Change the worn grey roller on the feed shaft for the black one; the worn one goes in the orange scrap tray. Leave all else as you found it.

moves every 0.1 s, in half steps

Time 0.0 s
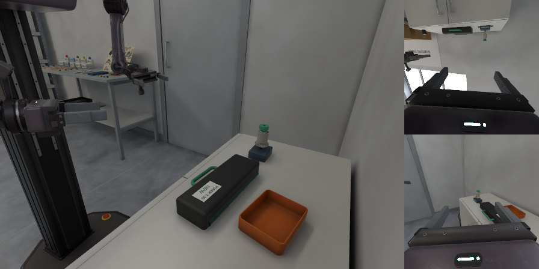C524 R440536368586507551552490415110e341472303 L446541489565507425576491565110e395460539

R497498500 L497498500
B501503500
B505510500
B510519500
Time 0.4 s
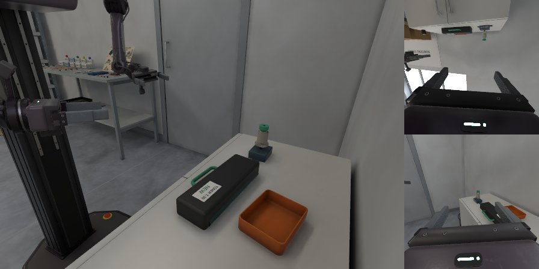C524 R442536369586507551551490415110e343472305 L448540490565507425576490565110e396459540

B515529500
B519538500
B522545500
B525550500
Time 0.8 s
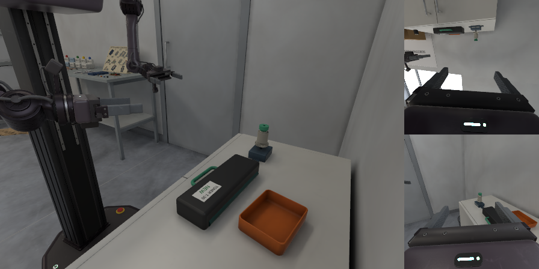C524 R458536382586507551552490415110e357472315 L464541503565507425576491565110e410460551

B527554500
B528556500
L500500500 B528557500
B528556500
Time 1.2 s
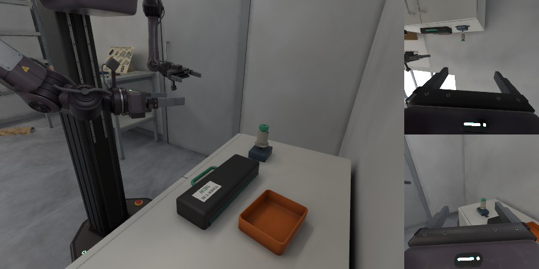C524 R481536399586507551552490415110e379472332 L487541520565507425576491565110e433459568

B527553500
R497500500 B525549500
B522543500
B518536500
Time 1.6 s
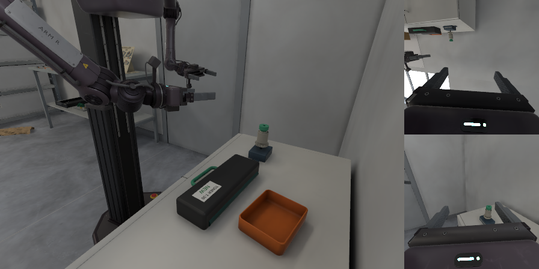C524 R500537414586507551552490415110e399472347 L506541535565507425576491565110e452459583

B514529500
B510520500
B505510500
hold
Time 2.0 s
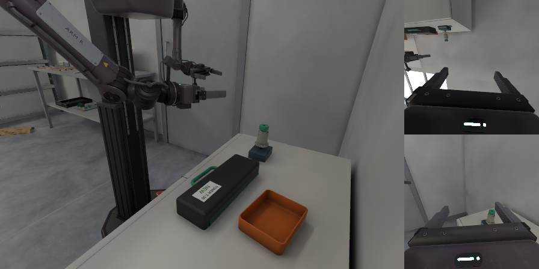C524 R507537419586507551552490415110e407472354 L513541540565507425576491565110e461459589

hold
hold
hold
hold
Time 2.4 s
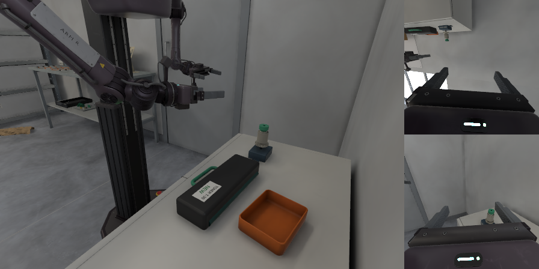C524 R506536418586507551551490415110e407472354 L512541539565507425576491565110e460459589

R501500502 L516504460519502497500
L526506416540504495500e611454515
L528506396549506496500e629456502
L528506396550508498500e613464489
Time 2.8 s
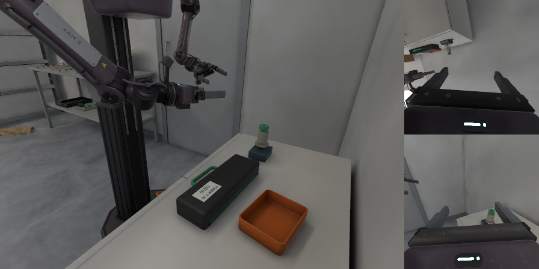C524 R506537418586507551551490415110e407472354 L518542521563527427577471557110e479453591

L528506399550512498500e591468484
L524506407547514497500
L516504435534512498500
L506500464520508499500
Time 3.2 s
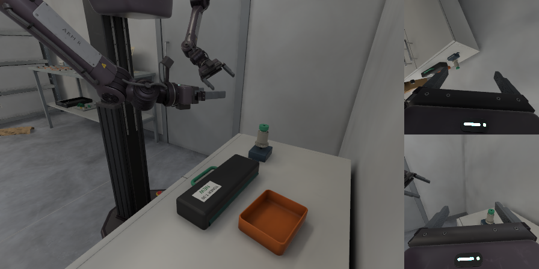C524 R506537418586507551552490415110e407472354 L523543504558547433581455539110e493448589

L505500475513506500500
L506500476510504500500
L506500476510504500500
L507500474510504500500
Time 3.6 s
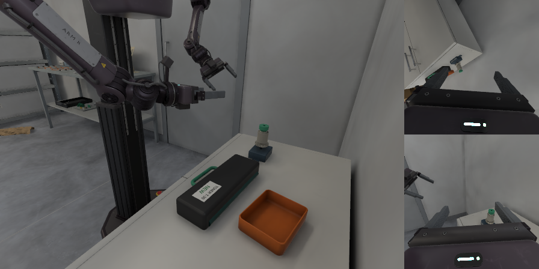C524 R506537418586507551552490415110e407472354 L525544498556553436582452532110e494448588

L505500472510506500500e513504494
L505500475513506500460e527502488
L506500479510504500460e528502487
L503500482507504499460e527500488
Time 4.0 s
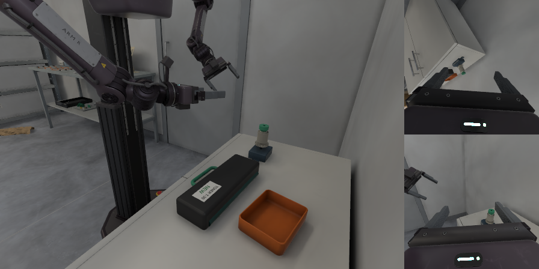C524 R506537418586507551552490415110e407472354 L526544493553557438583450525110e498449586

L504500486507504499500e524500488
L503500487508502501500e522498489
L501498486507502502460e519500489
L503498485506504501468e518502487
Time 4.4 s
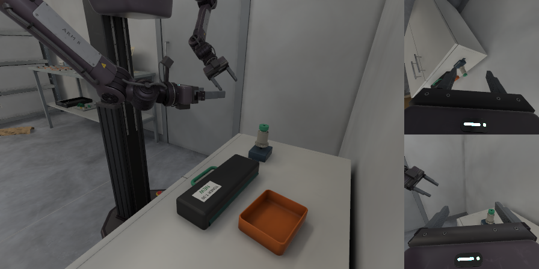C524 R506537418586507551552490415110e407472354 L527544490552561440584449520070e503449584

L503500485507504499500e518500490
L504500483507504499500e518500490
L503500485507504499500e516500492
L503498485507504499500
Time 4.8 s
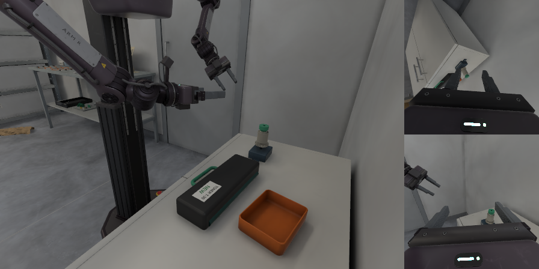C524 R506537418586507551552490415110e407472354 L529544486550564442584448514050e507449582

L502500483507504499500
L503500485508504501500
L507500468514508501500
L516504432527516504500
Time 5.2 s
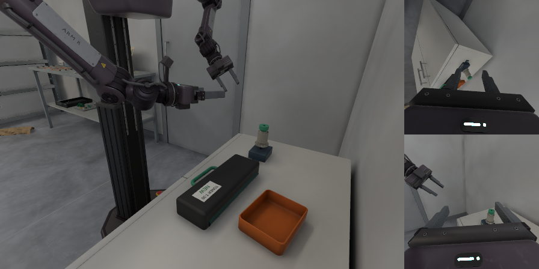C524 R506537418586507551552490415110e407472354 L530545480546571446585448504050e509450580

L523504408535524505500e564526439
L525502411537526503500e581516420
L525502420535524505500e589506398
L523502421536526506500e590502373
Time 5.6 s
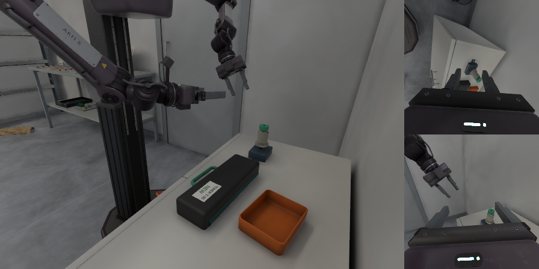C524 R506537418586507551551490415110e407472354 L537546460534584459584453474050e525455563

L523500418538528508500e579504357
L524500413537530511500e560504347
L523500408536532512500
R497498503 L523500406536534515500
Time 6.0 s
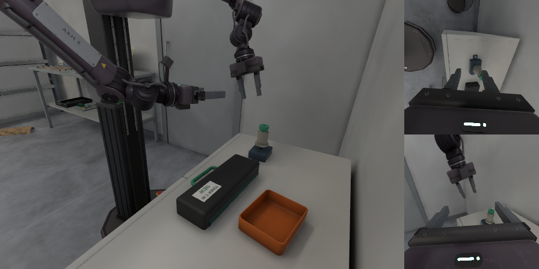C524 R506537418586507551551490415110e407472354 L543547439520595477577471444050e539455530

L523500406534536516500
L519502417528532515500e488480344
L515508430523526515500e474472356
L516510438519524513500e458474361
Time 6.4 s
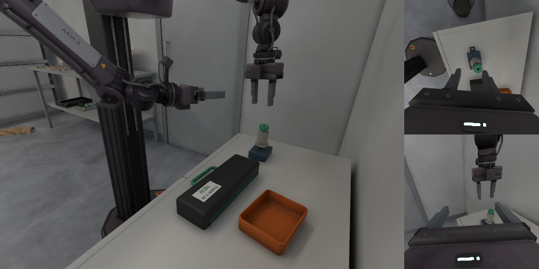C524 R506537418586507551551490415110e407472354 L548548421504600495564494423050e537451496

L514524454513518510500e448492384
L510548474507510505500e448520416
L505544491501506502500
L503518500
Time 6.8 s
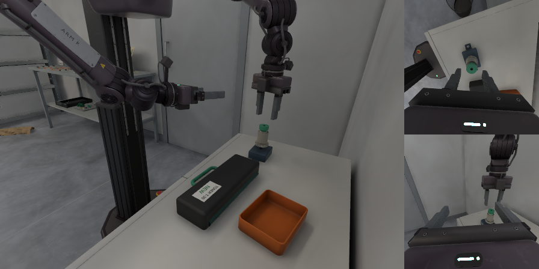C524 R506537418586507551551490415110e407472354 L550556415500600500558500418050e528452478

hold
hold
L497498503
hold
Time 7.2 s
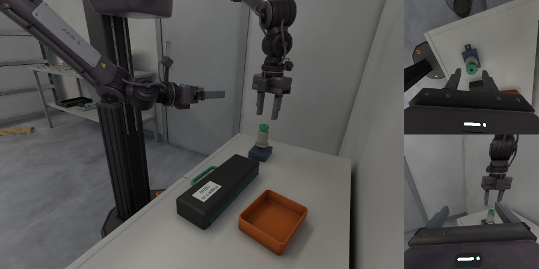C524 R506537418586507551552490415110e407472354 L550556415500600500558500418050e528452478

L497498503
L494496505
hold
hold
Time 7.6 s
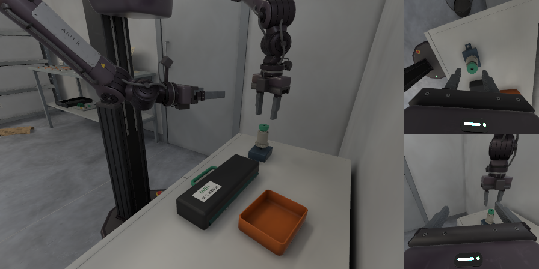C524 R506537418586507551552490415110e407472354 L549556415500600500558500418050e528452478

hold
hold
L498508501500512500500
L498516501500526500500
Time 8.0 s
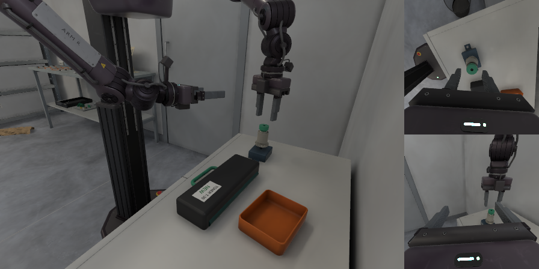C524 R506537418586507551552490415110e407472354 L549558415500600500552500415050e528452477

L496520501500530500500
L496520501500530500500
L497522500500530500500
L498526501500530500500
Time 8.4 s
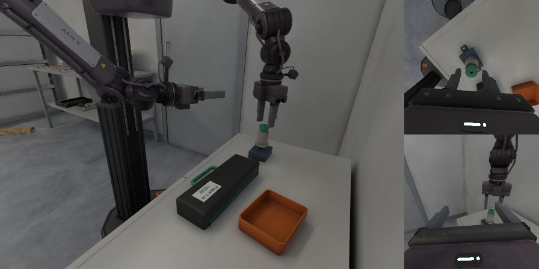C524 R506537418586507551552490415110e407472354 L549563414500600500531500405050e525455474

L497526503500524500500
L498520504499516498500
L498510504499508498500
hold
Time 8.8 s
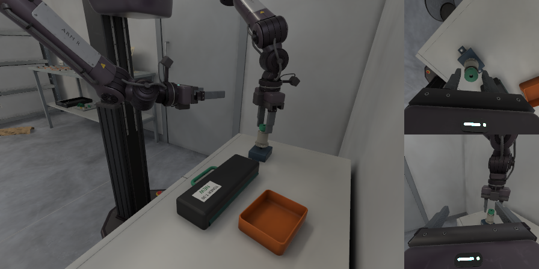C524 R506537418586507551552490415110e407472354 L549567414500600500520500402050e522456472

hold
L498498504500500500460
L498498504500500500460
L498498504500500500460
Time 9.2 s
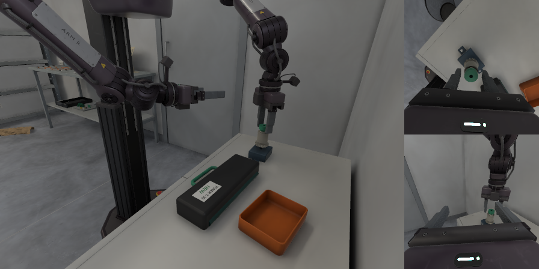C524 R506537418586507551552490415110e407472354 L549567414500600500520500402043e522456471

hold
L497498505500500500464
hold
hold
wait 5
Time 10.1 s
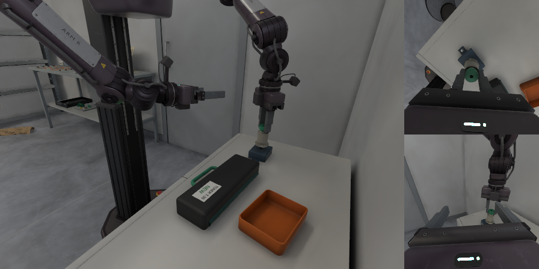C524 R506537418586507551552490415110e407472354 L549567414500600500520500402030e522456471

L497496503498456501500
L497496503498412501500
L497494503499394498500
L497494503499394498500
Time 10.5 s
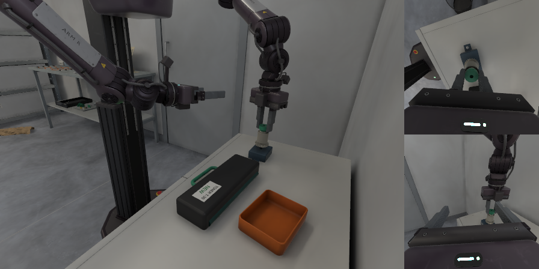C524 R506537418586507551552490415110e407472354 L549567414500600500567500425030e521459472

L497494503500394500500
L498492501499394498500
L498492501499396498500
L498490501499396498500
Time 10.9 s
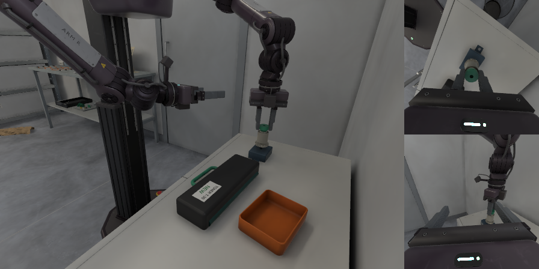C524 R506537418586507551552490415110e407472354 L549567414500600500600500496030e520462473

L498490501499396498500
L500490500499396498500
L501490502499396498500
L501492502500396497500
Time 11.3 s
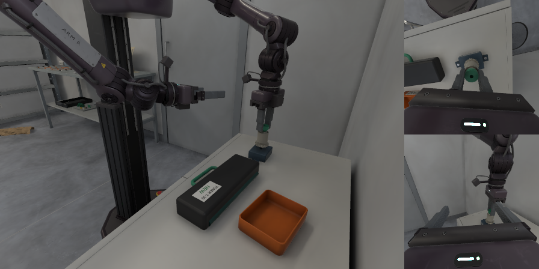C524 R506537418586507551552490415110e407472354 L548567414499600500573501569030e520465475

L501492502500396497500
L501492502500396497500
L503492503502396499500
L503492503502396499500
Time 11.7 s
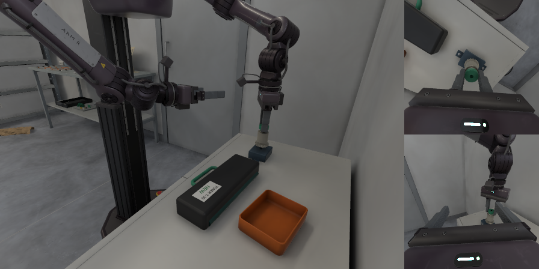C524 R506537418586507551552490415110e407472354 L548567414499600500502500600030e519468476

L501492504502396499500
L501492504502396499500
L502492506502396499500
L501492507502396499500
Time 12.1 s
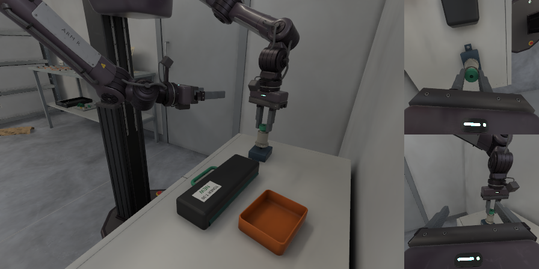C524 R506537418586507551552490415110e407472354 L549567414500600500430500571030e519471478

L501492507502396499500
L501492507502396499500
L498492507502396499500
L498492507501396502500
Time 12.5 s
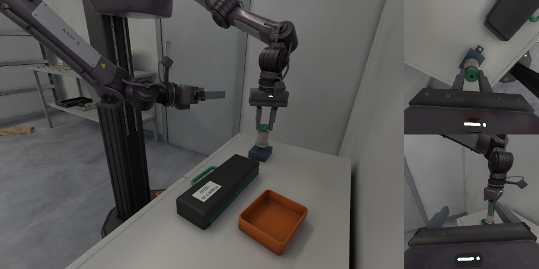C524 R506537418586507551552490415110e407472354 L549567413500600500400500499030e518474480

L498492507501398502500
L498492507500398500500
L495492507500398500500
L495492507501396502500
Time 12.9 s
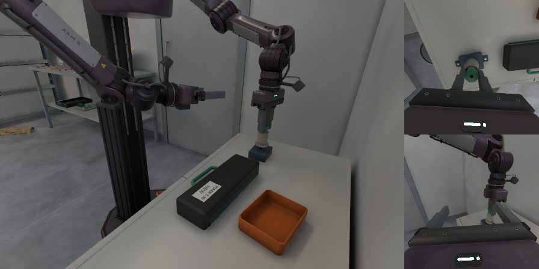C524 R506537418586507551552490415110e407472354 L549567414500600500431500428030e516478482

L495492507501396502500
L494492505500398500500
L494492505500398500500e489512499
L495492504501404502500e487510497
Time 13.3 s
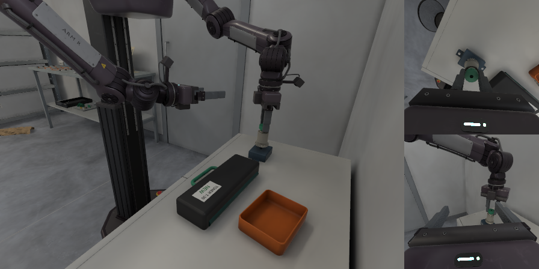C524 R506537418586507551552490415110e407472354 L549566414500600500503500400030e513483484

L495492504501442502500e489506496
L495492504500480500500e499496493
hold
hold
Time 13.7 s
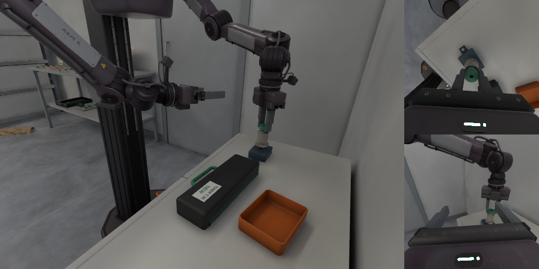C524 R506537418586507551552490415110e407472354 L549566414500600500530500405030e512485485

L494492502500502500511
hold
hold
hold
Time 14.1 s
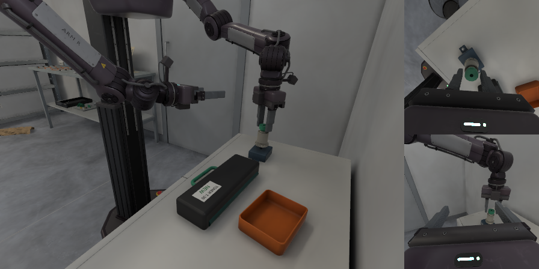C524 R506536418586507551552490415110e407472354 L549566414500600500530500405041e512485485

hold
hold
L500500503500508500500
L500500503498548501500
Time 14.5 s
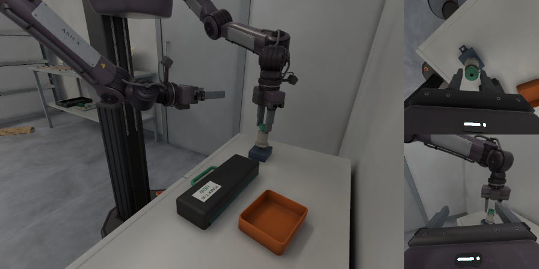C524 R506537418586507551552490415110e407472354 L549566414500600500522500402041e512484484

L498500504498588501500
L498498504500606500500
L498498504500608500500
L498500504500608500500
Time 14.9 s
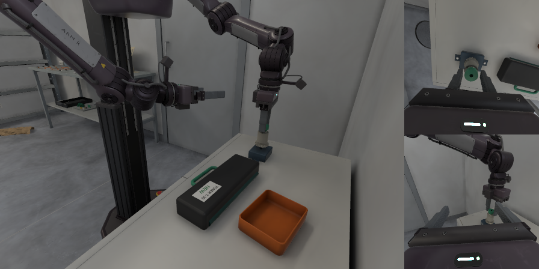C524 R506537418586507551552490415110e407472354 L549566414500600500445500416041e516479482

L498500504500608500500
L498498504500608500500
L498498504500608500500
L498498504500608500500
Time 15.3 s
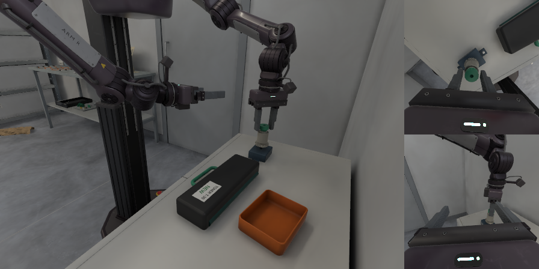C524 R506537418586507551552490415110e407472354 L549567414500600500401500485041e518475480

L498498504500608500500
L498496504500608500500
L497496505500608500500
L498496504498608501500
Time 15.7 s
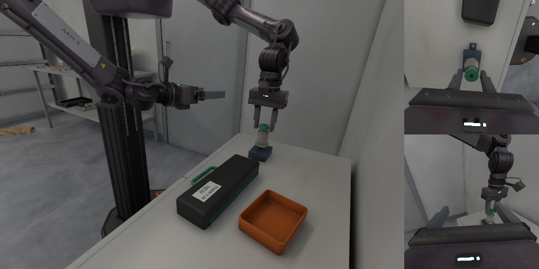C524 R506537418586507551552490415110e407472354 L549567414500600500423500563041e519471478

L498498504498608501500
L498496504500608500500
L497496505500608500500
L498496504499608498500
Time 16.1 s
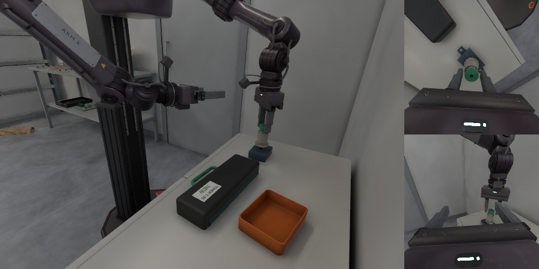C524 R506537418586507551552490415110e407472354 L549567414500600500495500600041e519469476

L498498504499608498500
L497498505500608500500
L498496504500608500500
L497496503500608500500
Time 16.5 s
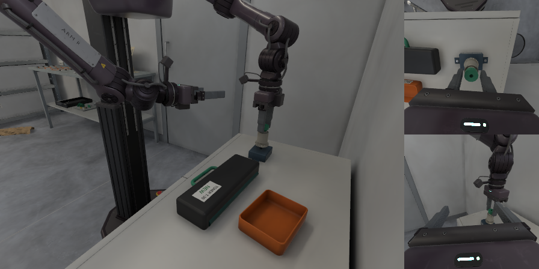C524 R506537418586507551552490415110e407472354 L549567414500600500571500570041e520466475

L497496503500608500500
L498496504498608501500
L498498507498608501500
L499498506500608500500
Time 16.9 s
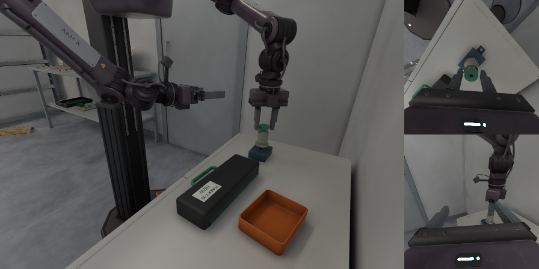C524 R506537418586507551552490415110e407472354 L549567414500600500600500494041e521463474

L498498504500608500500
L497496503500608500500
L495496504500608500500
L497496505500608500500
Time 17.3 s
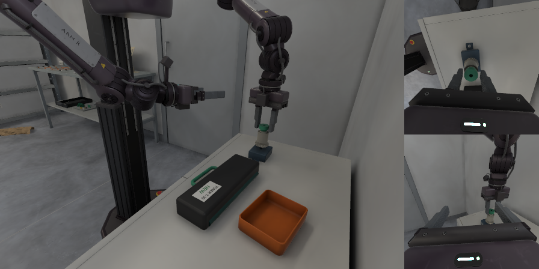C524 R506537418586507551552490415110e407472354 L549567414500600500563500422041e521460472

L498498507500600500500
L498498504500562500500
L498496504500520500500
hold
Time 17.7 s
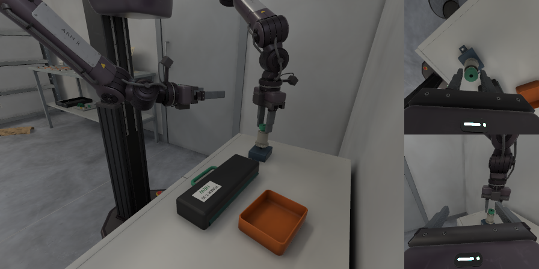C524 R506537418586507551552490415110e407472354 L549567414500600500529500404041e522457472

L498498504500500500460
hold
hold
hold
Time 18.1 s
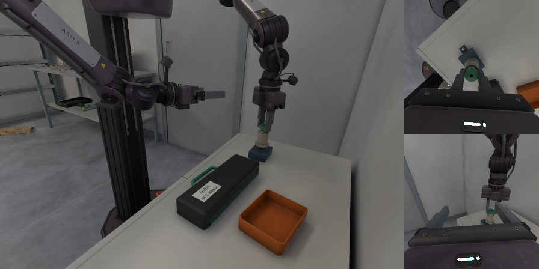C524 R506537418586507551552490415110e407472354 L549567414500600501529501404031e522457472

hold
hold
L498498504497492500500
L498498504497452500500
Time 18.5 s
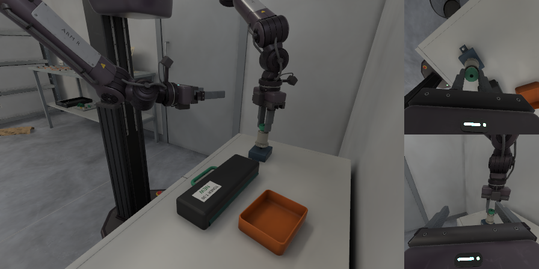C524 R506537418586507551552490415110e407472354 L549567414500600501536501407030e522457472

L498496504499412498500
L498496504499394498500
L498494504499392498500
L498494504499392498500
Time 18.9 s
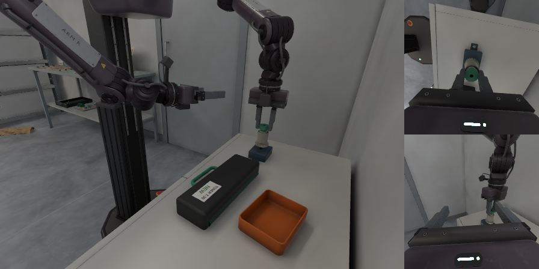C524 R506537418586507551552490415110e407472354 L549567414500600500592501461030e521461473

L498494504499392498500
L498492504499392498500
L498492504499392498500
L498492504502392499500
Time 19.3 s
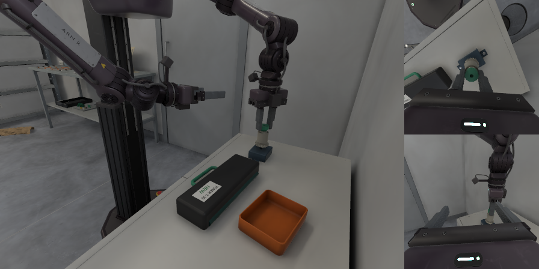C524 R506537418586507551552490415110e407472354 L549566414499600500591501542030e521464475

L498492504502392499500
L498492504500392497500
L498492504500392497500
L498492504502392499500
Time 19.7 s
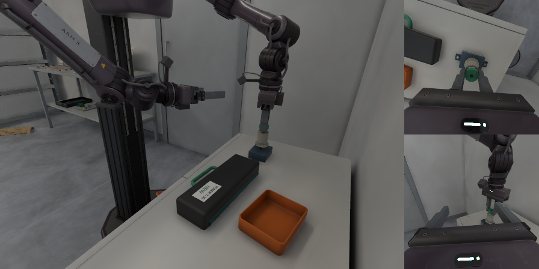C524 R506537418586507551552490415110e407472354 L549566414499600500530500596030e520467476

L498492504502392499500
L498492504502390499500
L498492504502390499500
L498492504502392499500
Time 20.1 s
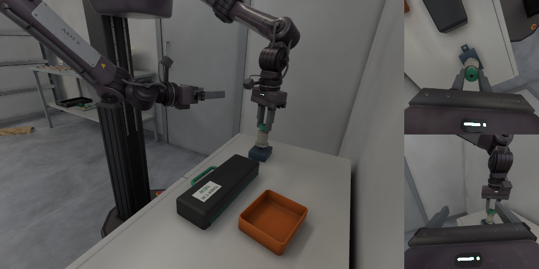C524 R506537418586507551552490415110e407472354 L549566414500600500448500586030e520470477

L498492504502392499500
L498492504502392499500
L497492505500392500500
L497492505500392500500
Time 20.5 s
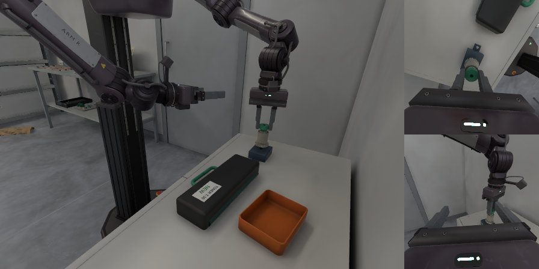C524 R506537418586507551552490415110e407472354 L549566414500600500402500519030e519473480

L497492505501392502500
L497492505500392500500
L495492504500392500500
L495492504501392502500e492502494
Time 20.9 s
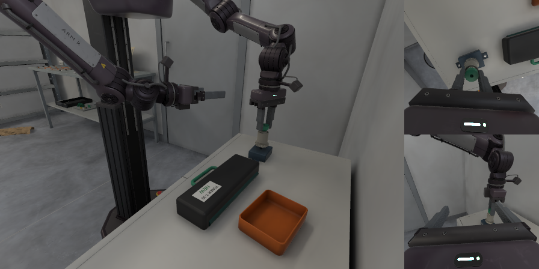C524 R506537418586507551552490415110e407472354 L549566414500600500420500440030e517477482

L495492504500392500500
L495494504500392500500
L495494504500392500500
L495494504500392500500
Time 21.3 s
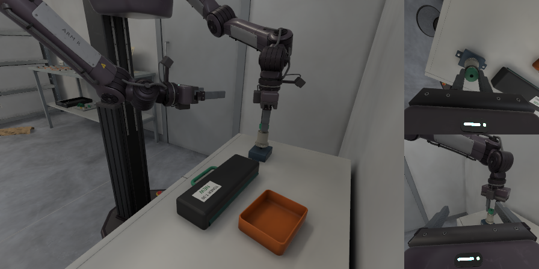C524 R506537418586507551552490415110e407472354 L549566414500600500491500400030e514481484

L495494504500400500500
L495494504500438500500
L495494504500478500500
hold
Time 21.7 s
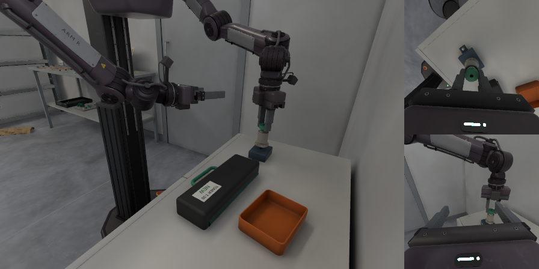C524 R506537418586507551552490415110e407472354 L549566414500600500530500405030e511485485

hold
L495494504500502500511
hold
hold
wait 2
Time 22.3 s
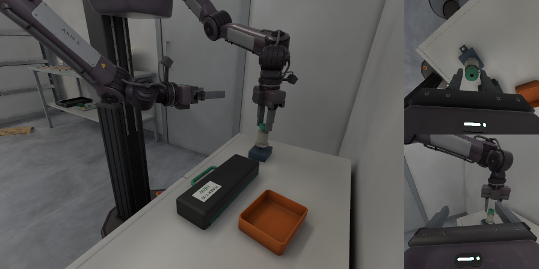C524 R506537418586507551552490415110e407472354 L549565414500600500530500405041e511485485

hold
L498500501500510500500
L498500501500548500500
L498500504500588500500
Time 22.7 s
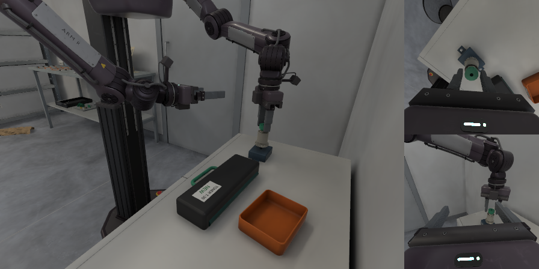C524 R506537418586507551552490415110e407472354 L549566414500600500504500400041e512484484

L499498506500604500500
L499500506501608502500e519462479
L498500504501608502500
L498498504498608501500
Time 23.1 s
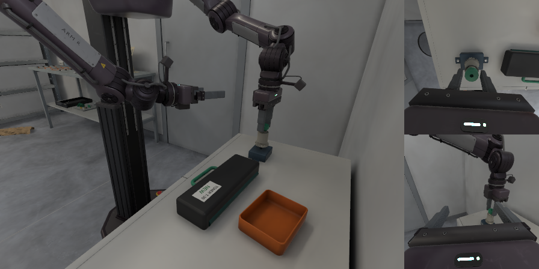C524 R506537418586507551552490415110e407472354 L549566414500600500429500430041e516477481

L497498503498608501500
L498498504500608500500
L498498504500608500500
L498498504500608500500
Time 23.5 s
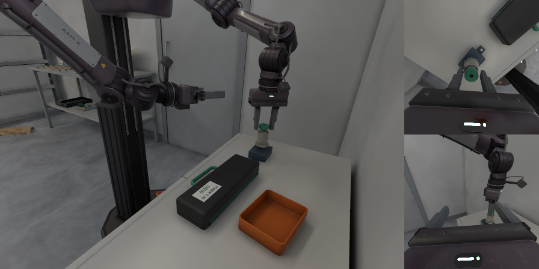C524 R506537418586507551552490415110e407472354 L549567414500600500400500506041e518474479

L498496504500608500500
L498498504500608500500
L498496504498608501500
L498496504498608501500
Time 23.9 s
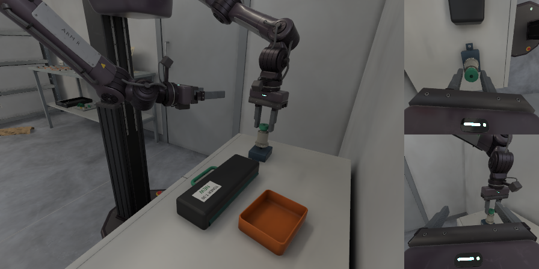C524 R506537418586507551552490415110e407472354 L549566414500600500437500578041e519470477

L498496504499608498500
L497498505499608498500
L497498505500608500500
L498496504500608500500
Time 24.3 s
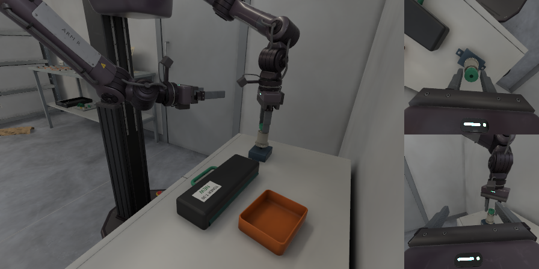C524 R506537418586507551552490415110e407472354 L549567414500600500516500599041e520468476

L498496504500608500500
L498496504500608500500
L498496504500608500500
L498496504498608501500
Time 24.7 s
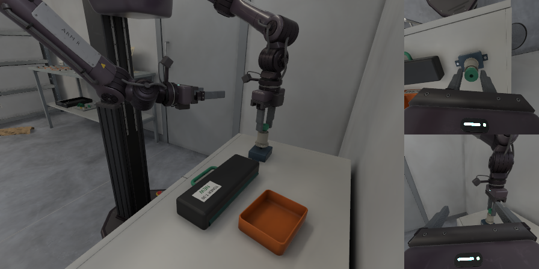C524 R506537418586507551552490415110e407472354 L549566414500600500584500554041e520465475

L498498504498608501500
L497498505500608500500
L498496504500608500500
L498496504500608500500
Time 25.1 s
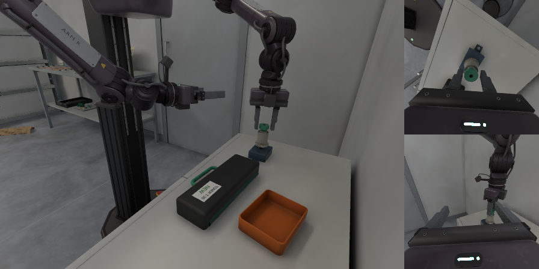C524 R506537418586507551552490415110e407472354 L549566414500600500597500474041e520462473

L497496503500608500500
L495498504500608500500
L497496505498608501500
L499498506500600500500
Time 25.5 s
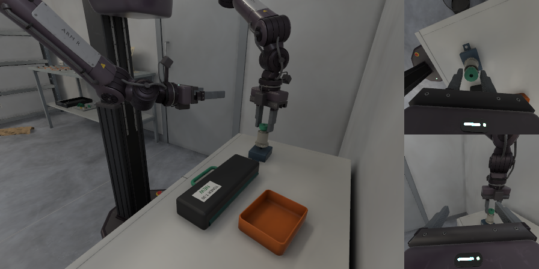C524 R506537418586507551552490415110e407472354 L549566414500600500546500411041e522458472

L499498506500562500500
hold
L498498504500502500500
L497498505500500500460
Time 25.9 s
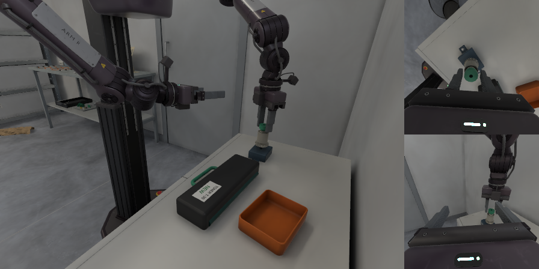C524 R506537418586507551552490415110e407472354 L549566414500600500529500404041e522457472

L497498505
hold
hold
hold
hold
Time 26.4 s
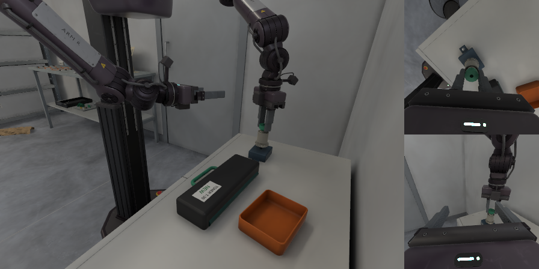C524 R506537418586507551552490415110e407472354 L549566414500600501529501404030e522457472

L498498504499492498500
L498496504499454498500
L497496503500412500500
L497496503499394498500
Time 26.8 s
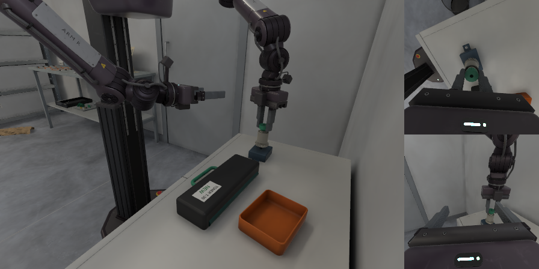C524 R506537418586507551552490415110e407472354 L549566414500600501560501420030e522458472

L497494503499392498500
L497494503500392500500
L497492503499392498500
L498492504499392498500
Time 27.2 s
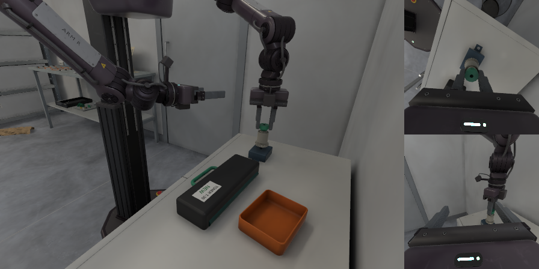C524 R506537418586507551552490415110e407472354 L549566414500600500600500491030e521462474

L498492504500392500500
L498492504499392498500
L500492503499392498500
L500492503500390500500
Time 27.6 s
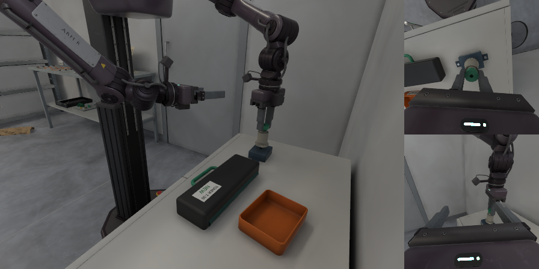C524 R506537418586507551551490415110e407472354 L549566414500600500573500568030e521465476

L500492503500390500500
L498492504502392499500
L498492504502392499500
L498492504502392499500
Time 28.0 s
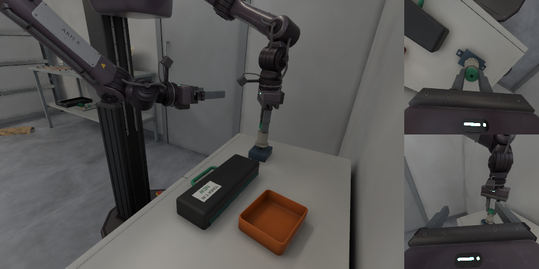C524 R506537418586507551552490415110e407472354 L549566414500600500498500600030e520468477

L498492504502392499500
L498492504502392499500
L498492504500392500500
L498492504500392500500
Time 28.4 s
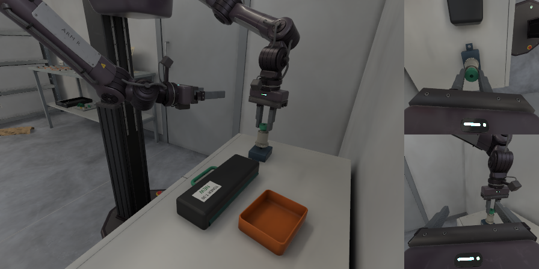C524 R506537418586507551552490415110e407472354 L549566414500600500424500566030e519471479

L497492505500392500500
L497492505500392500500
L497492505501392502500
L497492505500392500500
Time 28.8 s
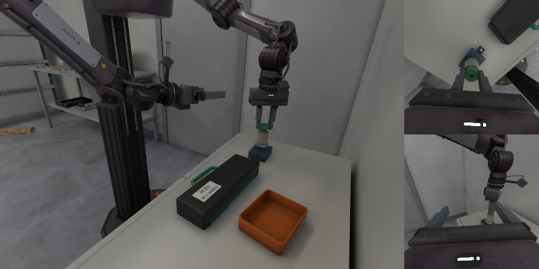C524 R506537418586507551552490415110e407472354 L549566414500600500401500488030e518475481

L497492505500392500500
L497492505501392502500e493504495
L495492504500392500500e493506495
L495492504500392500500
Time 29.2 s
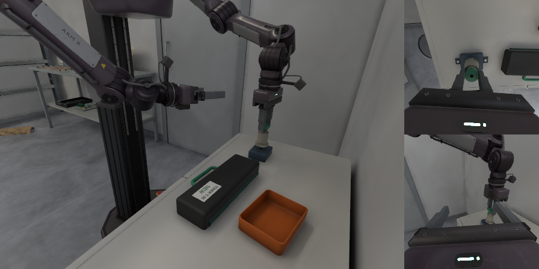C524 R506537418586507551552490415110e407472354 L549566414500600500442500418030e517478482

L495492504500390500500
L495492504500390500500
L495494504500400500500
L495494504500440500500
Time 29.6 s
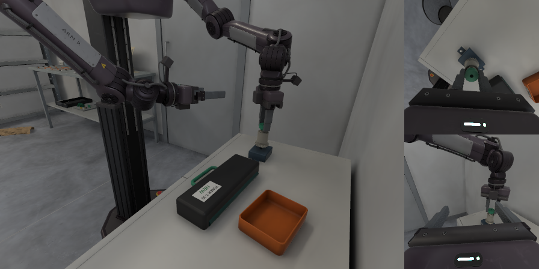C524 R506537418586507551552490415110e407472354 L549566414500600500520500402030e513484484

L495494504500480500500
hold
hold
L495494504500500500511
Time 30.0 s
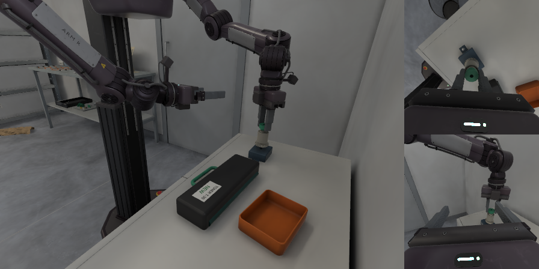C524 R506537418586507551552490415110e407472354 L549566414500600500529500404030e512485485

hold
hold
hold
hold
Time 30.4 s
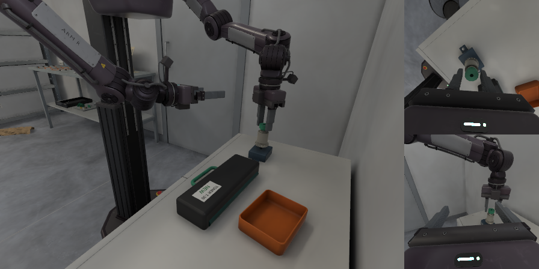C524 R506537418586507551552490415110e407472354 L549565414500600500530500405041e512485485

hold
L498500501500526500500
L498500501500570500500
L498500504498600501500
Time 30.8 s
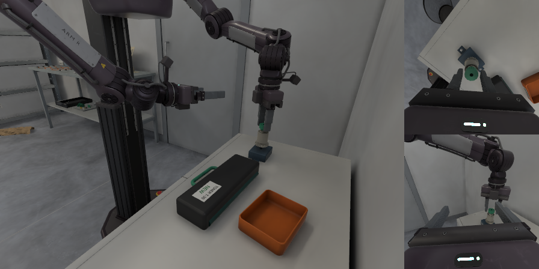C524 R506537418586507551552490415110e407472354 L549565414500600500505500400041e513483484

L498500507501608502500
L498498504500608500500
L500498503498608501500
L499500506500608500500
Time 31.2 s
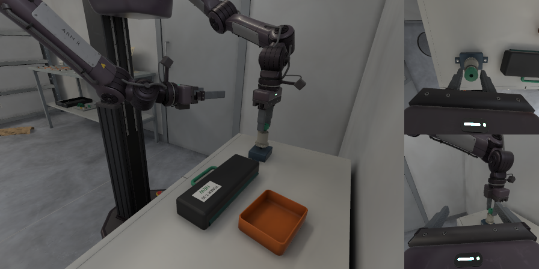C524 R506537418586507551552490415110e407472354 L549566414500600500429500429041e517477481

L498498504500608500500
L498498504500608500500
L497496503500608500500
L495498504500608500500
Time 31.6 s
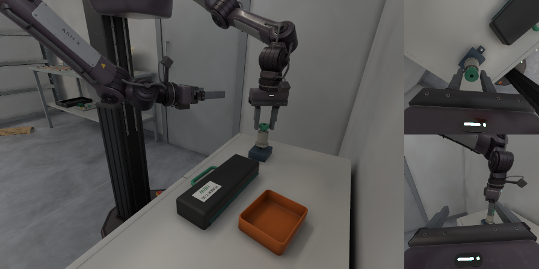C524 R506537418586507551552490415110e407472354 L549566414500600500400500506041e518473479

L498498504498608501500
L498496504498608501500
L498496504500608500500
L498498504500608500500
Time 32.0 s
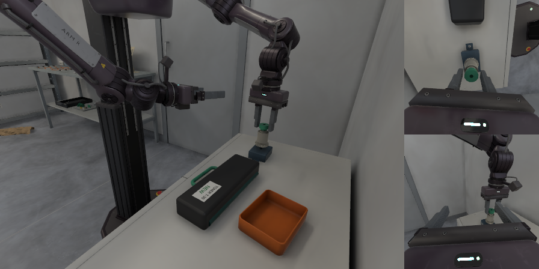C524 R506537418586507551552490415110e407472354 L549566414500600500437500578041e519470477

L498496504499608498500
L498496504499608498500
L499496506500608500500
L498498504500608500500
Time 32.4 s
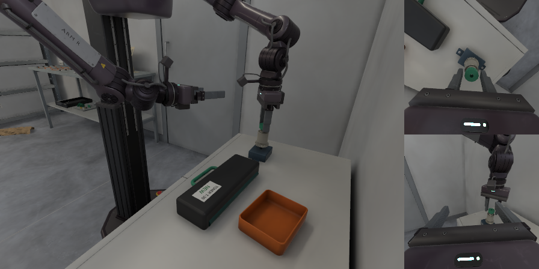C524 R506537418586507551552490415110e407472354 L549566414500600500516500599041e520468476

L497498503500608500500
L495496504500610500500
L497496505498608501500
L499496506498608501500
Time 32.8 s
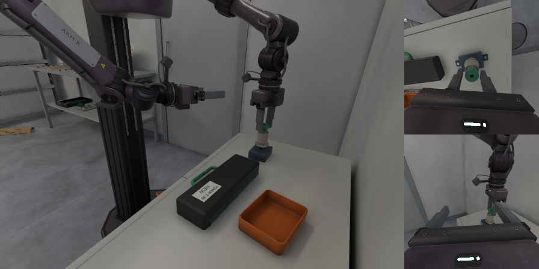C524 R506537418586507551552490415110e407472354 L549566414500600500584500554041e521465475

L498498504500608500500
L497496503500608500500e496478483
L497496503500608500500
L499496506500608500500
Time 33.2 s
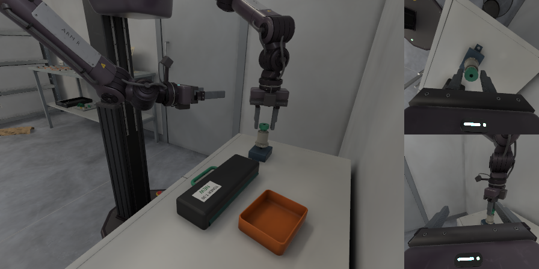C524 R506537418586507551552490415110e407472354 L549566414500600500596500473041e521461473

L497498505500608500500
L498498504500608500500
L498498504500608500500
L498496504498582501500
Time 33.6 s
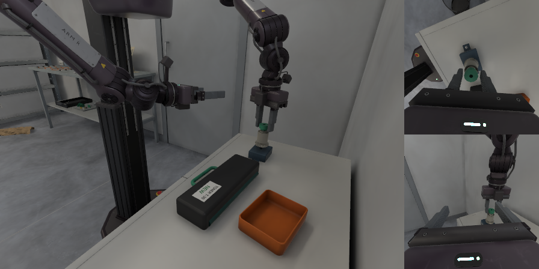C524 R506537418586507551552490415110e407472354 L549566414500600500545500411041e522456472

L498498504498538501500
hold
L497498505
L497498505500500500460
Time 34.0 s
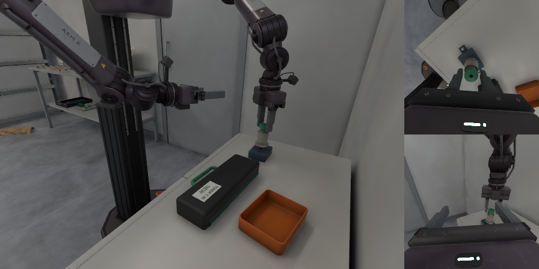C524 R506537418586507551552490415110e407472354 L549566414500600500529500404041e523455472

hold
hold
hold
hold
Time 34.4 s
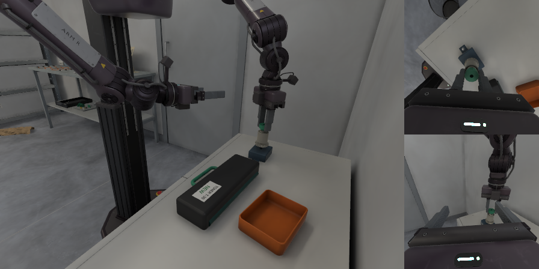C524 R506537418586507551552490415110e407472354 L549566414500600500529500404030e523455472

hold
L498496504500474500500
L498496504500430500500
L498494504500400500500
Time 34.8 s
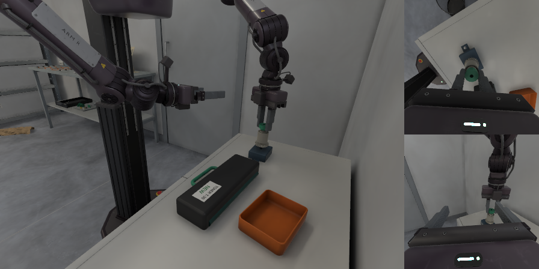C524 R506537418586507551552490415110e407472354 L549566414500600500551500414030e523456473

L498494504500392500500
L498494504500392500500
L498492504500392500500
L498492504500392500500
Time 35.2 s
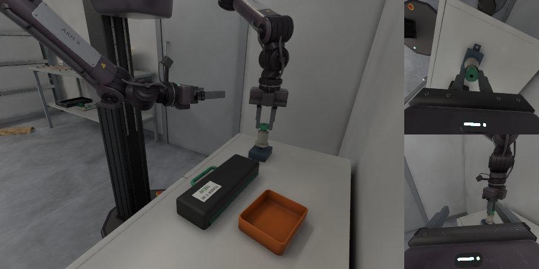C524 R506537418586507551552490415110e407472354 L549566414500600500598500481030e522461474

L498492504500392500500
L498490504500392500500
L498490504500390500500
L498490504500390500500
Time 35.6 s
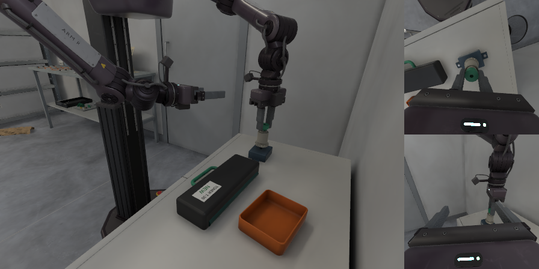C524 R506537418586507551552490415110e407472354 L549566414500600500580500560030e522464476

L498490504500392500500
L498490504500392500500
L498492504500392500500
L498492504500392500500
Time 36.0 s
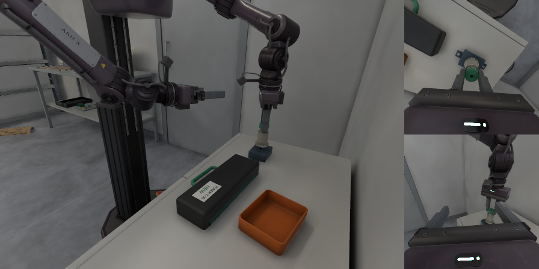C524 R506537418586507551552490415110e407472354 L549566414500600500509500600030e520467476

L498492504500392500500
L498492504500392500500
L498492504499392498500
L498492504499392498500
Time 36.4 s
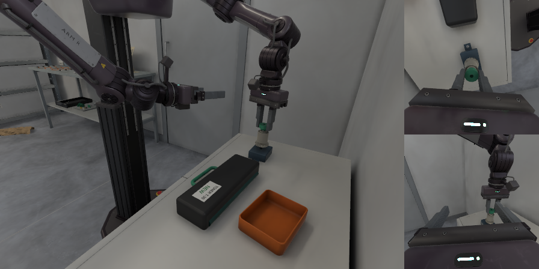C524 R506537418586507551552490415110e407472354 L549566414500600500432500573030e520470478

L498492504500392500500
L498492504500392500500
L497492505500392500500
L497492505500392500500
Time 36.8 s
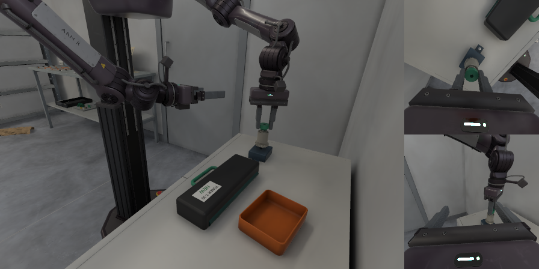C524 R506537418586507551552490415110e407472354 L549566414500600500400500498030e519473480

L497492505500392500500
L497492505500392500500
L495492504500392500500
L495492504500392500500
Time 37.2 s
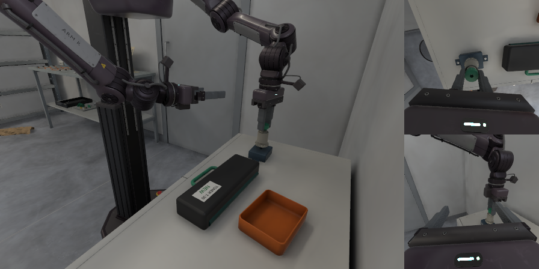C524 R506537418586507551552490415110e407472354 L549566414500600500434500424030e517478482

L495492504500392500500
L495492504500392500500
L495492504500392500500
L495492504500416500500
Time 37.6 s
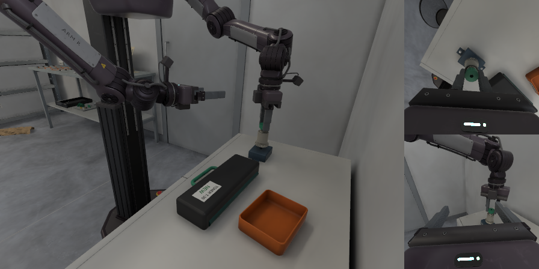C524 R506537418586507551552490415110e407472354 L549566414500600500512500401030e513483484

L495492504500462500500
hold
L497500503500500500500
hold
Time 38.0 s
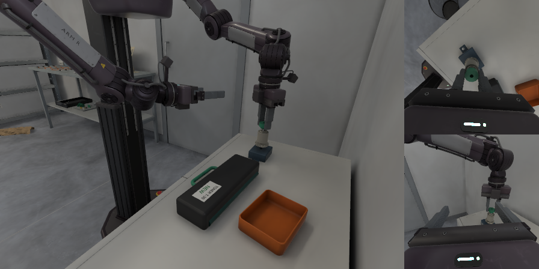C524 R506537418586507551552490415110e407472354 L549565414500600500529500404030e512484485

R513508500498504507500 L498488504501506502500
R536522499493512519500 L502464506500514500500
R550532498490518526500 L520446517500522500500
R554534497490518529500 L546440537500530500500
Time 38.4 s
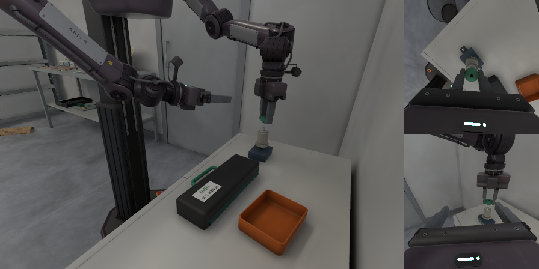C524 R513541417588519544546493411110e409474354 L551558415500600500520500402030e514483485

R557536494490520532460 L568440550500534500500
R559536496490520532460 L576444554500532503500
R555534494493520532460 L573450554501530502500
R552536493494520531500 L568456550500528500500
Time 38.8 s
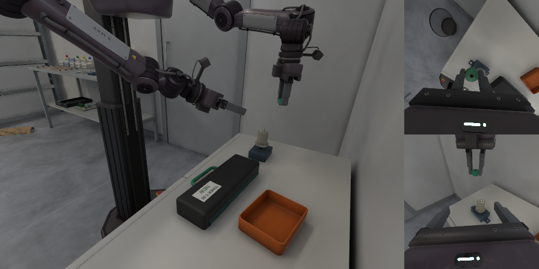C524 R526550415586543529533496406099e417477356 L567546426500600500495500400030e523475488

R552536493494522531460 L546468537500520500500
R550536495496522532473 L518484519
R554540497497520531500
R561550496499518530500 L497498503
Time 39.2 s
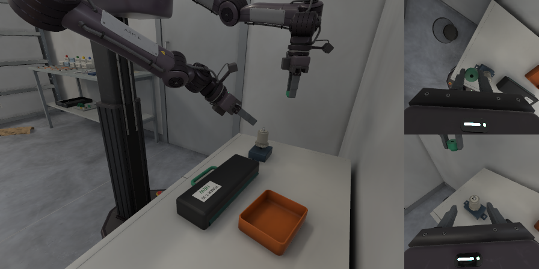C524 R538559414577563514518499402065e430482361 L574542431500600500486500401030e526471489

R560558500498514523500
R552560503
R541554505500502503500
R528540505
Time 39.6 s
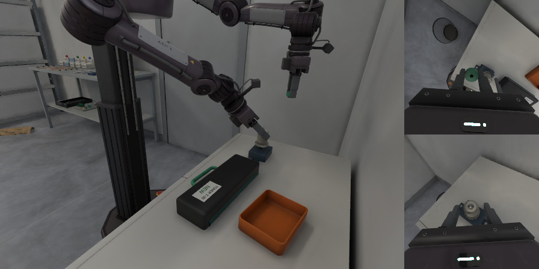C524 R551572414570571508512500401058e443488371 L574543431500600500486500401030e526471490

R517522504
R504508502
hold
hold
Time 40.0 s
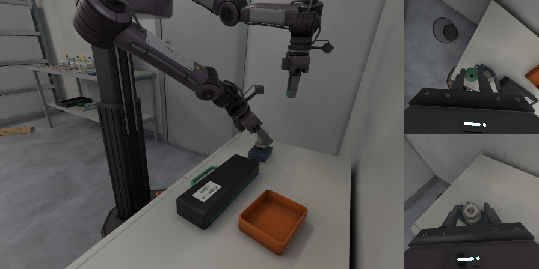C524 R553575415570571508512500401058e445489374 L574542431500600500486500401030e526471490

R498498501500500500460
R498498501500500500460
R498498501499500498460
hold
R498498501500500500460
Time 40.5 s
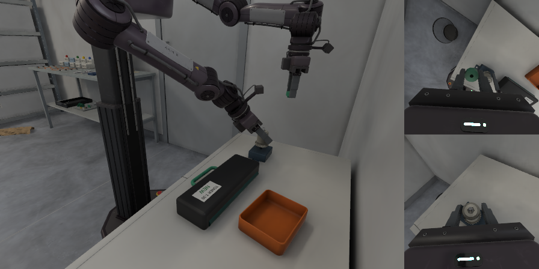C524 R553575415571570508512500401039e445490374 L574542431500600500486500401030e526471490

R498498501500500500461
hold
hold
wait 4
R496496501
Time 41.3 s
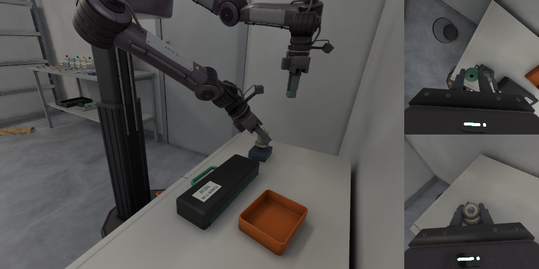C524 R553575415570570508512500401034e445490374 L574542431500600500486500401030e526471490

hold
hold
R496472501
R497444500
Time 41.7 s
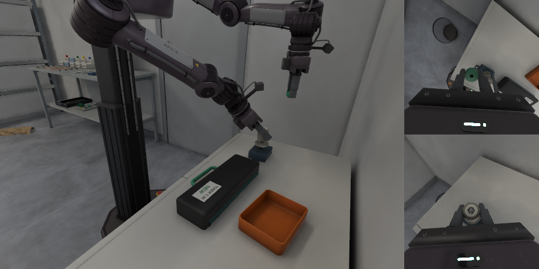C524 R553571415570570508512500401034e444489373 L574543431500600500486500401030e526471490

R499418498
R497408490500502500500
R490438454500508500500
R486480418501514502500
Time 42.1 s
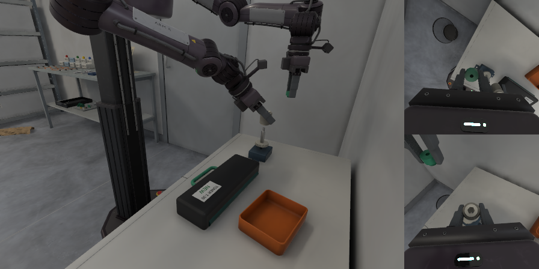C524 R551557407570571505507500400034e441483365 L574542431500600500486500401030e526471490

R485506401500516500500
R483520398500516500500
R481524399500518500500
R481522402499518498500
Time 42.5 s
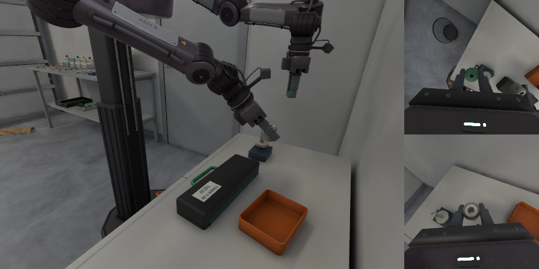C524 R548561384570571496494500400034e434480360 L574542431500600500486500401030e526471490

R481522402499518498500
R482522400500518500500
R482522400500518500500
R482522403500516500500
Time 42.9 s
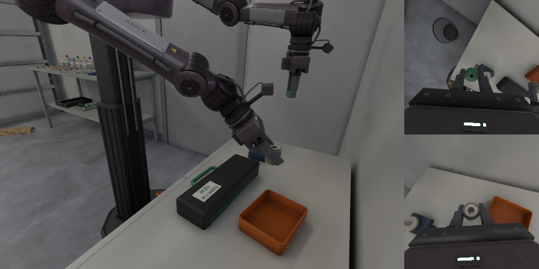C524 R545566362570571487481500402034e430479358 L574542431500600500486500401030e526471490

R481522402498516501500
R481522402498518501500
R483520408500518500500
R483518420499514498500
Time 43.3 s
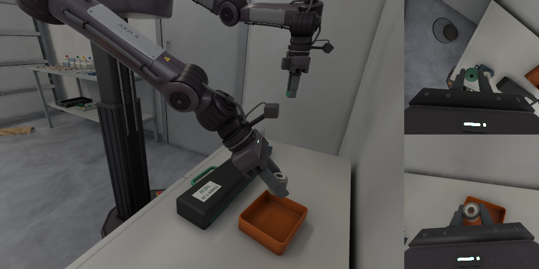C524 R541572340567571478468500405034e431479358 L574542431500600500486500401030e526471490

R490508454499508498500
R495500488
hold
hold
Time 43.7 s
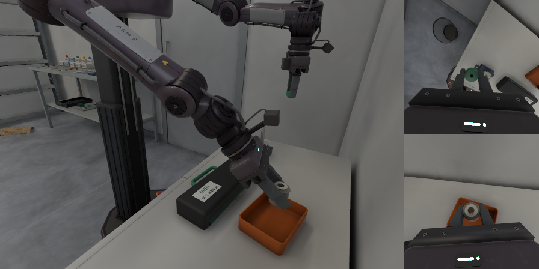C524 R540573336567570476466500406034e431479359 L574542431500600500486500401030e526471490

hold
hold
hold
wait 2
R499522506
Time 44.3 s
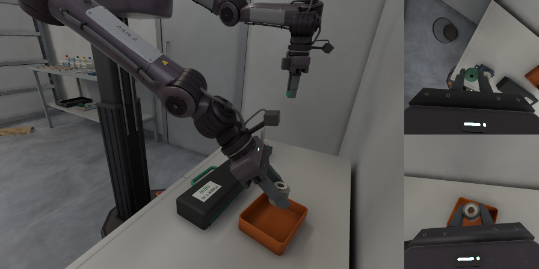C524 R540573335567570476466500406034e431479359 L574542431500600500486500401030e526471490

R498546504
R498552504
R498546501
R497534503
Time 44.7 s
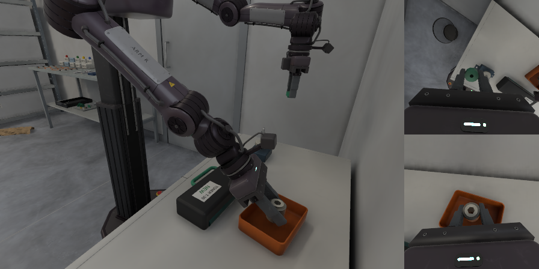C524 R540585336567571476466500406034e437485365 L574543431500600500486500401030e526471490

R497520503
R498508504
hold
R497496503
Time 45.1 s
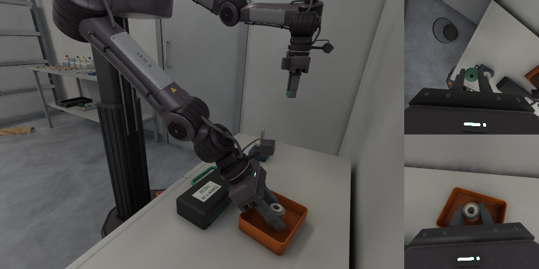C524 R540587336567570476466500406034e439486367 L574542431500600500486500401030e526471490

hold
R498496501500500500513
hold
hold
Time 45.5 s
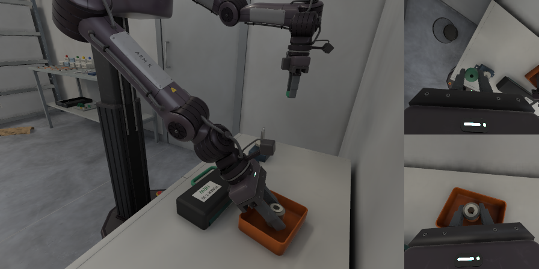C524 R540587336567571476466500406036e439486367 L574542431500600500486500401030e526471490

hold
hold
hold
R497492503
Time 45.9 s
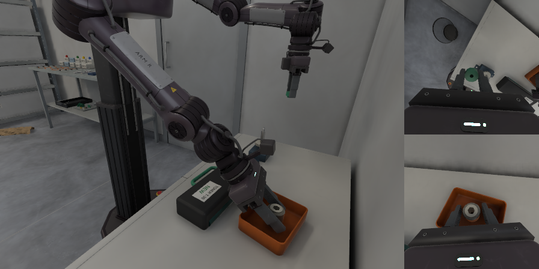C524 R540587336567571476466500406047e439486367 L574542431500600500486500401030e526471490

R491468505
R481440508
R463424502500504500500
R444428492500510500509
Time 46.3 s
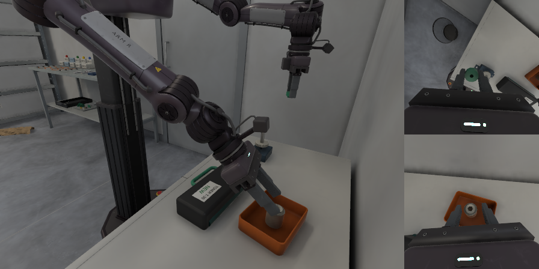C524 R534574336566571474464500407047e429480359 L574542431500600500486500401030e526471490

R423454476500518500500
R408482464499526498500
R402500457499528498500
R401504455499528498500
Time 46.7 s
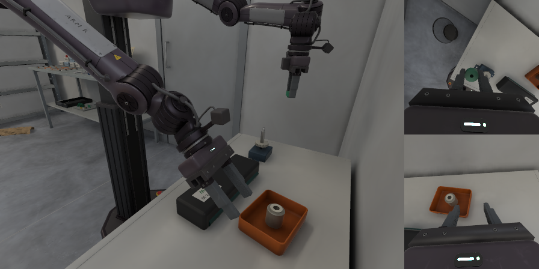C524 R514571327560570462447500415056e413473354 L574542431500600500486500401030e526471490

R401502455499528498500
R399502456499528498500
R398502455499528498500
R397504458499528498500
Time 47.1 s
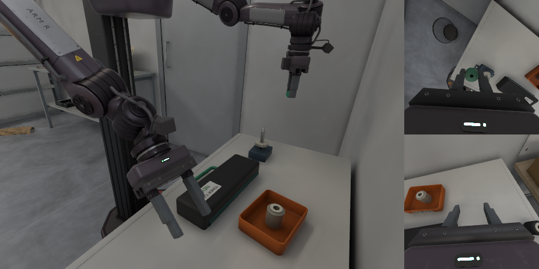C524 R491572316551569449430500429056e403468352 L574542431500600500486500401030e526471490

R399504456499528498500
R399502456499530498500
R396502456498530501500
R397502458498528501500
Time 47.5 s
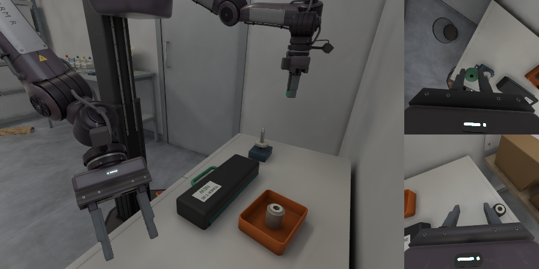C524 R469573306539569439416500446056e396462352 L574542431500600500486500401030e526471490

R403502458497526500500
R414502465499524498500
R448500481500514500500
R483498496
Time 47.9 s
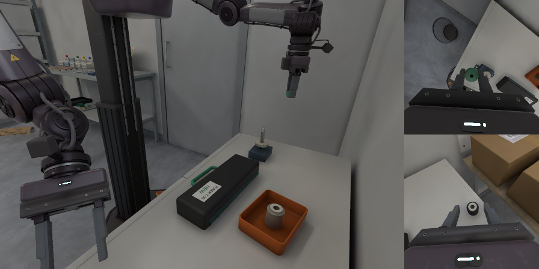C524 R454573299531568434409500459056e392459352 L574542431500600500486500401030e526471490

hold
hold
hold
R502520496
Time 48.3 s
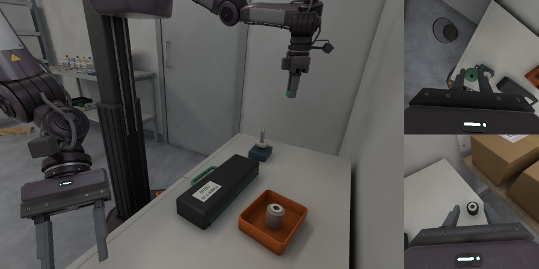C524 R454574299530568434409500459056e392459352 L574542431500600500486500401030e526471490

R505542488
R507552484
R509548480
R508538485
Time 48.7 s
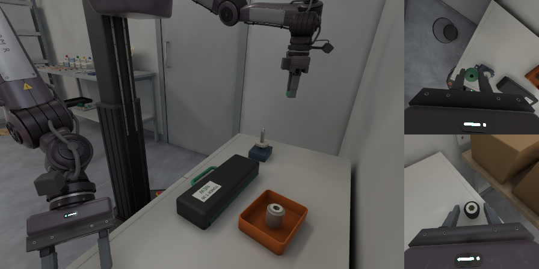C524 R456585294530568434409500458056e397470355 L574542431500600500486500401030e526471490

R504524492
hold
R498500501
R500498503500502500460
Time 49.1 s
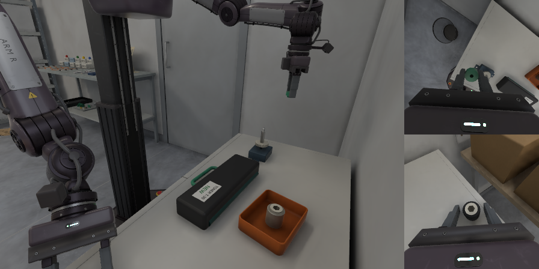C524 R457588294530568434409500459056e399474357 L574542431500600500486500401030e526471490

R500498503500502500460
R500496503500500500460
hold
hold
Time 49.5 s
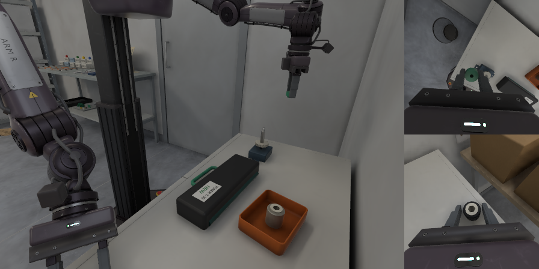C524 R457588294530569434409500459041e400474357 L574542431500600500486500401030e526471490

R498498504500500500460
R500498503499500498464
hold
R498498501
hold
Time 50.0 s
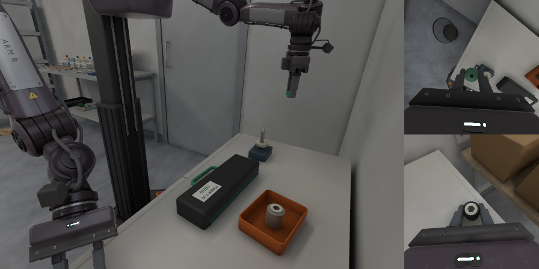C524 R457588294530568433409500459035e400474357 L574542431500600500486500401030e526471490

hold
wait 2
R498468501
R501436504
R510418515500496500500
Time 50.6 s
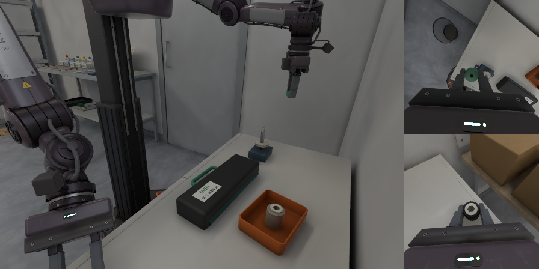C524 R457581294530568433409500459035e397468354 L574542431500600500486500401030e526471490

R523414531500492500500
R543434552500486500500
R561462577500480500500
R569480586498478501500
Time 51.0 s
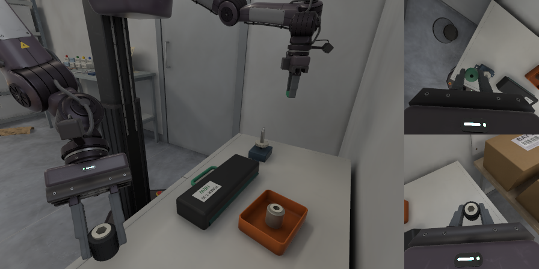C524 R466568305537568437414500450035e393457351 L574542431500600500486500401030e526471490

R570486585500478500500
R571486586499478498500
R570484588499478498500e518518500
R568486589500478500500
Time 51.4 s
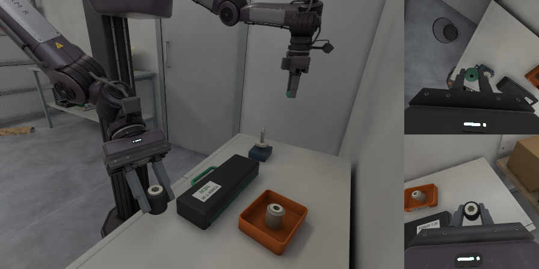C524 R481565324547568444423500436035e395460351 L574542431500600500486500401030e526471490

R569486586500478500500
R568486589502478499500
R568486589502478499500
R567486587500478500500
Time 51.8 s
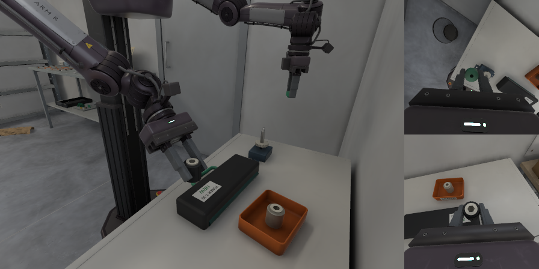C524 R497562343556568453435500424035e400466352 L574542431500600500486500401030e526471490

R567486587499476498500
R567486587499476498500
R567486590500478500500
R567486587500478500500
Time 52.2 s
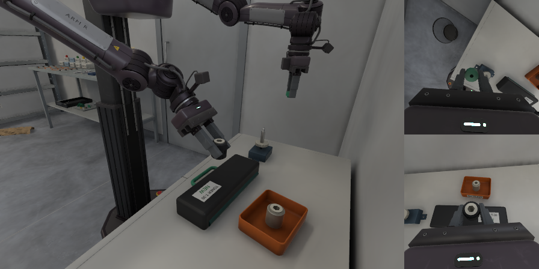C524 R512559362563568463450500414035e407474355 L574542431500600500486500401030e526471490

R567486587500478500500
R566486589500478500500
R566486589500478500500
R566486589500478500500
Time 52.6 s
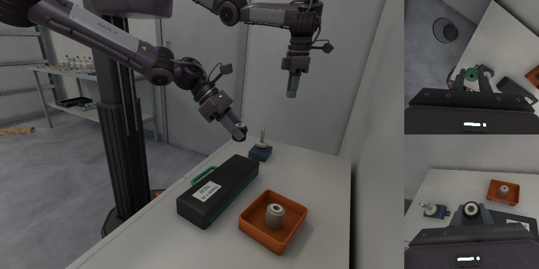C524 R527557382568568474465500406035e417481359 L574542431500600500486500401030e526471489

R567486590502478499500
R566486589500478500500
R566486589500478500500
R566490589500478500500
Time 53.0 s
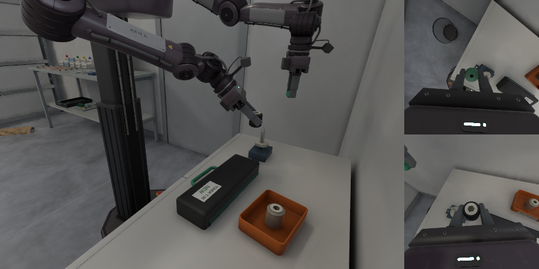C524 R542554401572568486481500402035e429487365 L574542431500600500486500401030e526471489

R559498584500478500500
R540518558500484500500
R519534529
R503524510502498499500
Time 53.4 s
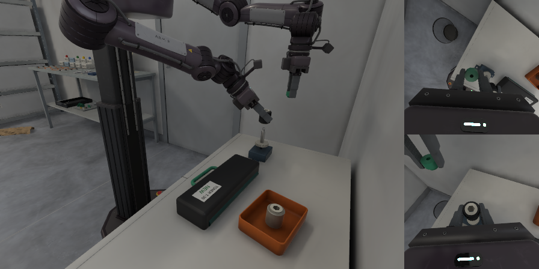C524 R552558414573568494493500400035e439490372 L574543431500600500486500401030e526471490

hold
hold
hold
hold
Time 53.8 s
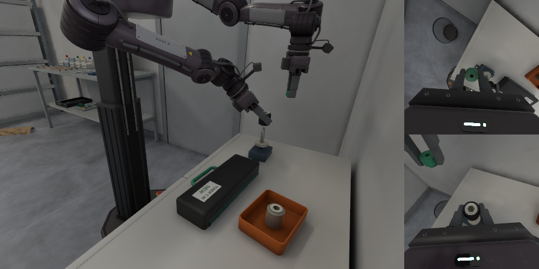C524 R552559414573568495493500400035e439490372 L574542431500600500486500401030e526471490

hold
R500500500
hold
hold
hold
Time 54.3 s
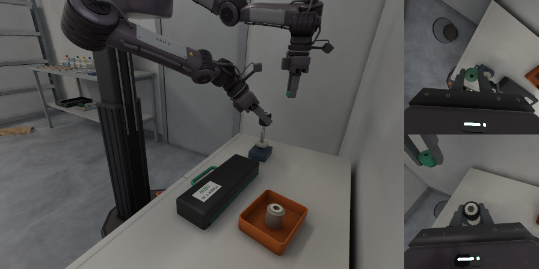C524 R552559414573568495493500400035e439490372 L574542431500600500486500401030e526471490

R497508500
R496518498
R496522501
R498520501
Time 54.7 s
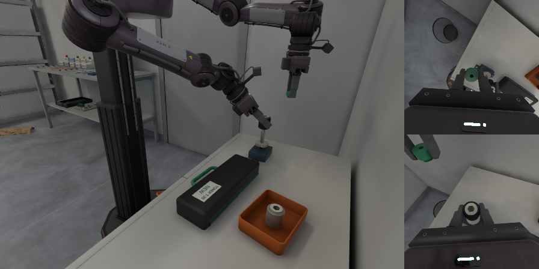C524 R552563414573568495493500400035e440491373 L574542431500600500486500401030e526471490

R498520501
R497520500
hold
hold
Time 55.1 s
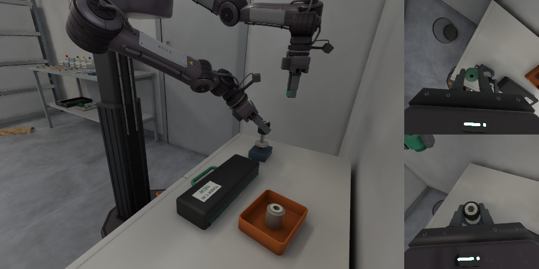C524 R552566414573568495493500400035e440492375 L574542431500600500486500401030e526471490

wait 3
R496498501
hold
hold
R496520501
R496538501
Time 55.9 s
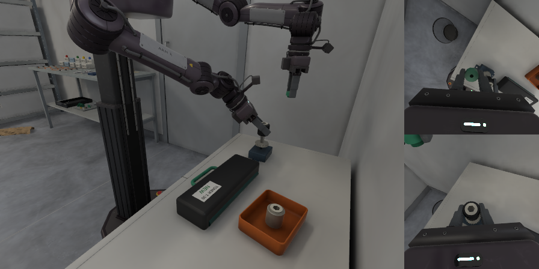C524 R552569414573568495493501400035e441492375 L574542431500600500486500401030e526471490

R496540501498500501500
R496532501
R496518501
hold
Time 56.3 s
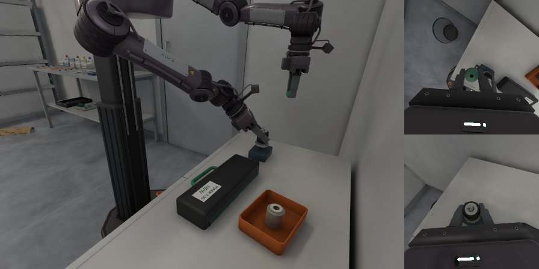C524 R552575414573568495493500400035e442494378 L574542431500600500486500401030e526471490

hold
R496502501500500500523
hold
hold
hold
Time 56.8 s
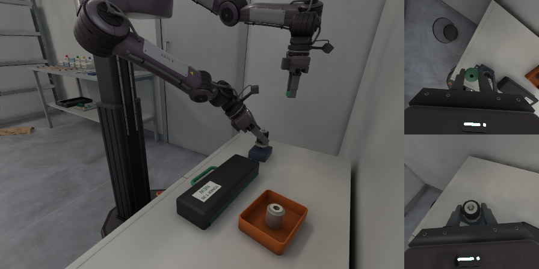C524 R552576414573569495493500400052e442494378 L574543431500600500486500401030e526471490

hold
hold
R488482502
R471460503
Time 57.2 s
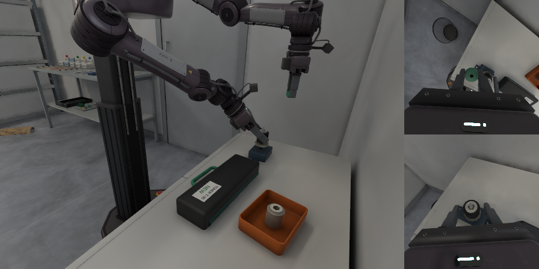C524 R550573414573568495493500400058e441494377 L574543431500600500486500401030e526471489

R451446494
R432442481
R423450463 L484502493500496500500
R421464446 L462514479500486500500
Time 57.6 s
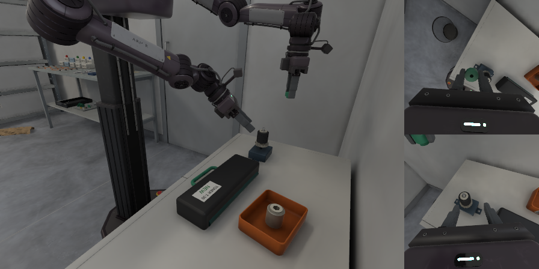C524 R535561408573568495493500400058e429488366 L572543429499600500489500401030e526472489

R427474441 L445524468499480498500
R433480444 L433530460499476498500
R451486463 L430532457500472500500
R479492484 L431532458500472500500e471516477
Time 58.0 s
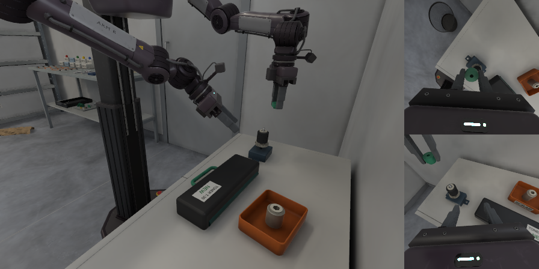C524 R523558397573568495493500400058e416478357 L557550420500600500509500400030e519479486

L439540465500472500500
L454552476500472500500
L470550486498478501500
L486538496497486500500
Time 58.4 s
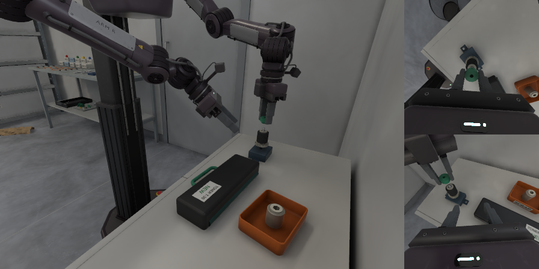C524 R523558397573568495493500400058e416478357 L549561414499600500527500404030e513483484

L496522501499492498500
hold
hold
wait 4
R501500504 L499498506
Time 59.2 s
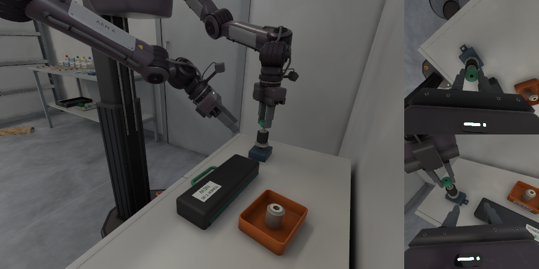C524 R523558397573568495493500400058e416478357 L549563414500600500529500404030e513484484

hold
hold
hold
hold
L500500503
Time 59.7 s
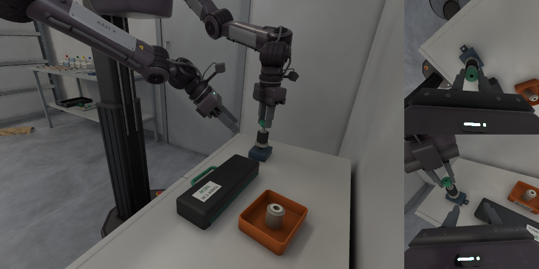C524 R523558397573568495493500400058e416478357 L549563414500600500529500404030e513484484

L500506503
L498510504
L497510503
L498514504
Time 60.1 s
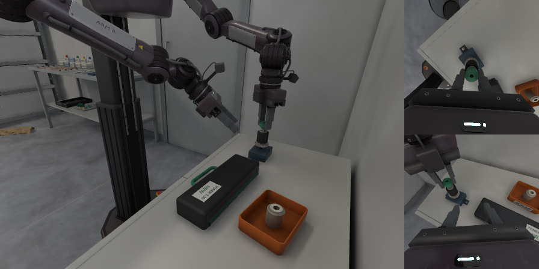C524 R523558397573568495493500400058e416478357 L549565414500600500529500404030e513483484

L498514504
hold
hold
L498504504500544500500
L498504504500590500500
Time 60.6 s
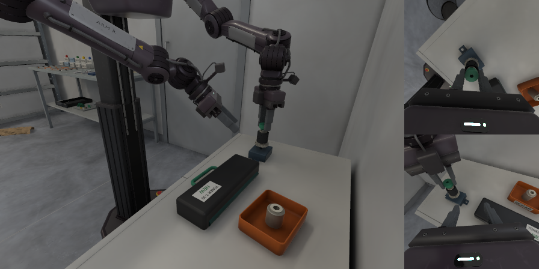C524 R523558397573568495493500400058e416478357 L549566414500600500516500401030e513482483

L498504504500606500500
R498498501 L499504506500606500500
L499504506500606500500
L499504506500606500500
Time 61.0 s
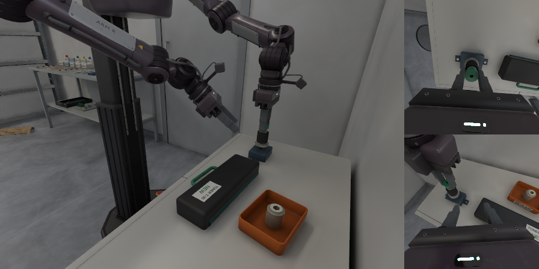C524 R523558397573568495493500400058e416478357 L549566414500600500440500420030e516477481

L499504506500606500500
L499504506500606500500
L499504506500606500500
L499504506500606500500
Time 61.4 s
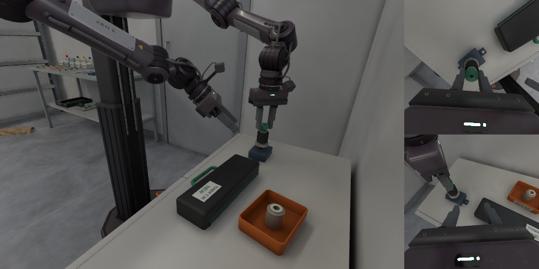C524 R523558397573568495493500400058e416478357 L549566414500600500401500489030e518473479

L499504506500606500500
L499504506500606500500
L501504504500606500500
L502504506500606500500
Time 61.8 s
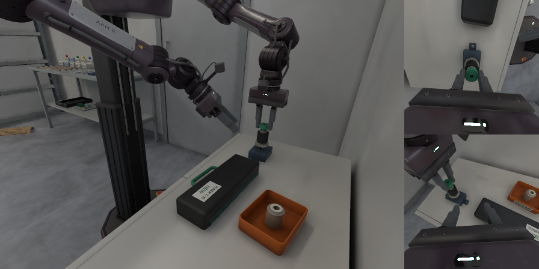C524 R523558397573568495493500400058e416478357 L549566414500600500423500564030e519470477

L502504506500606500500
L502504506500606500500
L502504506500606500500
L502504506500606500500
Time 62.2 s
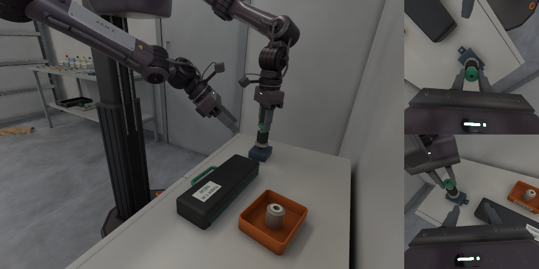C524 R523558397573568495493500400058e416478357 L549566414500600500494500600030e519468475

L502504506500606500500
L502504506500608500500
L501504504500606500500
L501504504500606500500
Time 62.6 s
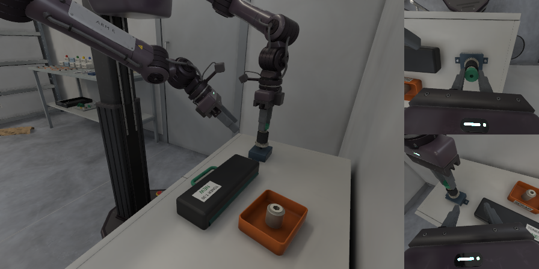C524 R523558397573568495493500400058e416478357 L549566414500600500568500573030e519465474

L501504504500606500500
L503504503500606500500
L503504503500606500500
L503502503500606500500e502482493
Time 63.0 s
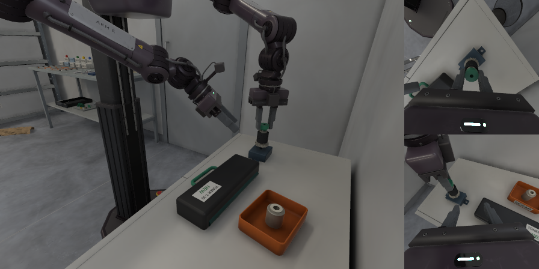C524 R523558397573568495493500400058e416478357 L549566414500600500600500501030e519463473

L503502503500608500500
L503502503500608500500
L503502503500606500500
L503502503500604500500
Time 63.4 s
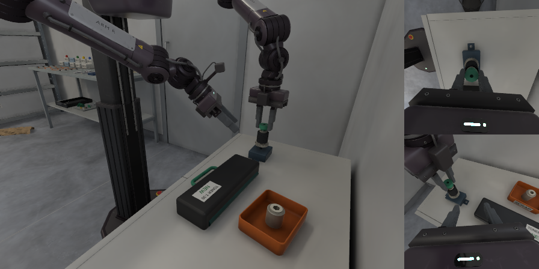C524 R523558397573568495493500400058e416478357 L549566414500600500569500428030e522458472

L503502503500598500500
L503502503500592500500
L503502503500566500500
L503502503500530500500
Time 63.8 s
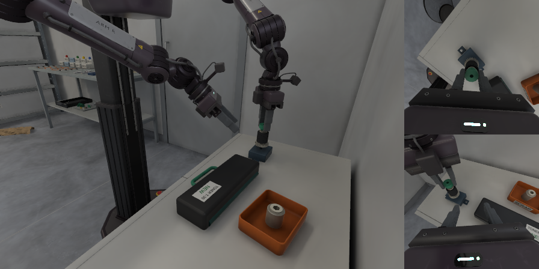C524 R523558397573568495493500400058e416478357 L549566414500600500512500401030e522454471

hold
hold
L503502503500500500511
hold
hold
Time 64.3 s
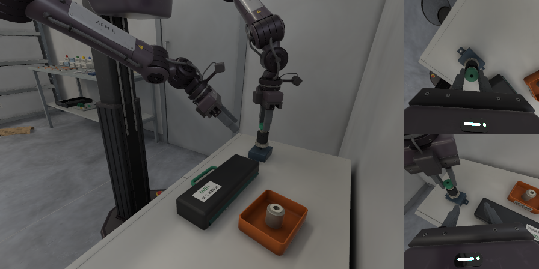C524 R523558397573568495493500400058e416478357 L549566414500600500508500400030e522453470

hold
hold
hold
L495496507500488500500
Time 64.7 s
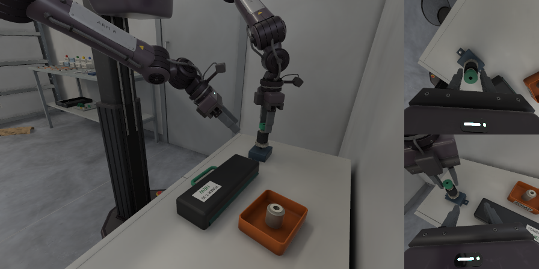C524 R523558397573568495493500400058e416478357 L550567414500600500508500400041e522453470

L495496507500448500500
L497496505500410500500
L498496504499394498500
L499496506500392500500
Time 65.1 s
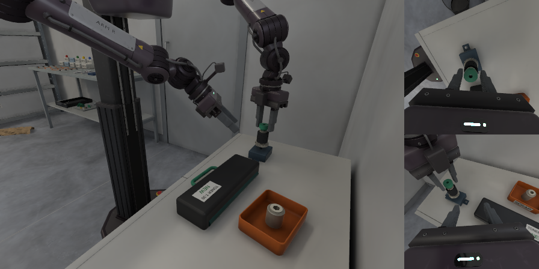C524 R523558397573568495493500400058e416478357 L549566414500600500562500422041e522456472

L499494506500392500500
L497494505500392500500
L497494505500392500500
L497496505500392500500
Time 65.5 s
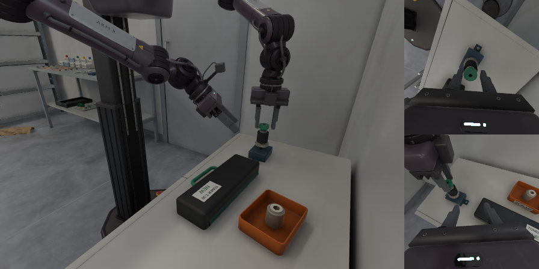C524 R523558397573568495493500400058e416478357 L549565414500600500600500493041e522460474

L497498505500392500500
L497498505500392500500
L497498505500392500500
L498498507502392499500
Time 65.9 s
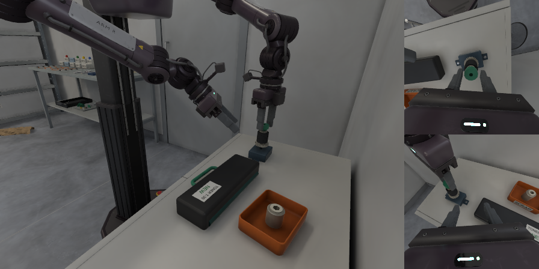C524 R523558397573568495493500400058e416478357 L549565414500600500572500570041e521464475

L497498505502392499500
L495498504499392498500
L495498504499392498500
L497498505500392500500
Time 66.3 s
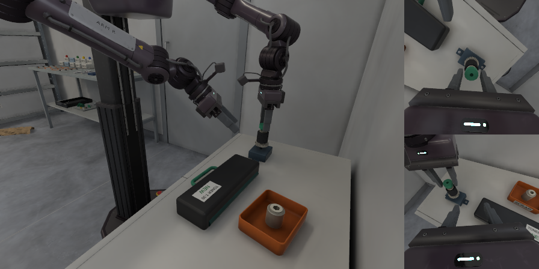C524 R523558397573568495493500400058e416478357 L549565414500600500496500600041e521467476

L497498505500392500500
L497498505500392500500
L498496504500392500500
L498498504500392500500
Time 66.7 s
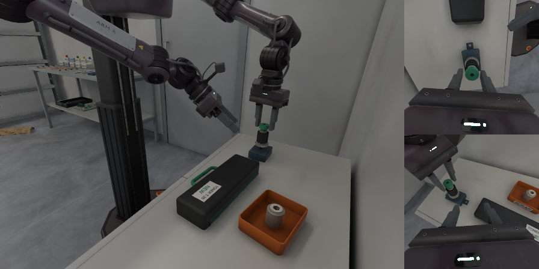C524 R523558397573568495493500400058e416478357 L549565414500600500423500564041e520469477

L498498504500392500500
L497498505500392500500
L497498505499392498500
L497498505500392500500
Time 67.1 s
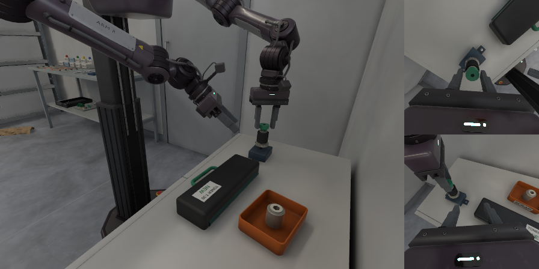C524 R523558397573568495493500400058e416478357 L549566414500600500401500486041e519473480

L497496503500392500500
L497498503500392500500
L498498504500392500500
L498498504500392500500e491510502
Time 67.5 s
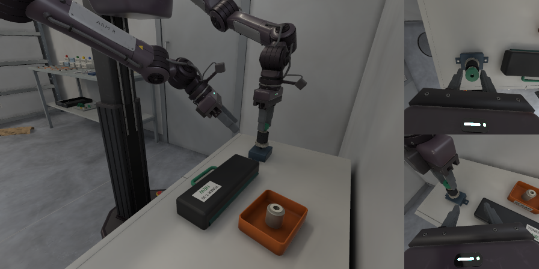C524 R523558397573568495493500400058e416478357 L549565414500600500444500417041e517477481

L497498503500392500500
L497498503500402500500
L497498505500444500500
L498498504499482498500
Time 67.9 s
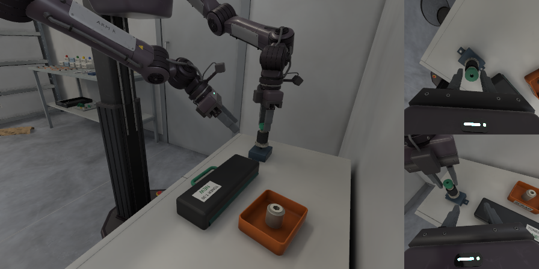C524 R523558397573568495493500400058e416478357 L549565414499600500508500400041e515480483

hold
L500498503500500500460
hold
hold
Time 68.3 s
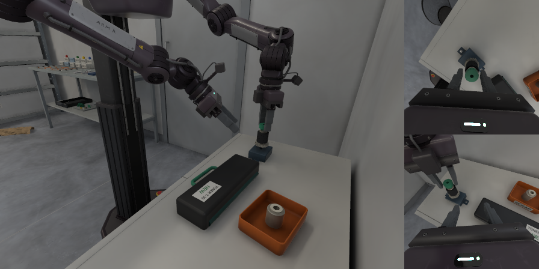C524 R523558397573568495493500400058e416478357 L549566414500600500509500400041e515480483

hold
hold
hold
hold
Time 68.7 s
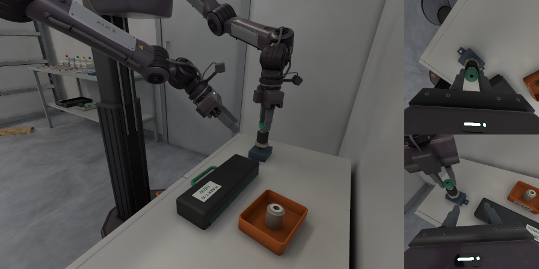C524 R523558397573568495493500400058e416478357 L549565414500600500509500400030e515480483

hold
L497498505500512500500
L497498505500552500500
L497498505500590500500
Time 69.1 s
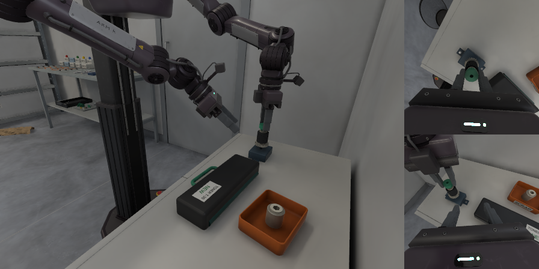C524 R523558397573568495493500400058e416478357 L549565414500600500491500400030e516479482

L497498505500606500500
L497498505500610500500
L498496507500610500500
L498496507500610500500
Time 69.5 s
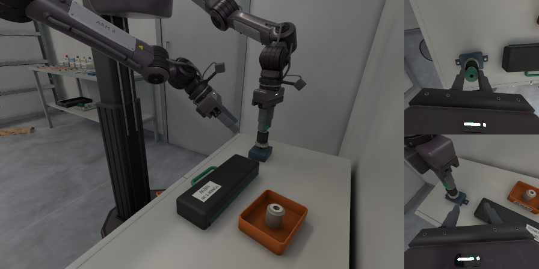C524 R523558397573568495493500400058e416478357 L549566414500600500421500439030e518475480

L498496507500608500500
L499496508500608500500
L501496507500610500500
L501496507500610500500
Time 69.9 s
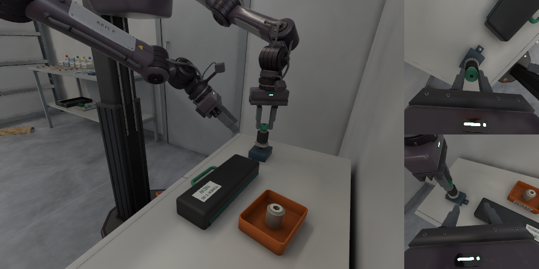C524 R523558397573568495493500400058e416478357 L549566413500600500402500518030e519472479

L501496507500608500500
L502496509500608500500
L504496507500610500500
L504496507500610500500
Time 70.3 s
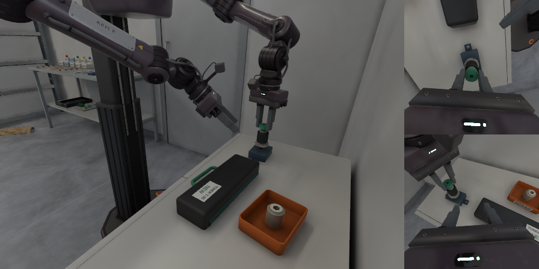C524 R523558397573568495493500400058e416478357 L549566414500600500448500585030e520469477

L504496507500608500500
L505496506500608500500
L505496506500608500500
L504496505499610498500
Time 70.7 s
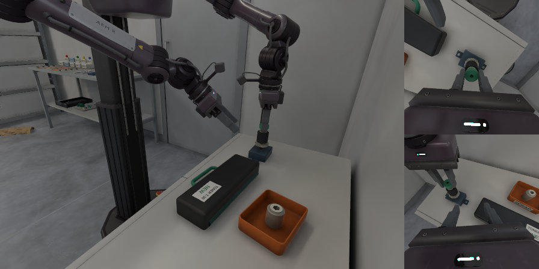C524 R523558397573568495493500400058e416478357 L548566414499600500528500596030e520466475

L504496505499610498500
L505496503499608498500
L504496502499608498500
L504496502499608498500e499478486
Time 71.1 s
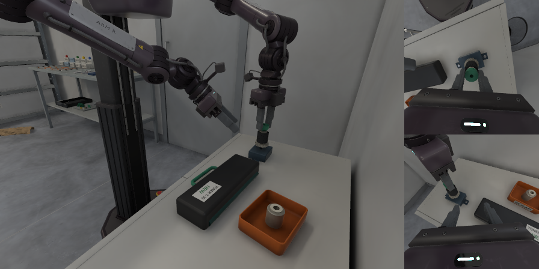C524 R523558397573568495493500400058e416478357 L549566414500600500590500544030e521464474

L504496502499610498500
L504496502499610498500
L503496500497610500500
L501496502498608501500
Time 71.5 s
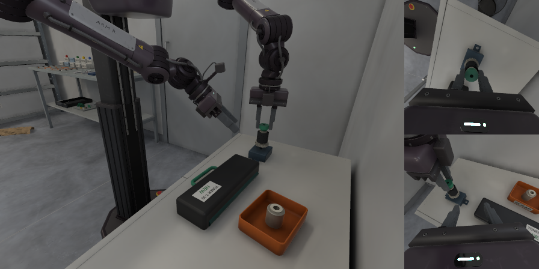C524 R523558397573568495493500400058e416478357 L549566414500600500593500462030e522459473

L501496502500608500500
L501494502500610500500
L501494502500610500500
L500494503500598500500
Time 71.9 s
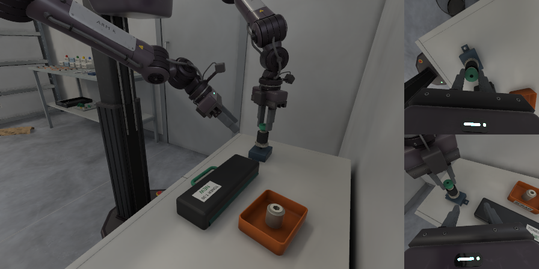C524 R523558397573568495493500400058e416478357 L549566414500600500534500406030e523454471

L500494503500558500500
hold
hold
L500494503500500500511
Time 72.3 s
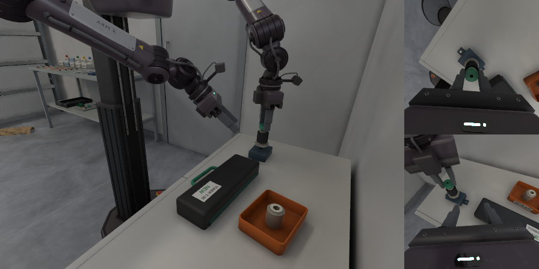C524 R523558397573568495493500400058e416478357 L549566414500600500508500400030e523452471

hold
hold
hold
hold
hold
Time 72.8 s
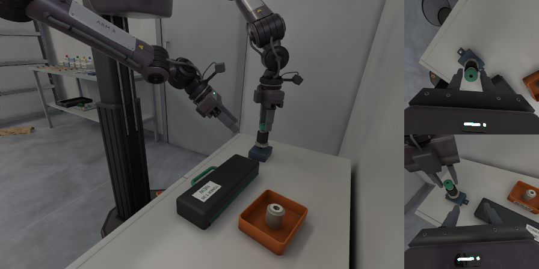C524 R523558397573568495493500400058e416478357 L549565414500600500508500400041e523452471

hold
L497500505500470500500
L497500505500426500500
L498498504498400501500
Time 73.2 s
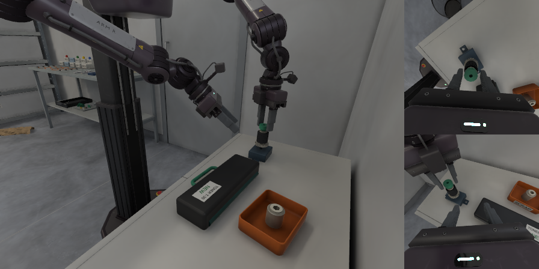C524 R523558397573568495493500400058e416478357 L549566414500600500544500410041e522453471

L498498504500392500500
L498498507500390500500
L497498505499392498500
L499498506499392498500
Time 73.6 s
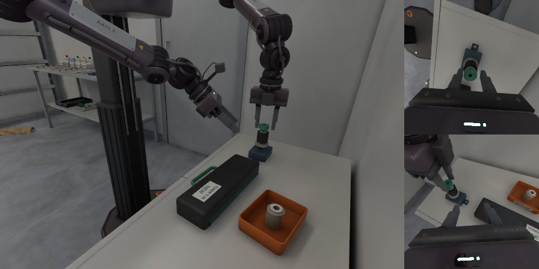C524 R523558397573568495493500400058e416478357 L549566414500600500596500473041e522458473

L497498505500392500500
L497498505500392500500
L495498504500392500500
L497498505500392500500
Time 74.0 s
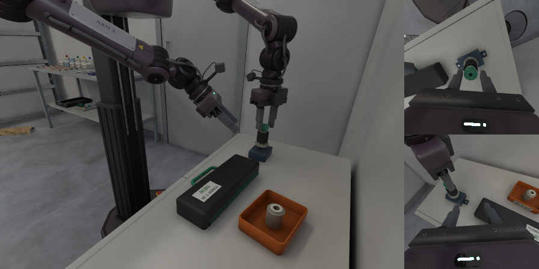C524 R523558397573568495493500400058e416478357 L549566414500600500584500554041e521462474

L497498505500392500500
L497498505500392500500
L497498505500392500500
L497496505499392498500
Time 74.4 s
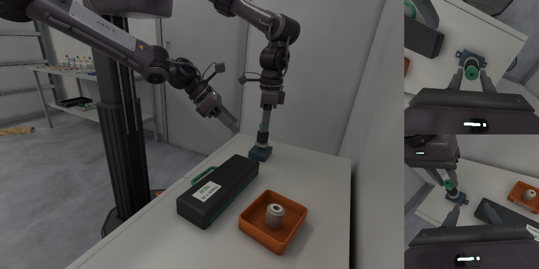C524 R523558397573568495493500400058e416478357 L549566414500600500517500599041e520465475

L497498505500392500500
L497498505500392500500
L495498504500392500500
L495496504500392500500
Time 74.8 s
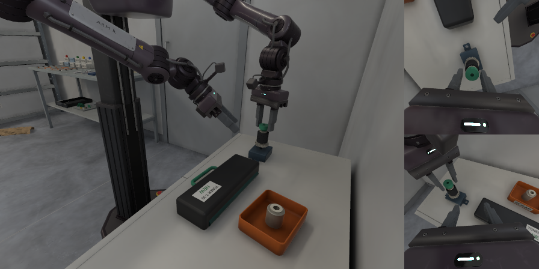C524 R523558397573568495493500400058e416478357 L549566414500600500438500579041e520468476

L497498505500392500500
L497498505500392500500
L498498504500392500500
L497498505500392500500
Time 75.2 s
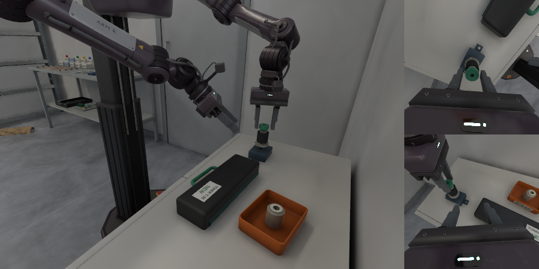C524 R523558397573568495493500400058e416478357 L549566414500600500400500507041e519471478

L497496505500392500500
L498498504500392500500
L497498503500392500500
L495498504500392500500
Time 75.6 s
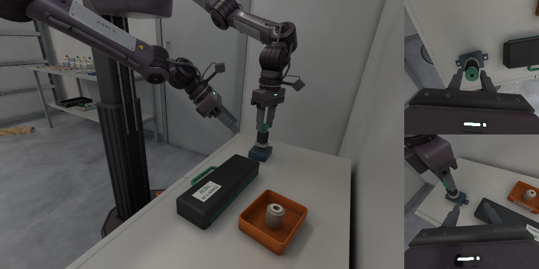C524 R523558397573568495493500400058e416478357 L549566414500600500428500430041e518475480

L497498503500392500500
L498498504500392500500
L498498504500392500500
L498498504500420500500
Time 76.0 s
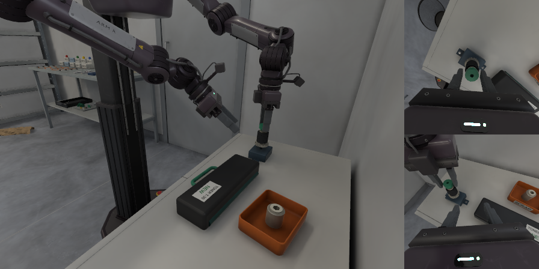C524 R523558397573568495493500400058e416478357 L549566414499600500501500400041e515480483

L497498503500466500500
hold
L500496503499500498460
hold
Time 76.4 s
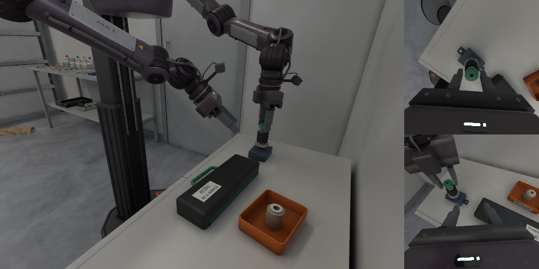C524 R523558397573568495493500400058e416478357 L549566414500600500509500400041e514481483

hold
hold
hold
hold
hold
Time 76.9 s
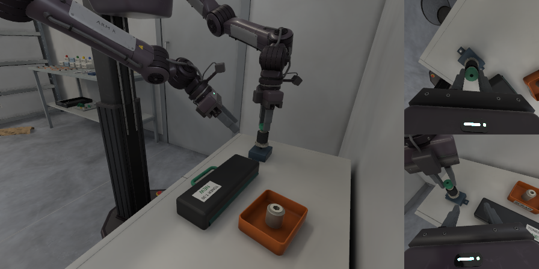C524 R523558397573568495493500400058e416478357 L549566414500600500509500400030e515481483

L498498504500530500500
L498498504500574500500
L498498504500600500500
L498498504500608500500
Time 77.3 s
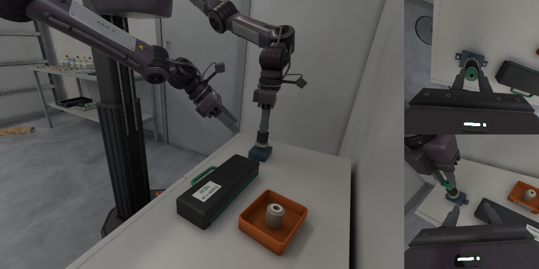C524 R523558397573568495493500400058e416478357 L549566414500600500452500412030e516478482

L498498504500608500500
L498498504500608500500
L499498506500608500500
L499498506500608500500
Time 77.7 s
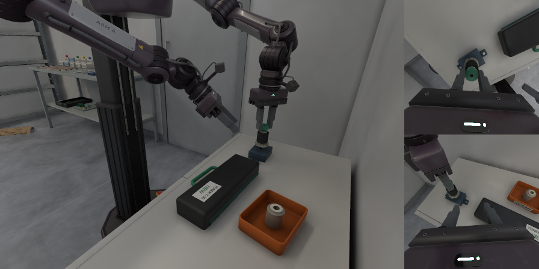C524 R523558397573568495493500400058e416478357 L549566414500600500403500476030e518474479

L499498506500608500500
L499498506500608500500
L499498506500608500500
L499498506500608500500
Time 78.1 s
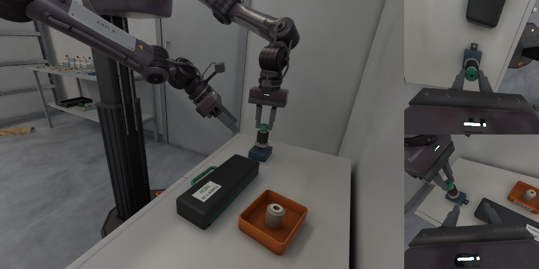C524 R523558397573568495493500400058e416478357 L549566414500600500418500557030e519471478

L499498506500608500500
L499498506500608500500
L499498506500608500500
L501498504500608500500
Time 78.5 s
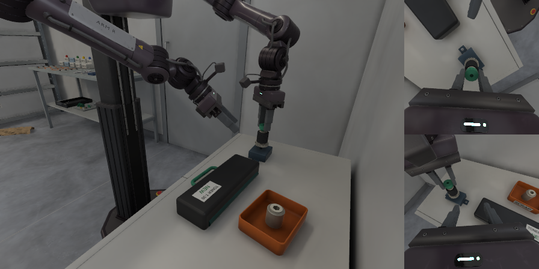C524 R523558397573568495493500400058e416478357 L549566414500600500487500599030e520468476

L501498504500610500500
L501498504500608500500
L501498504500608500500
L501498504500608500500e500480484
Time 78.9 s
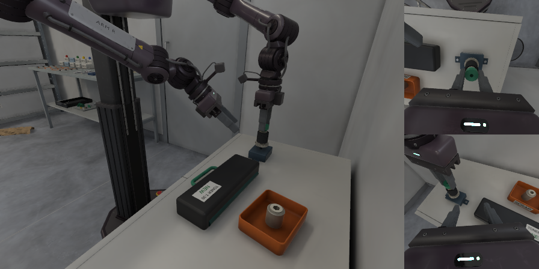C524 R523558397573568495493500400058e416478357 L549566414500600500565500576030e520465475

L501496504500608500500
L501496504500608500500
L501496504500610500500
L501496504500610500500
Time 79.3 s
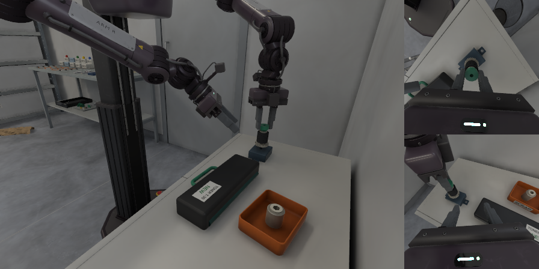C524 R523558397573568495493500400058e416478357 L549566414500600500600500502030e522461474

L500496503500608500500
L500496503500608500500
L500496503500608500500
L500496503500608500500
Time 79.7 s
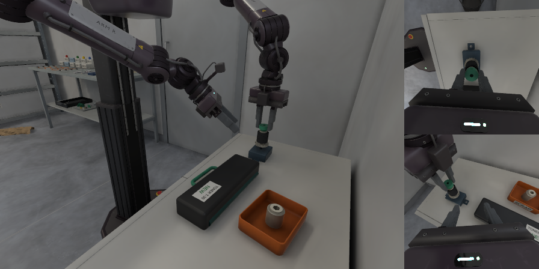C524 R523558397573568495493500400058e416478357 L549566414500600500569500428030e523457473

L500496503500608500500
L500496503500610500500
L500496503500580500500
L501496504500534500500
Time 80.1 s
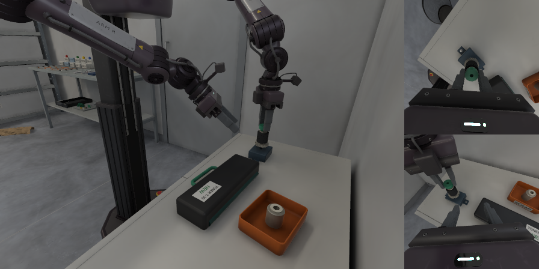C524 R523558397573568495493500400058e416478357 L549566414500600500510500400030e523452471

L501496504500508500500
hold
L501496504500498500511
hold
hold
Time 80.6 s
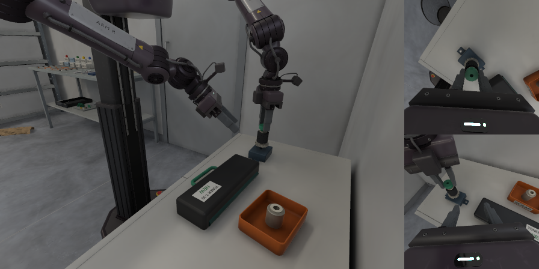C524 R523558397573568495493500400058e416478357 L549566414500600500508500400030e523452471

hold
hold
L496498501500500500500
L494498502
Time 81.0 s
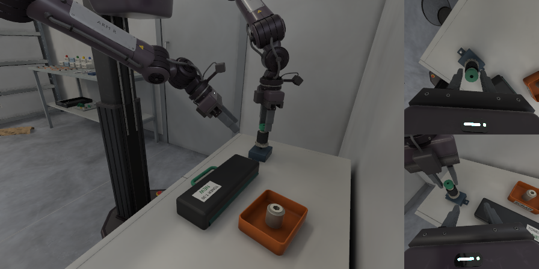C524 R523558397573568495493500400058e416478357 L549566414500600500508500400041e523452471

L494498502500470500500
L497498503500426500500
L498498504500400500500
L498498507500392500500
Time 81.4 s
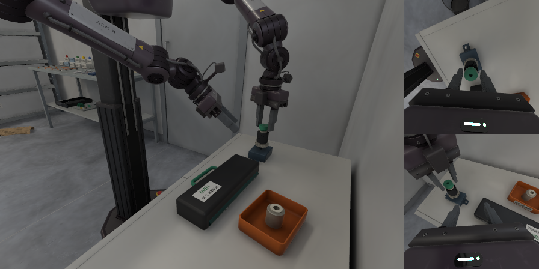C524 R523558397573568495493500400058e416478357 L549566414500600500562500421041e522455471

L498498507500390500500
L497500505499392498500
L495500504499392498500
L498498504500392500500
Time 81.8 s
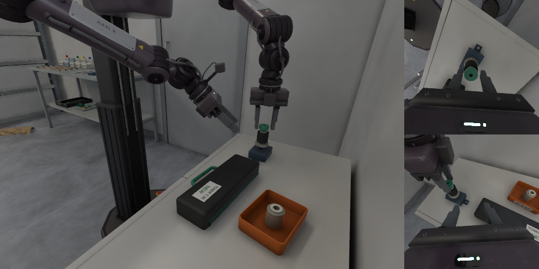C524 R523558397573568495493500400058e416478357 L549566414500600500600500493041e522459474

L498498504500392500500
L495498504500392500500
L497496505500392500500
L498498507500392500500
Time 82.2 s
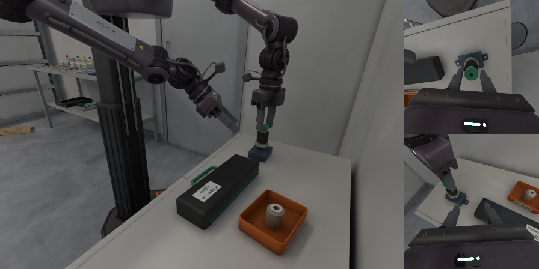C524 R523558397573568495493500400058e416478357 L549566414500600500572500570041e521463474

L499498506500392500500
L497498505500392500500
L495496504499392498500
L497498505500392500500
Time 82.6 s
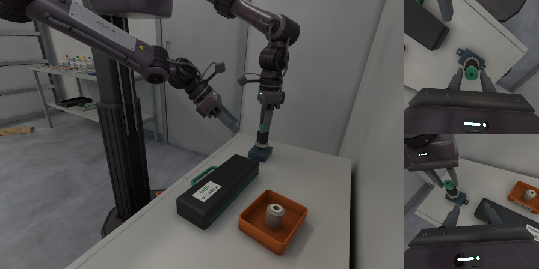C524 R523558397573568495493500400058e416478357 L549566414500600500496500600041e520466476

L497498505500392500500
L494498505502392499500
L495496504500392500500
L497496505500392500500
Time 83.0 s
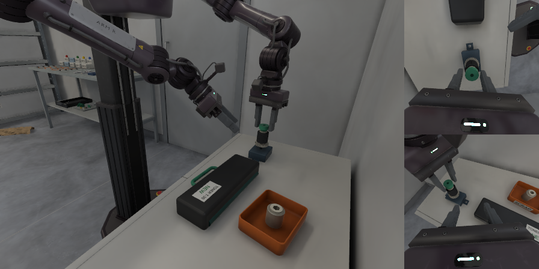C524 R523558397573568495493500400058e416478357 L549566414500600500423500564041e519469477

L497498505500392500500
L498498504500392500500
L498498504500392500500
L498498504500392500500
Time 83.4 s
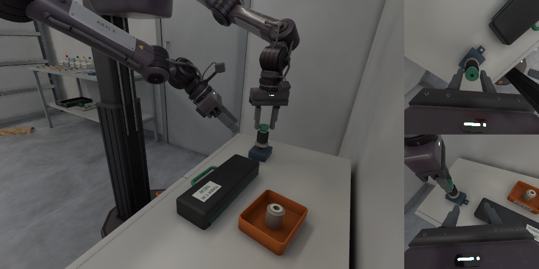C524 R523558397573568495493500400058e416478357 L549566414500600500401500486041e519472478

L497498505500392500500
L497498505499392498500
L498498504499390498500
L497498503500392500500
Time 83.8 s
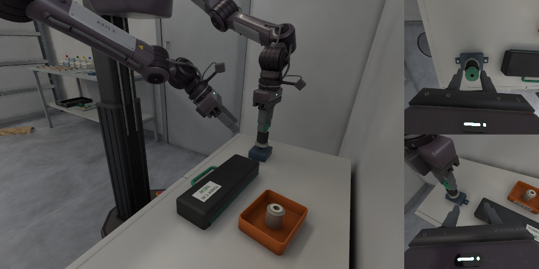C524 R523558397573568495493500400058e416478357 L549566414500600500445500417041e517476481

L497498503500392500500
L497498503500392500500
L498498504500422500500
L498498504500466500500
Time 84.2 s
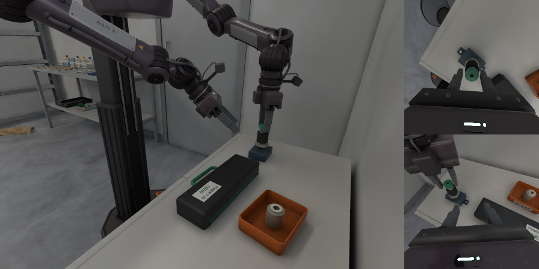C524 R523558397573568495493500400058e416478357 L549566414500600500508500400041e515481483

hold
L500496503500500500460
hold
hold
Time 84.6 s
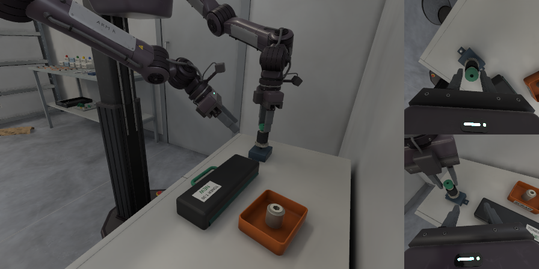C524 R523558397573568495493500400058e416478357 L549566414500600500509500400041e515481483

hold
hold
hold
L497498505499502498500
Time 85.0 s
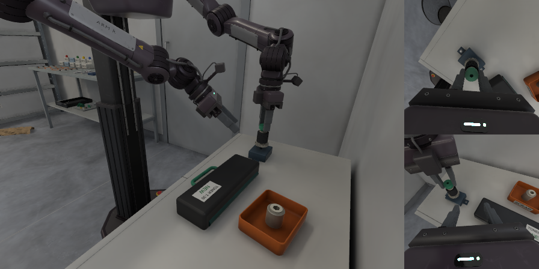C524 R523558397573568495493500400058e416478357 L549566414500600500509500400030e515481483

L497498505499530498500
L497498505500574500500
L497498505500602500500
L497498505500608500500
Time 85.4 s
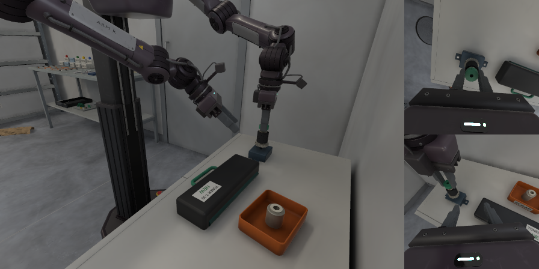C524 R523558397573568495493500400058e416478357 L549566414500600500453500412030e516478482

L497498505500608500500
L497498505500610500500
L498498507500610500500
L498498507500608500500
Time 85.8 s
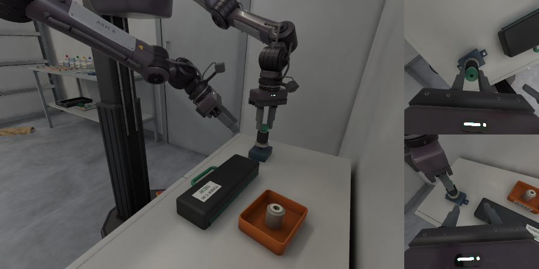C524 R523558397573568495493500400058e416478357 L549566414500600500403500477030e518474480

L498498507500608500500
L499498506501608502500
L499498506501608502500
L499498506500608500500
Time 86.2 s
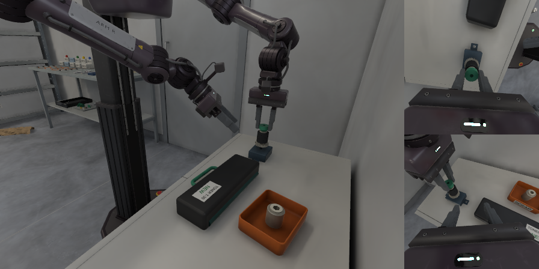C524 R523558397573568495493500400058e416478357 L549566414500600500417500556030e519471477

L501498507500608500500
L501498507500608500500
L501498507500608500500
L502498506500608500500
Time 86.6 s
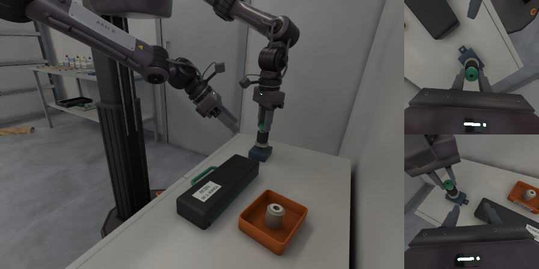C524 R523558397573568495493500400058e416478357 L549566414500600500487500599030e520468477

L501498504500610500500
L501496504500608500500
L501496504500608500500
L501496504500608500500
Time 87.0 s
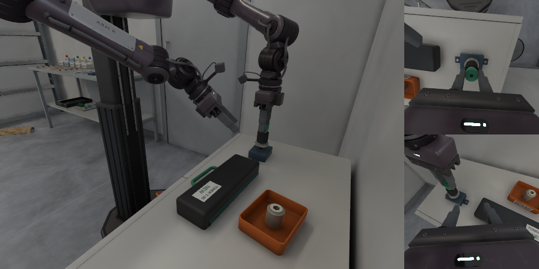C524 R523558397573568495493500400058e416478357 L549566414500600500565500576030e520466475

L501496504500608500500
L503496503500610500500e494478484
L503496503500610500500
L501496502500608500500
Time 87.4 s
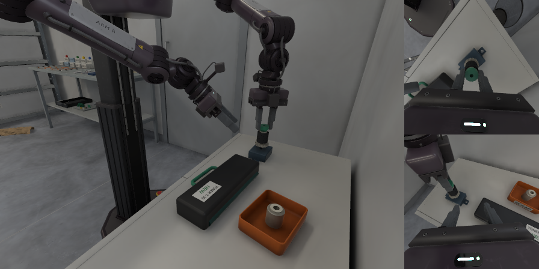C524 R523558397573568495493500400058e416478357 L549566414500600500600500503030e521462473

L501496502500608500500
L501496502500608500500
L500496503500608500500
L500496503500610500500
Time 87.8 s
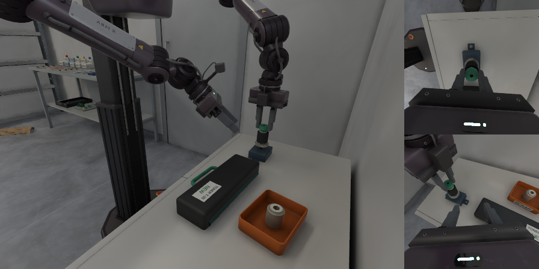C524 R523558397573568495493500400058e416478357 L549567414500600500569500428030e522457472

L500496503500610500500
L500496503500608500500
L500496503500580500500
L500496503500538500500
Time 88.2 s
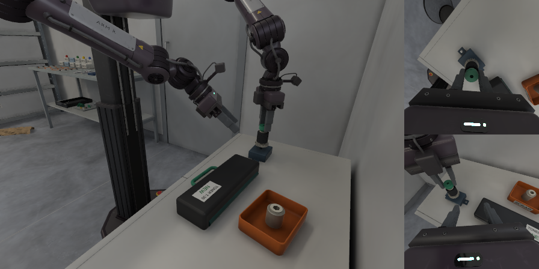C524 R523558397573568495493500400058e416478357 L549567414500600500512500401031e522453471

hold
hold
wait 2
L494494502
hold
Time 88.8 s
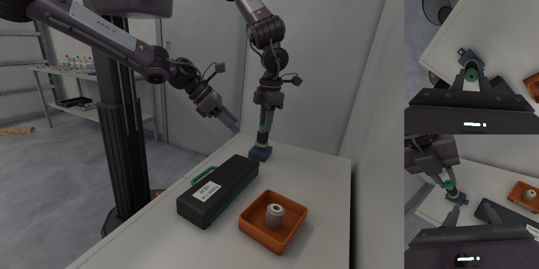C524 R523558397573568495493500400058e416478357 L549567414500600500510500401031e522452471

hold
L494494502498504501519
hold
hold
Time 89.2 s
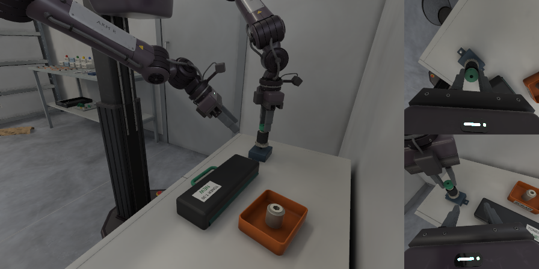C524 R523558397573568495493500400058e416478357 L549567414500600500510500400031e523452471

hold
L495496504500502500500
hold
hold
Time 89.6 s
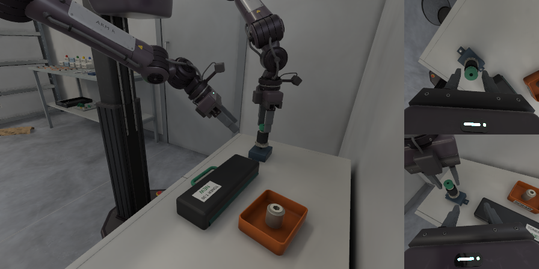C524 R523558397573568495493500400058e416478357 L549566414500600500508500400050e522452470

L499478506500492500500
L498446507500480500520
L488422517500472500500
L474414537500466500500
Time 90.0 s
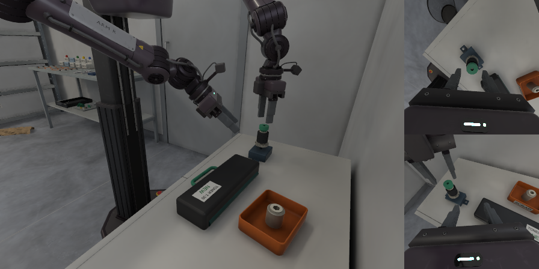C524 R523558397573568495493500400058e416478357 L548556415500600500521500402050e528444475

L466418547498466501500
L466430547498472501500
L474454535500482500500
L487480516
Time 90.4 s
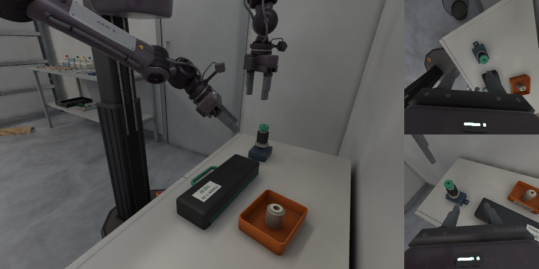C524 R523558398573568495493500400058e416478357 L541541424500600499541499409070e536433488

L497496503501498502500
L500500500
hold
hold
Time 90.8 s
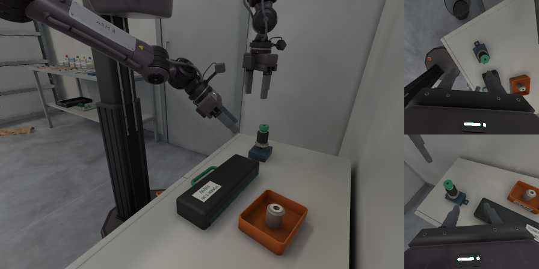C524 R523558397573568495493500400058e416478357 L541541424500600500542500409070e536433488

hold
hold
hold
hold
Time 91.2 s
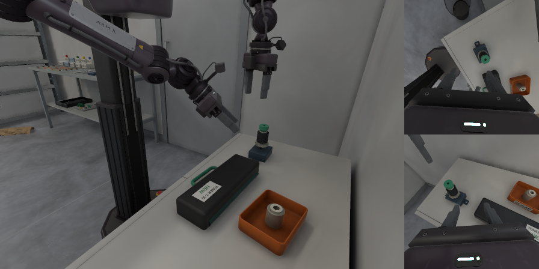C524 R523558397573568495493500400058e416478357 L541541424500600500542500409070e536433488

hold
hold
hold
hold
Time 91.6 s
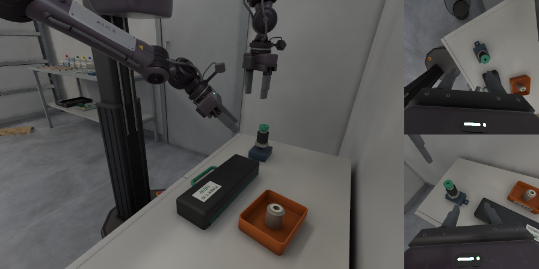C524 R523558397573568495493500400058e416478357 L541541424500600500542500409070e536433488

hold
hold
hold
hold
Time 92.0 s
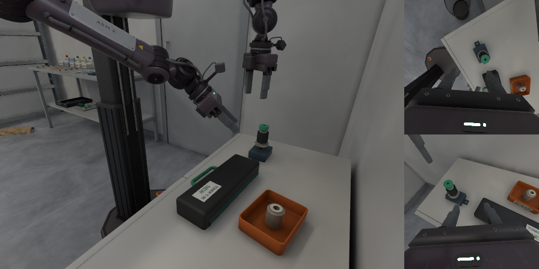C524 R523558397573568495493500400058e416478357 L541541424500600500542500409070e536433488

done
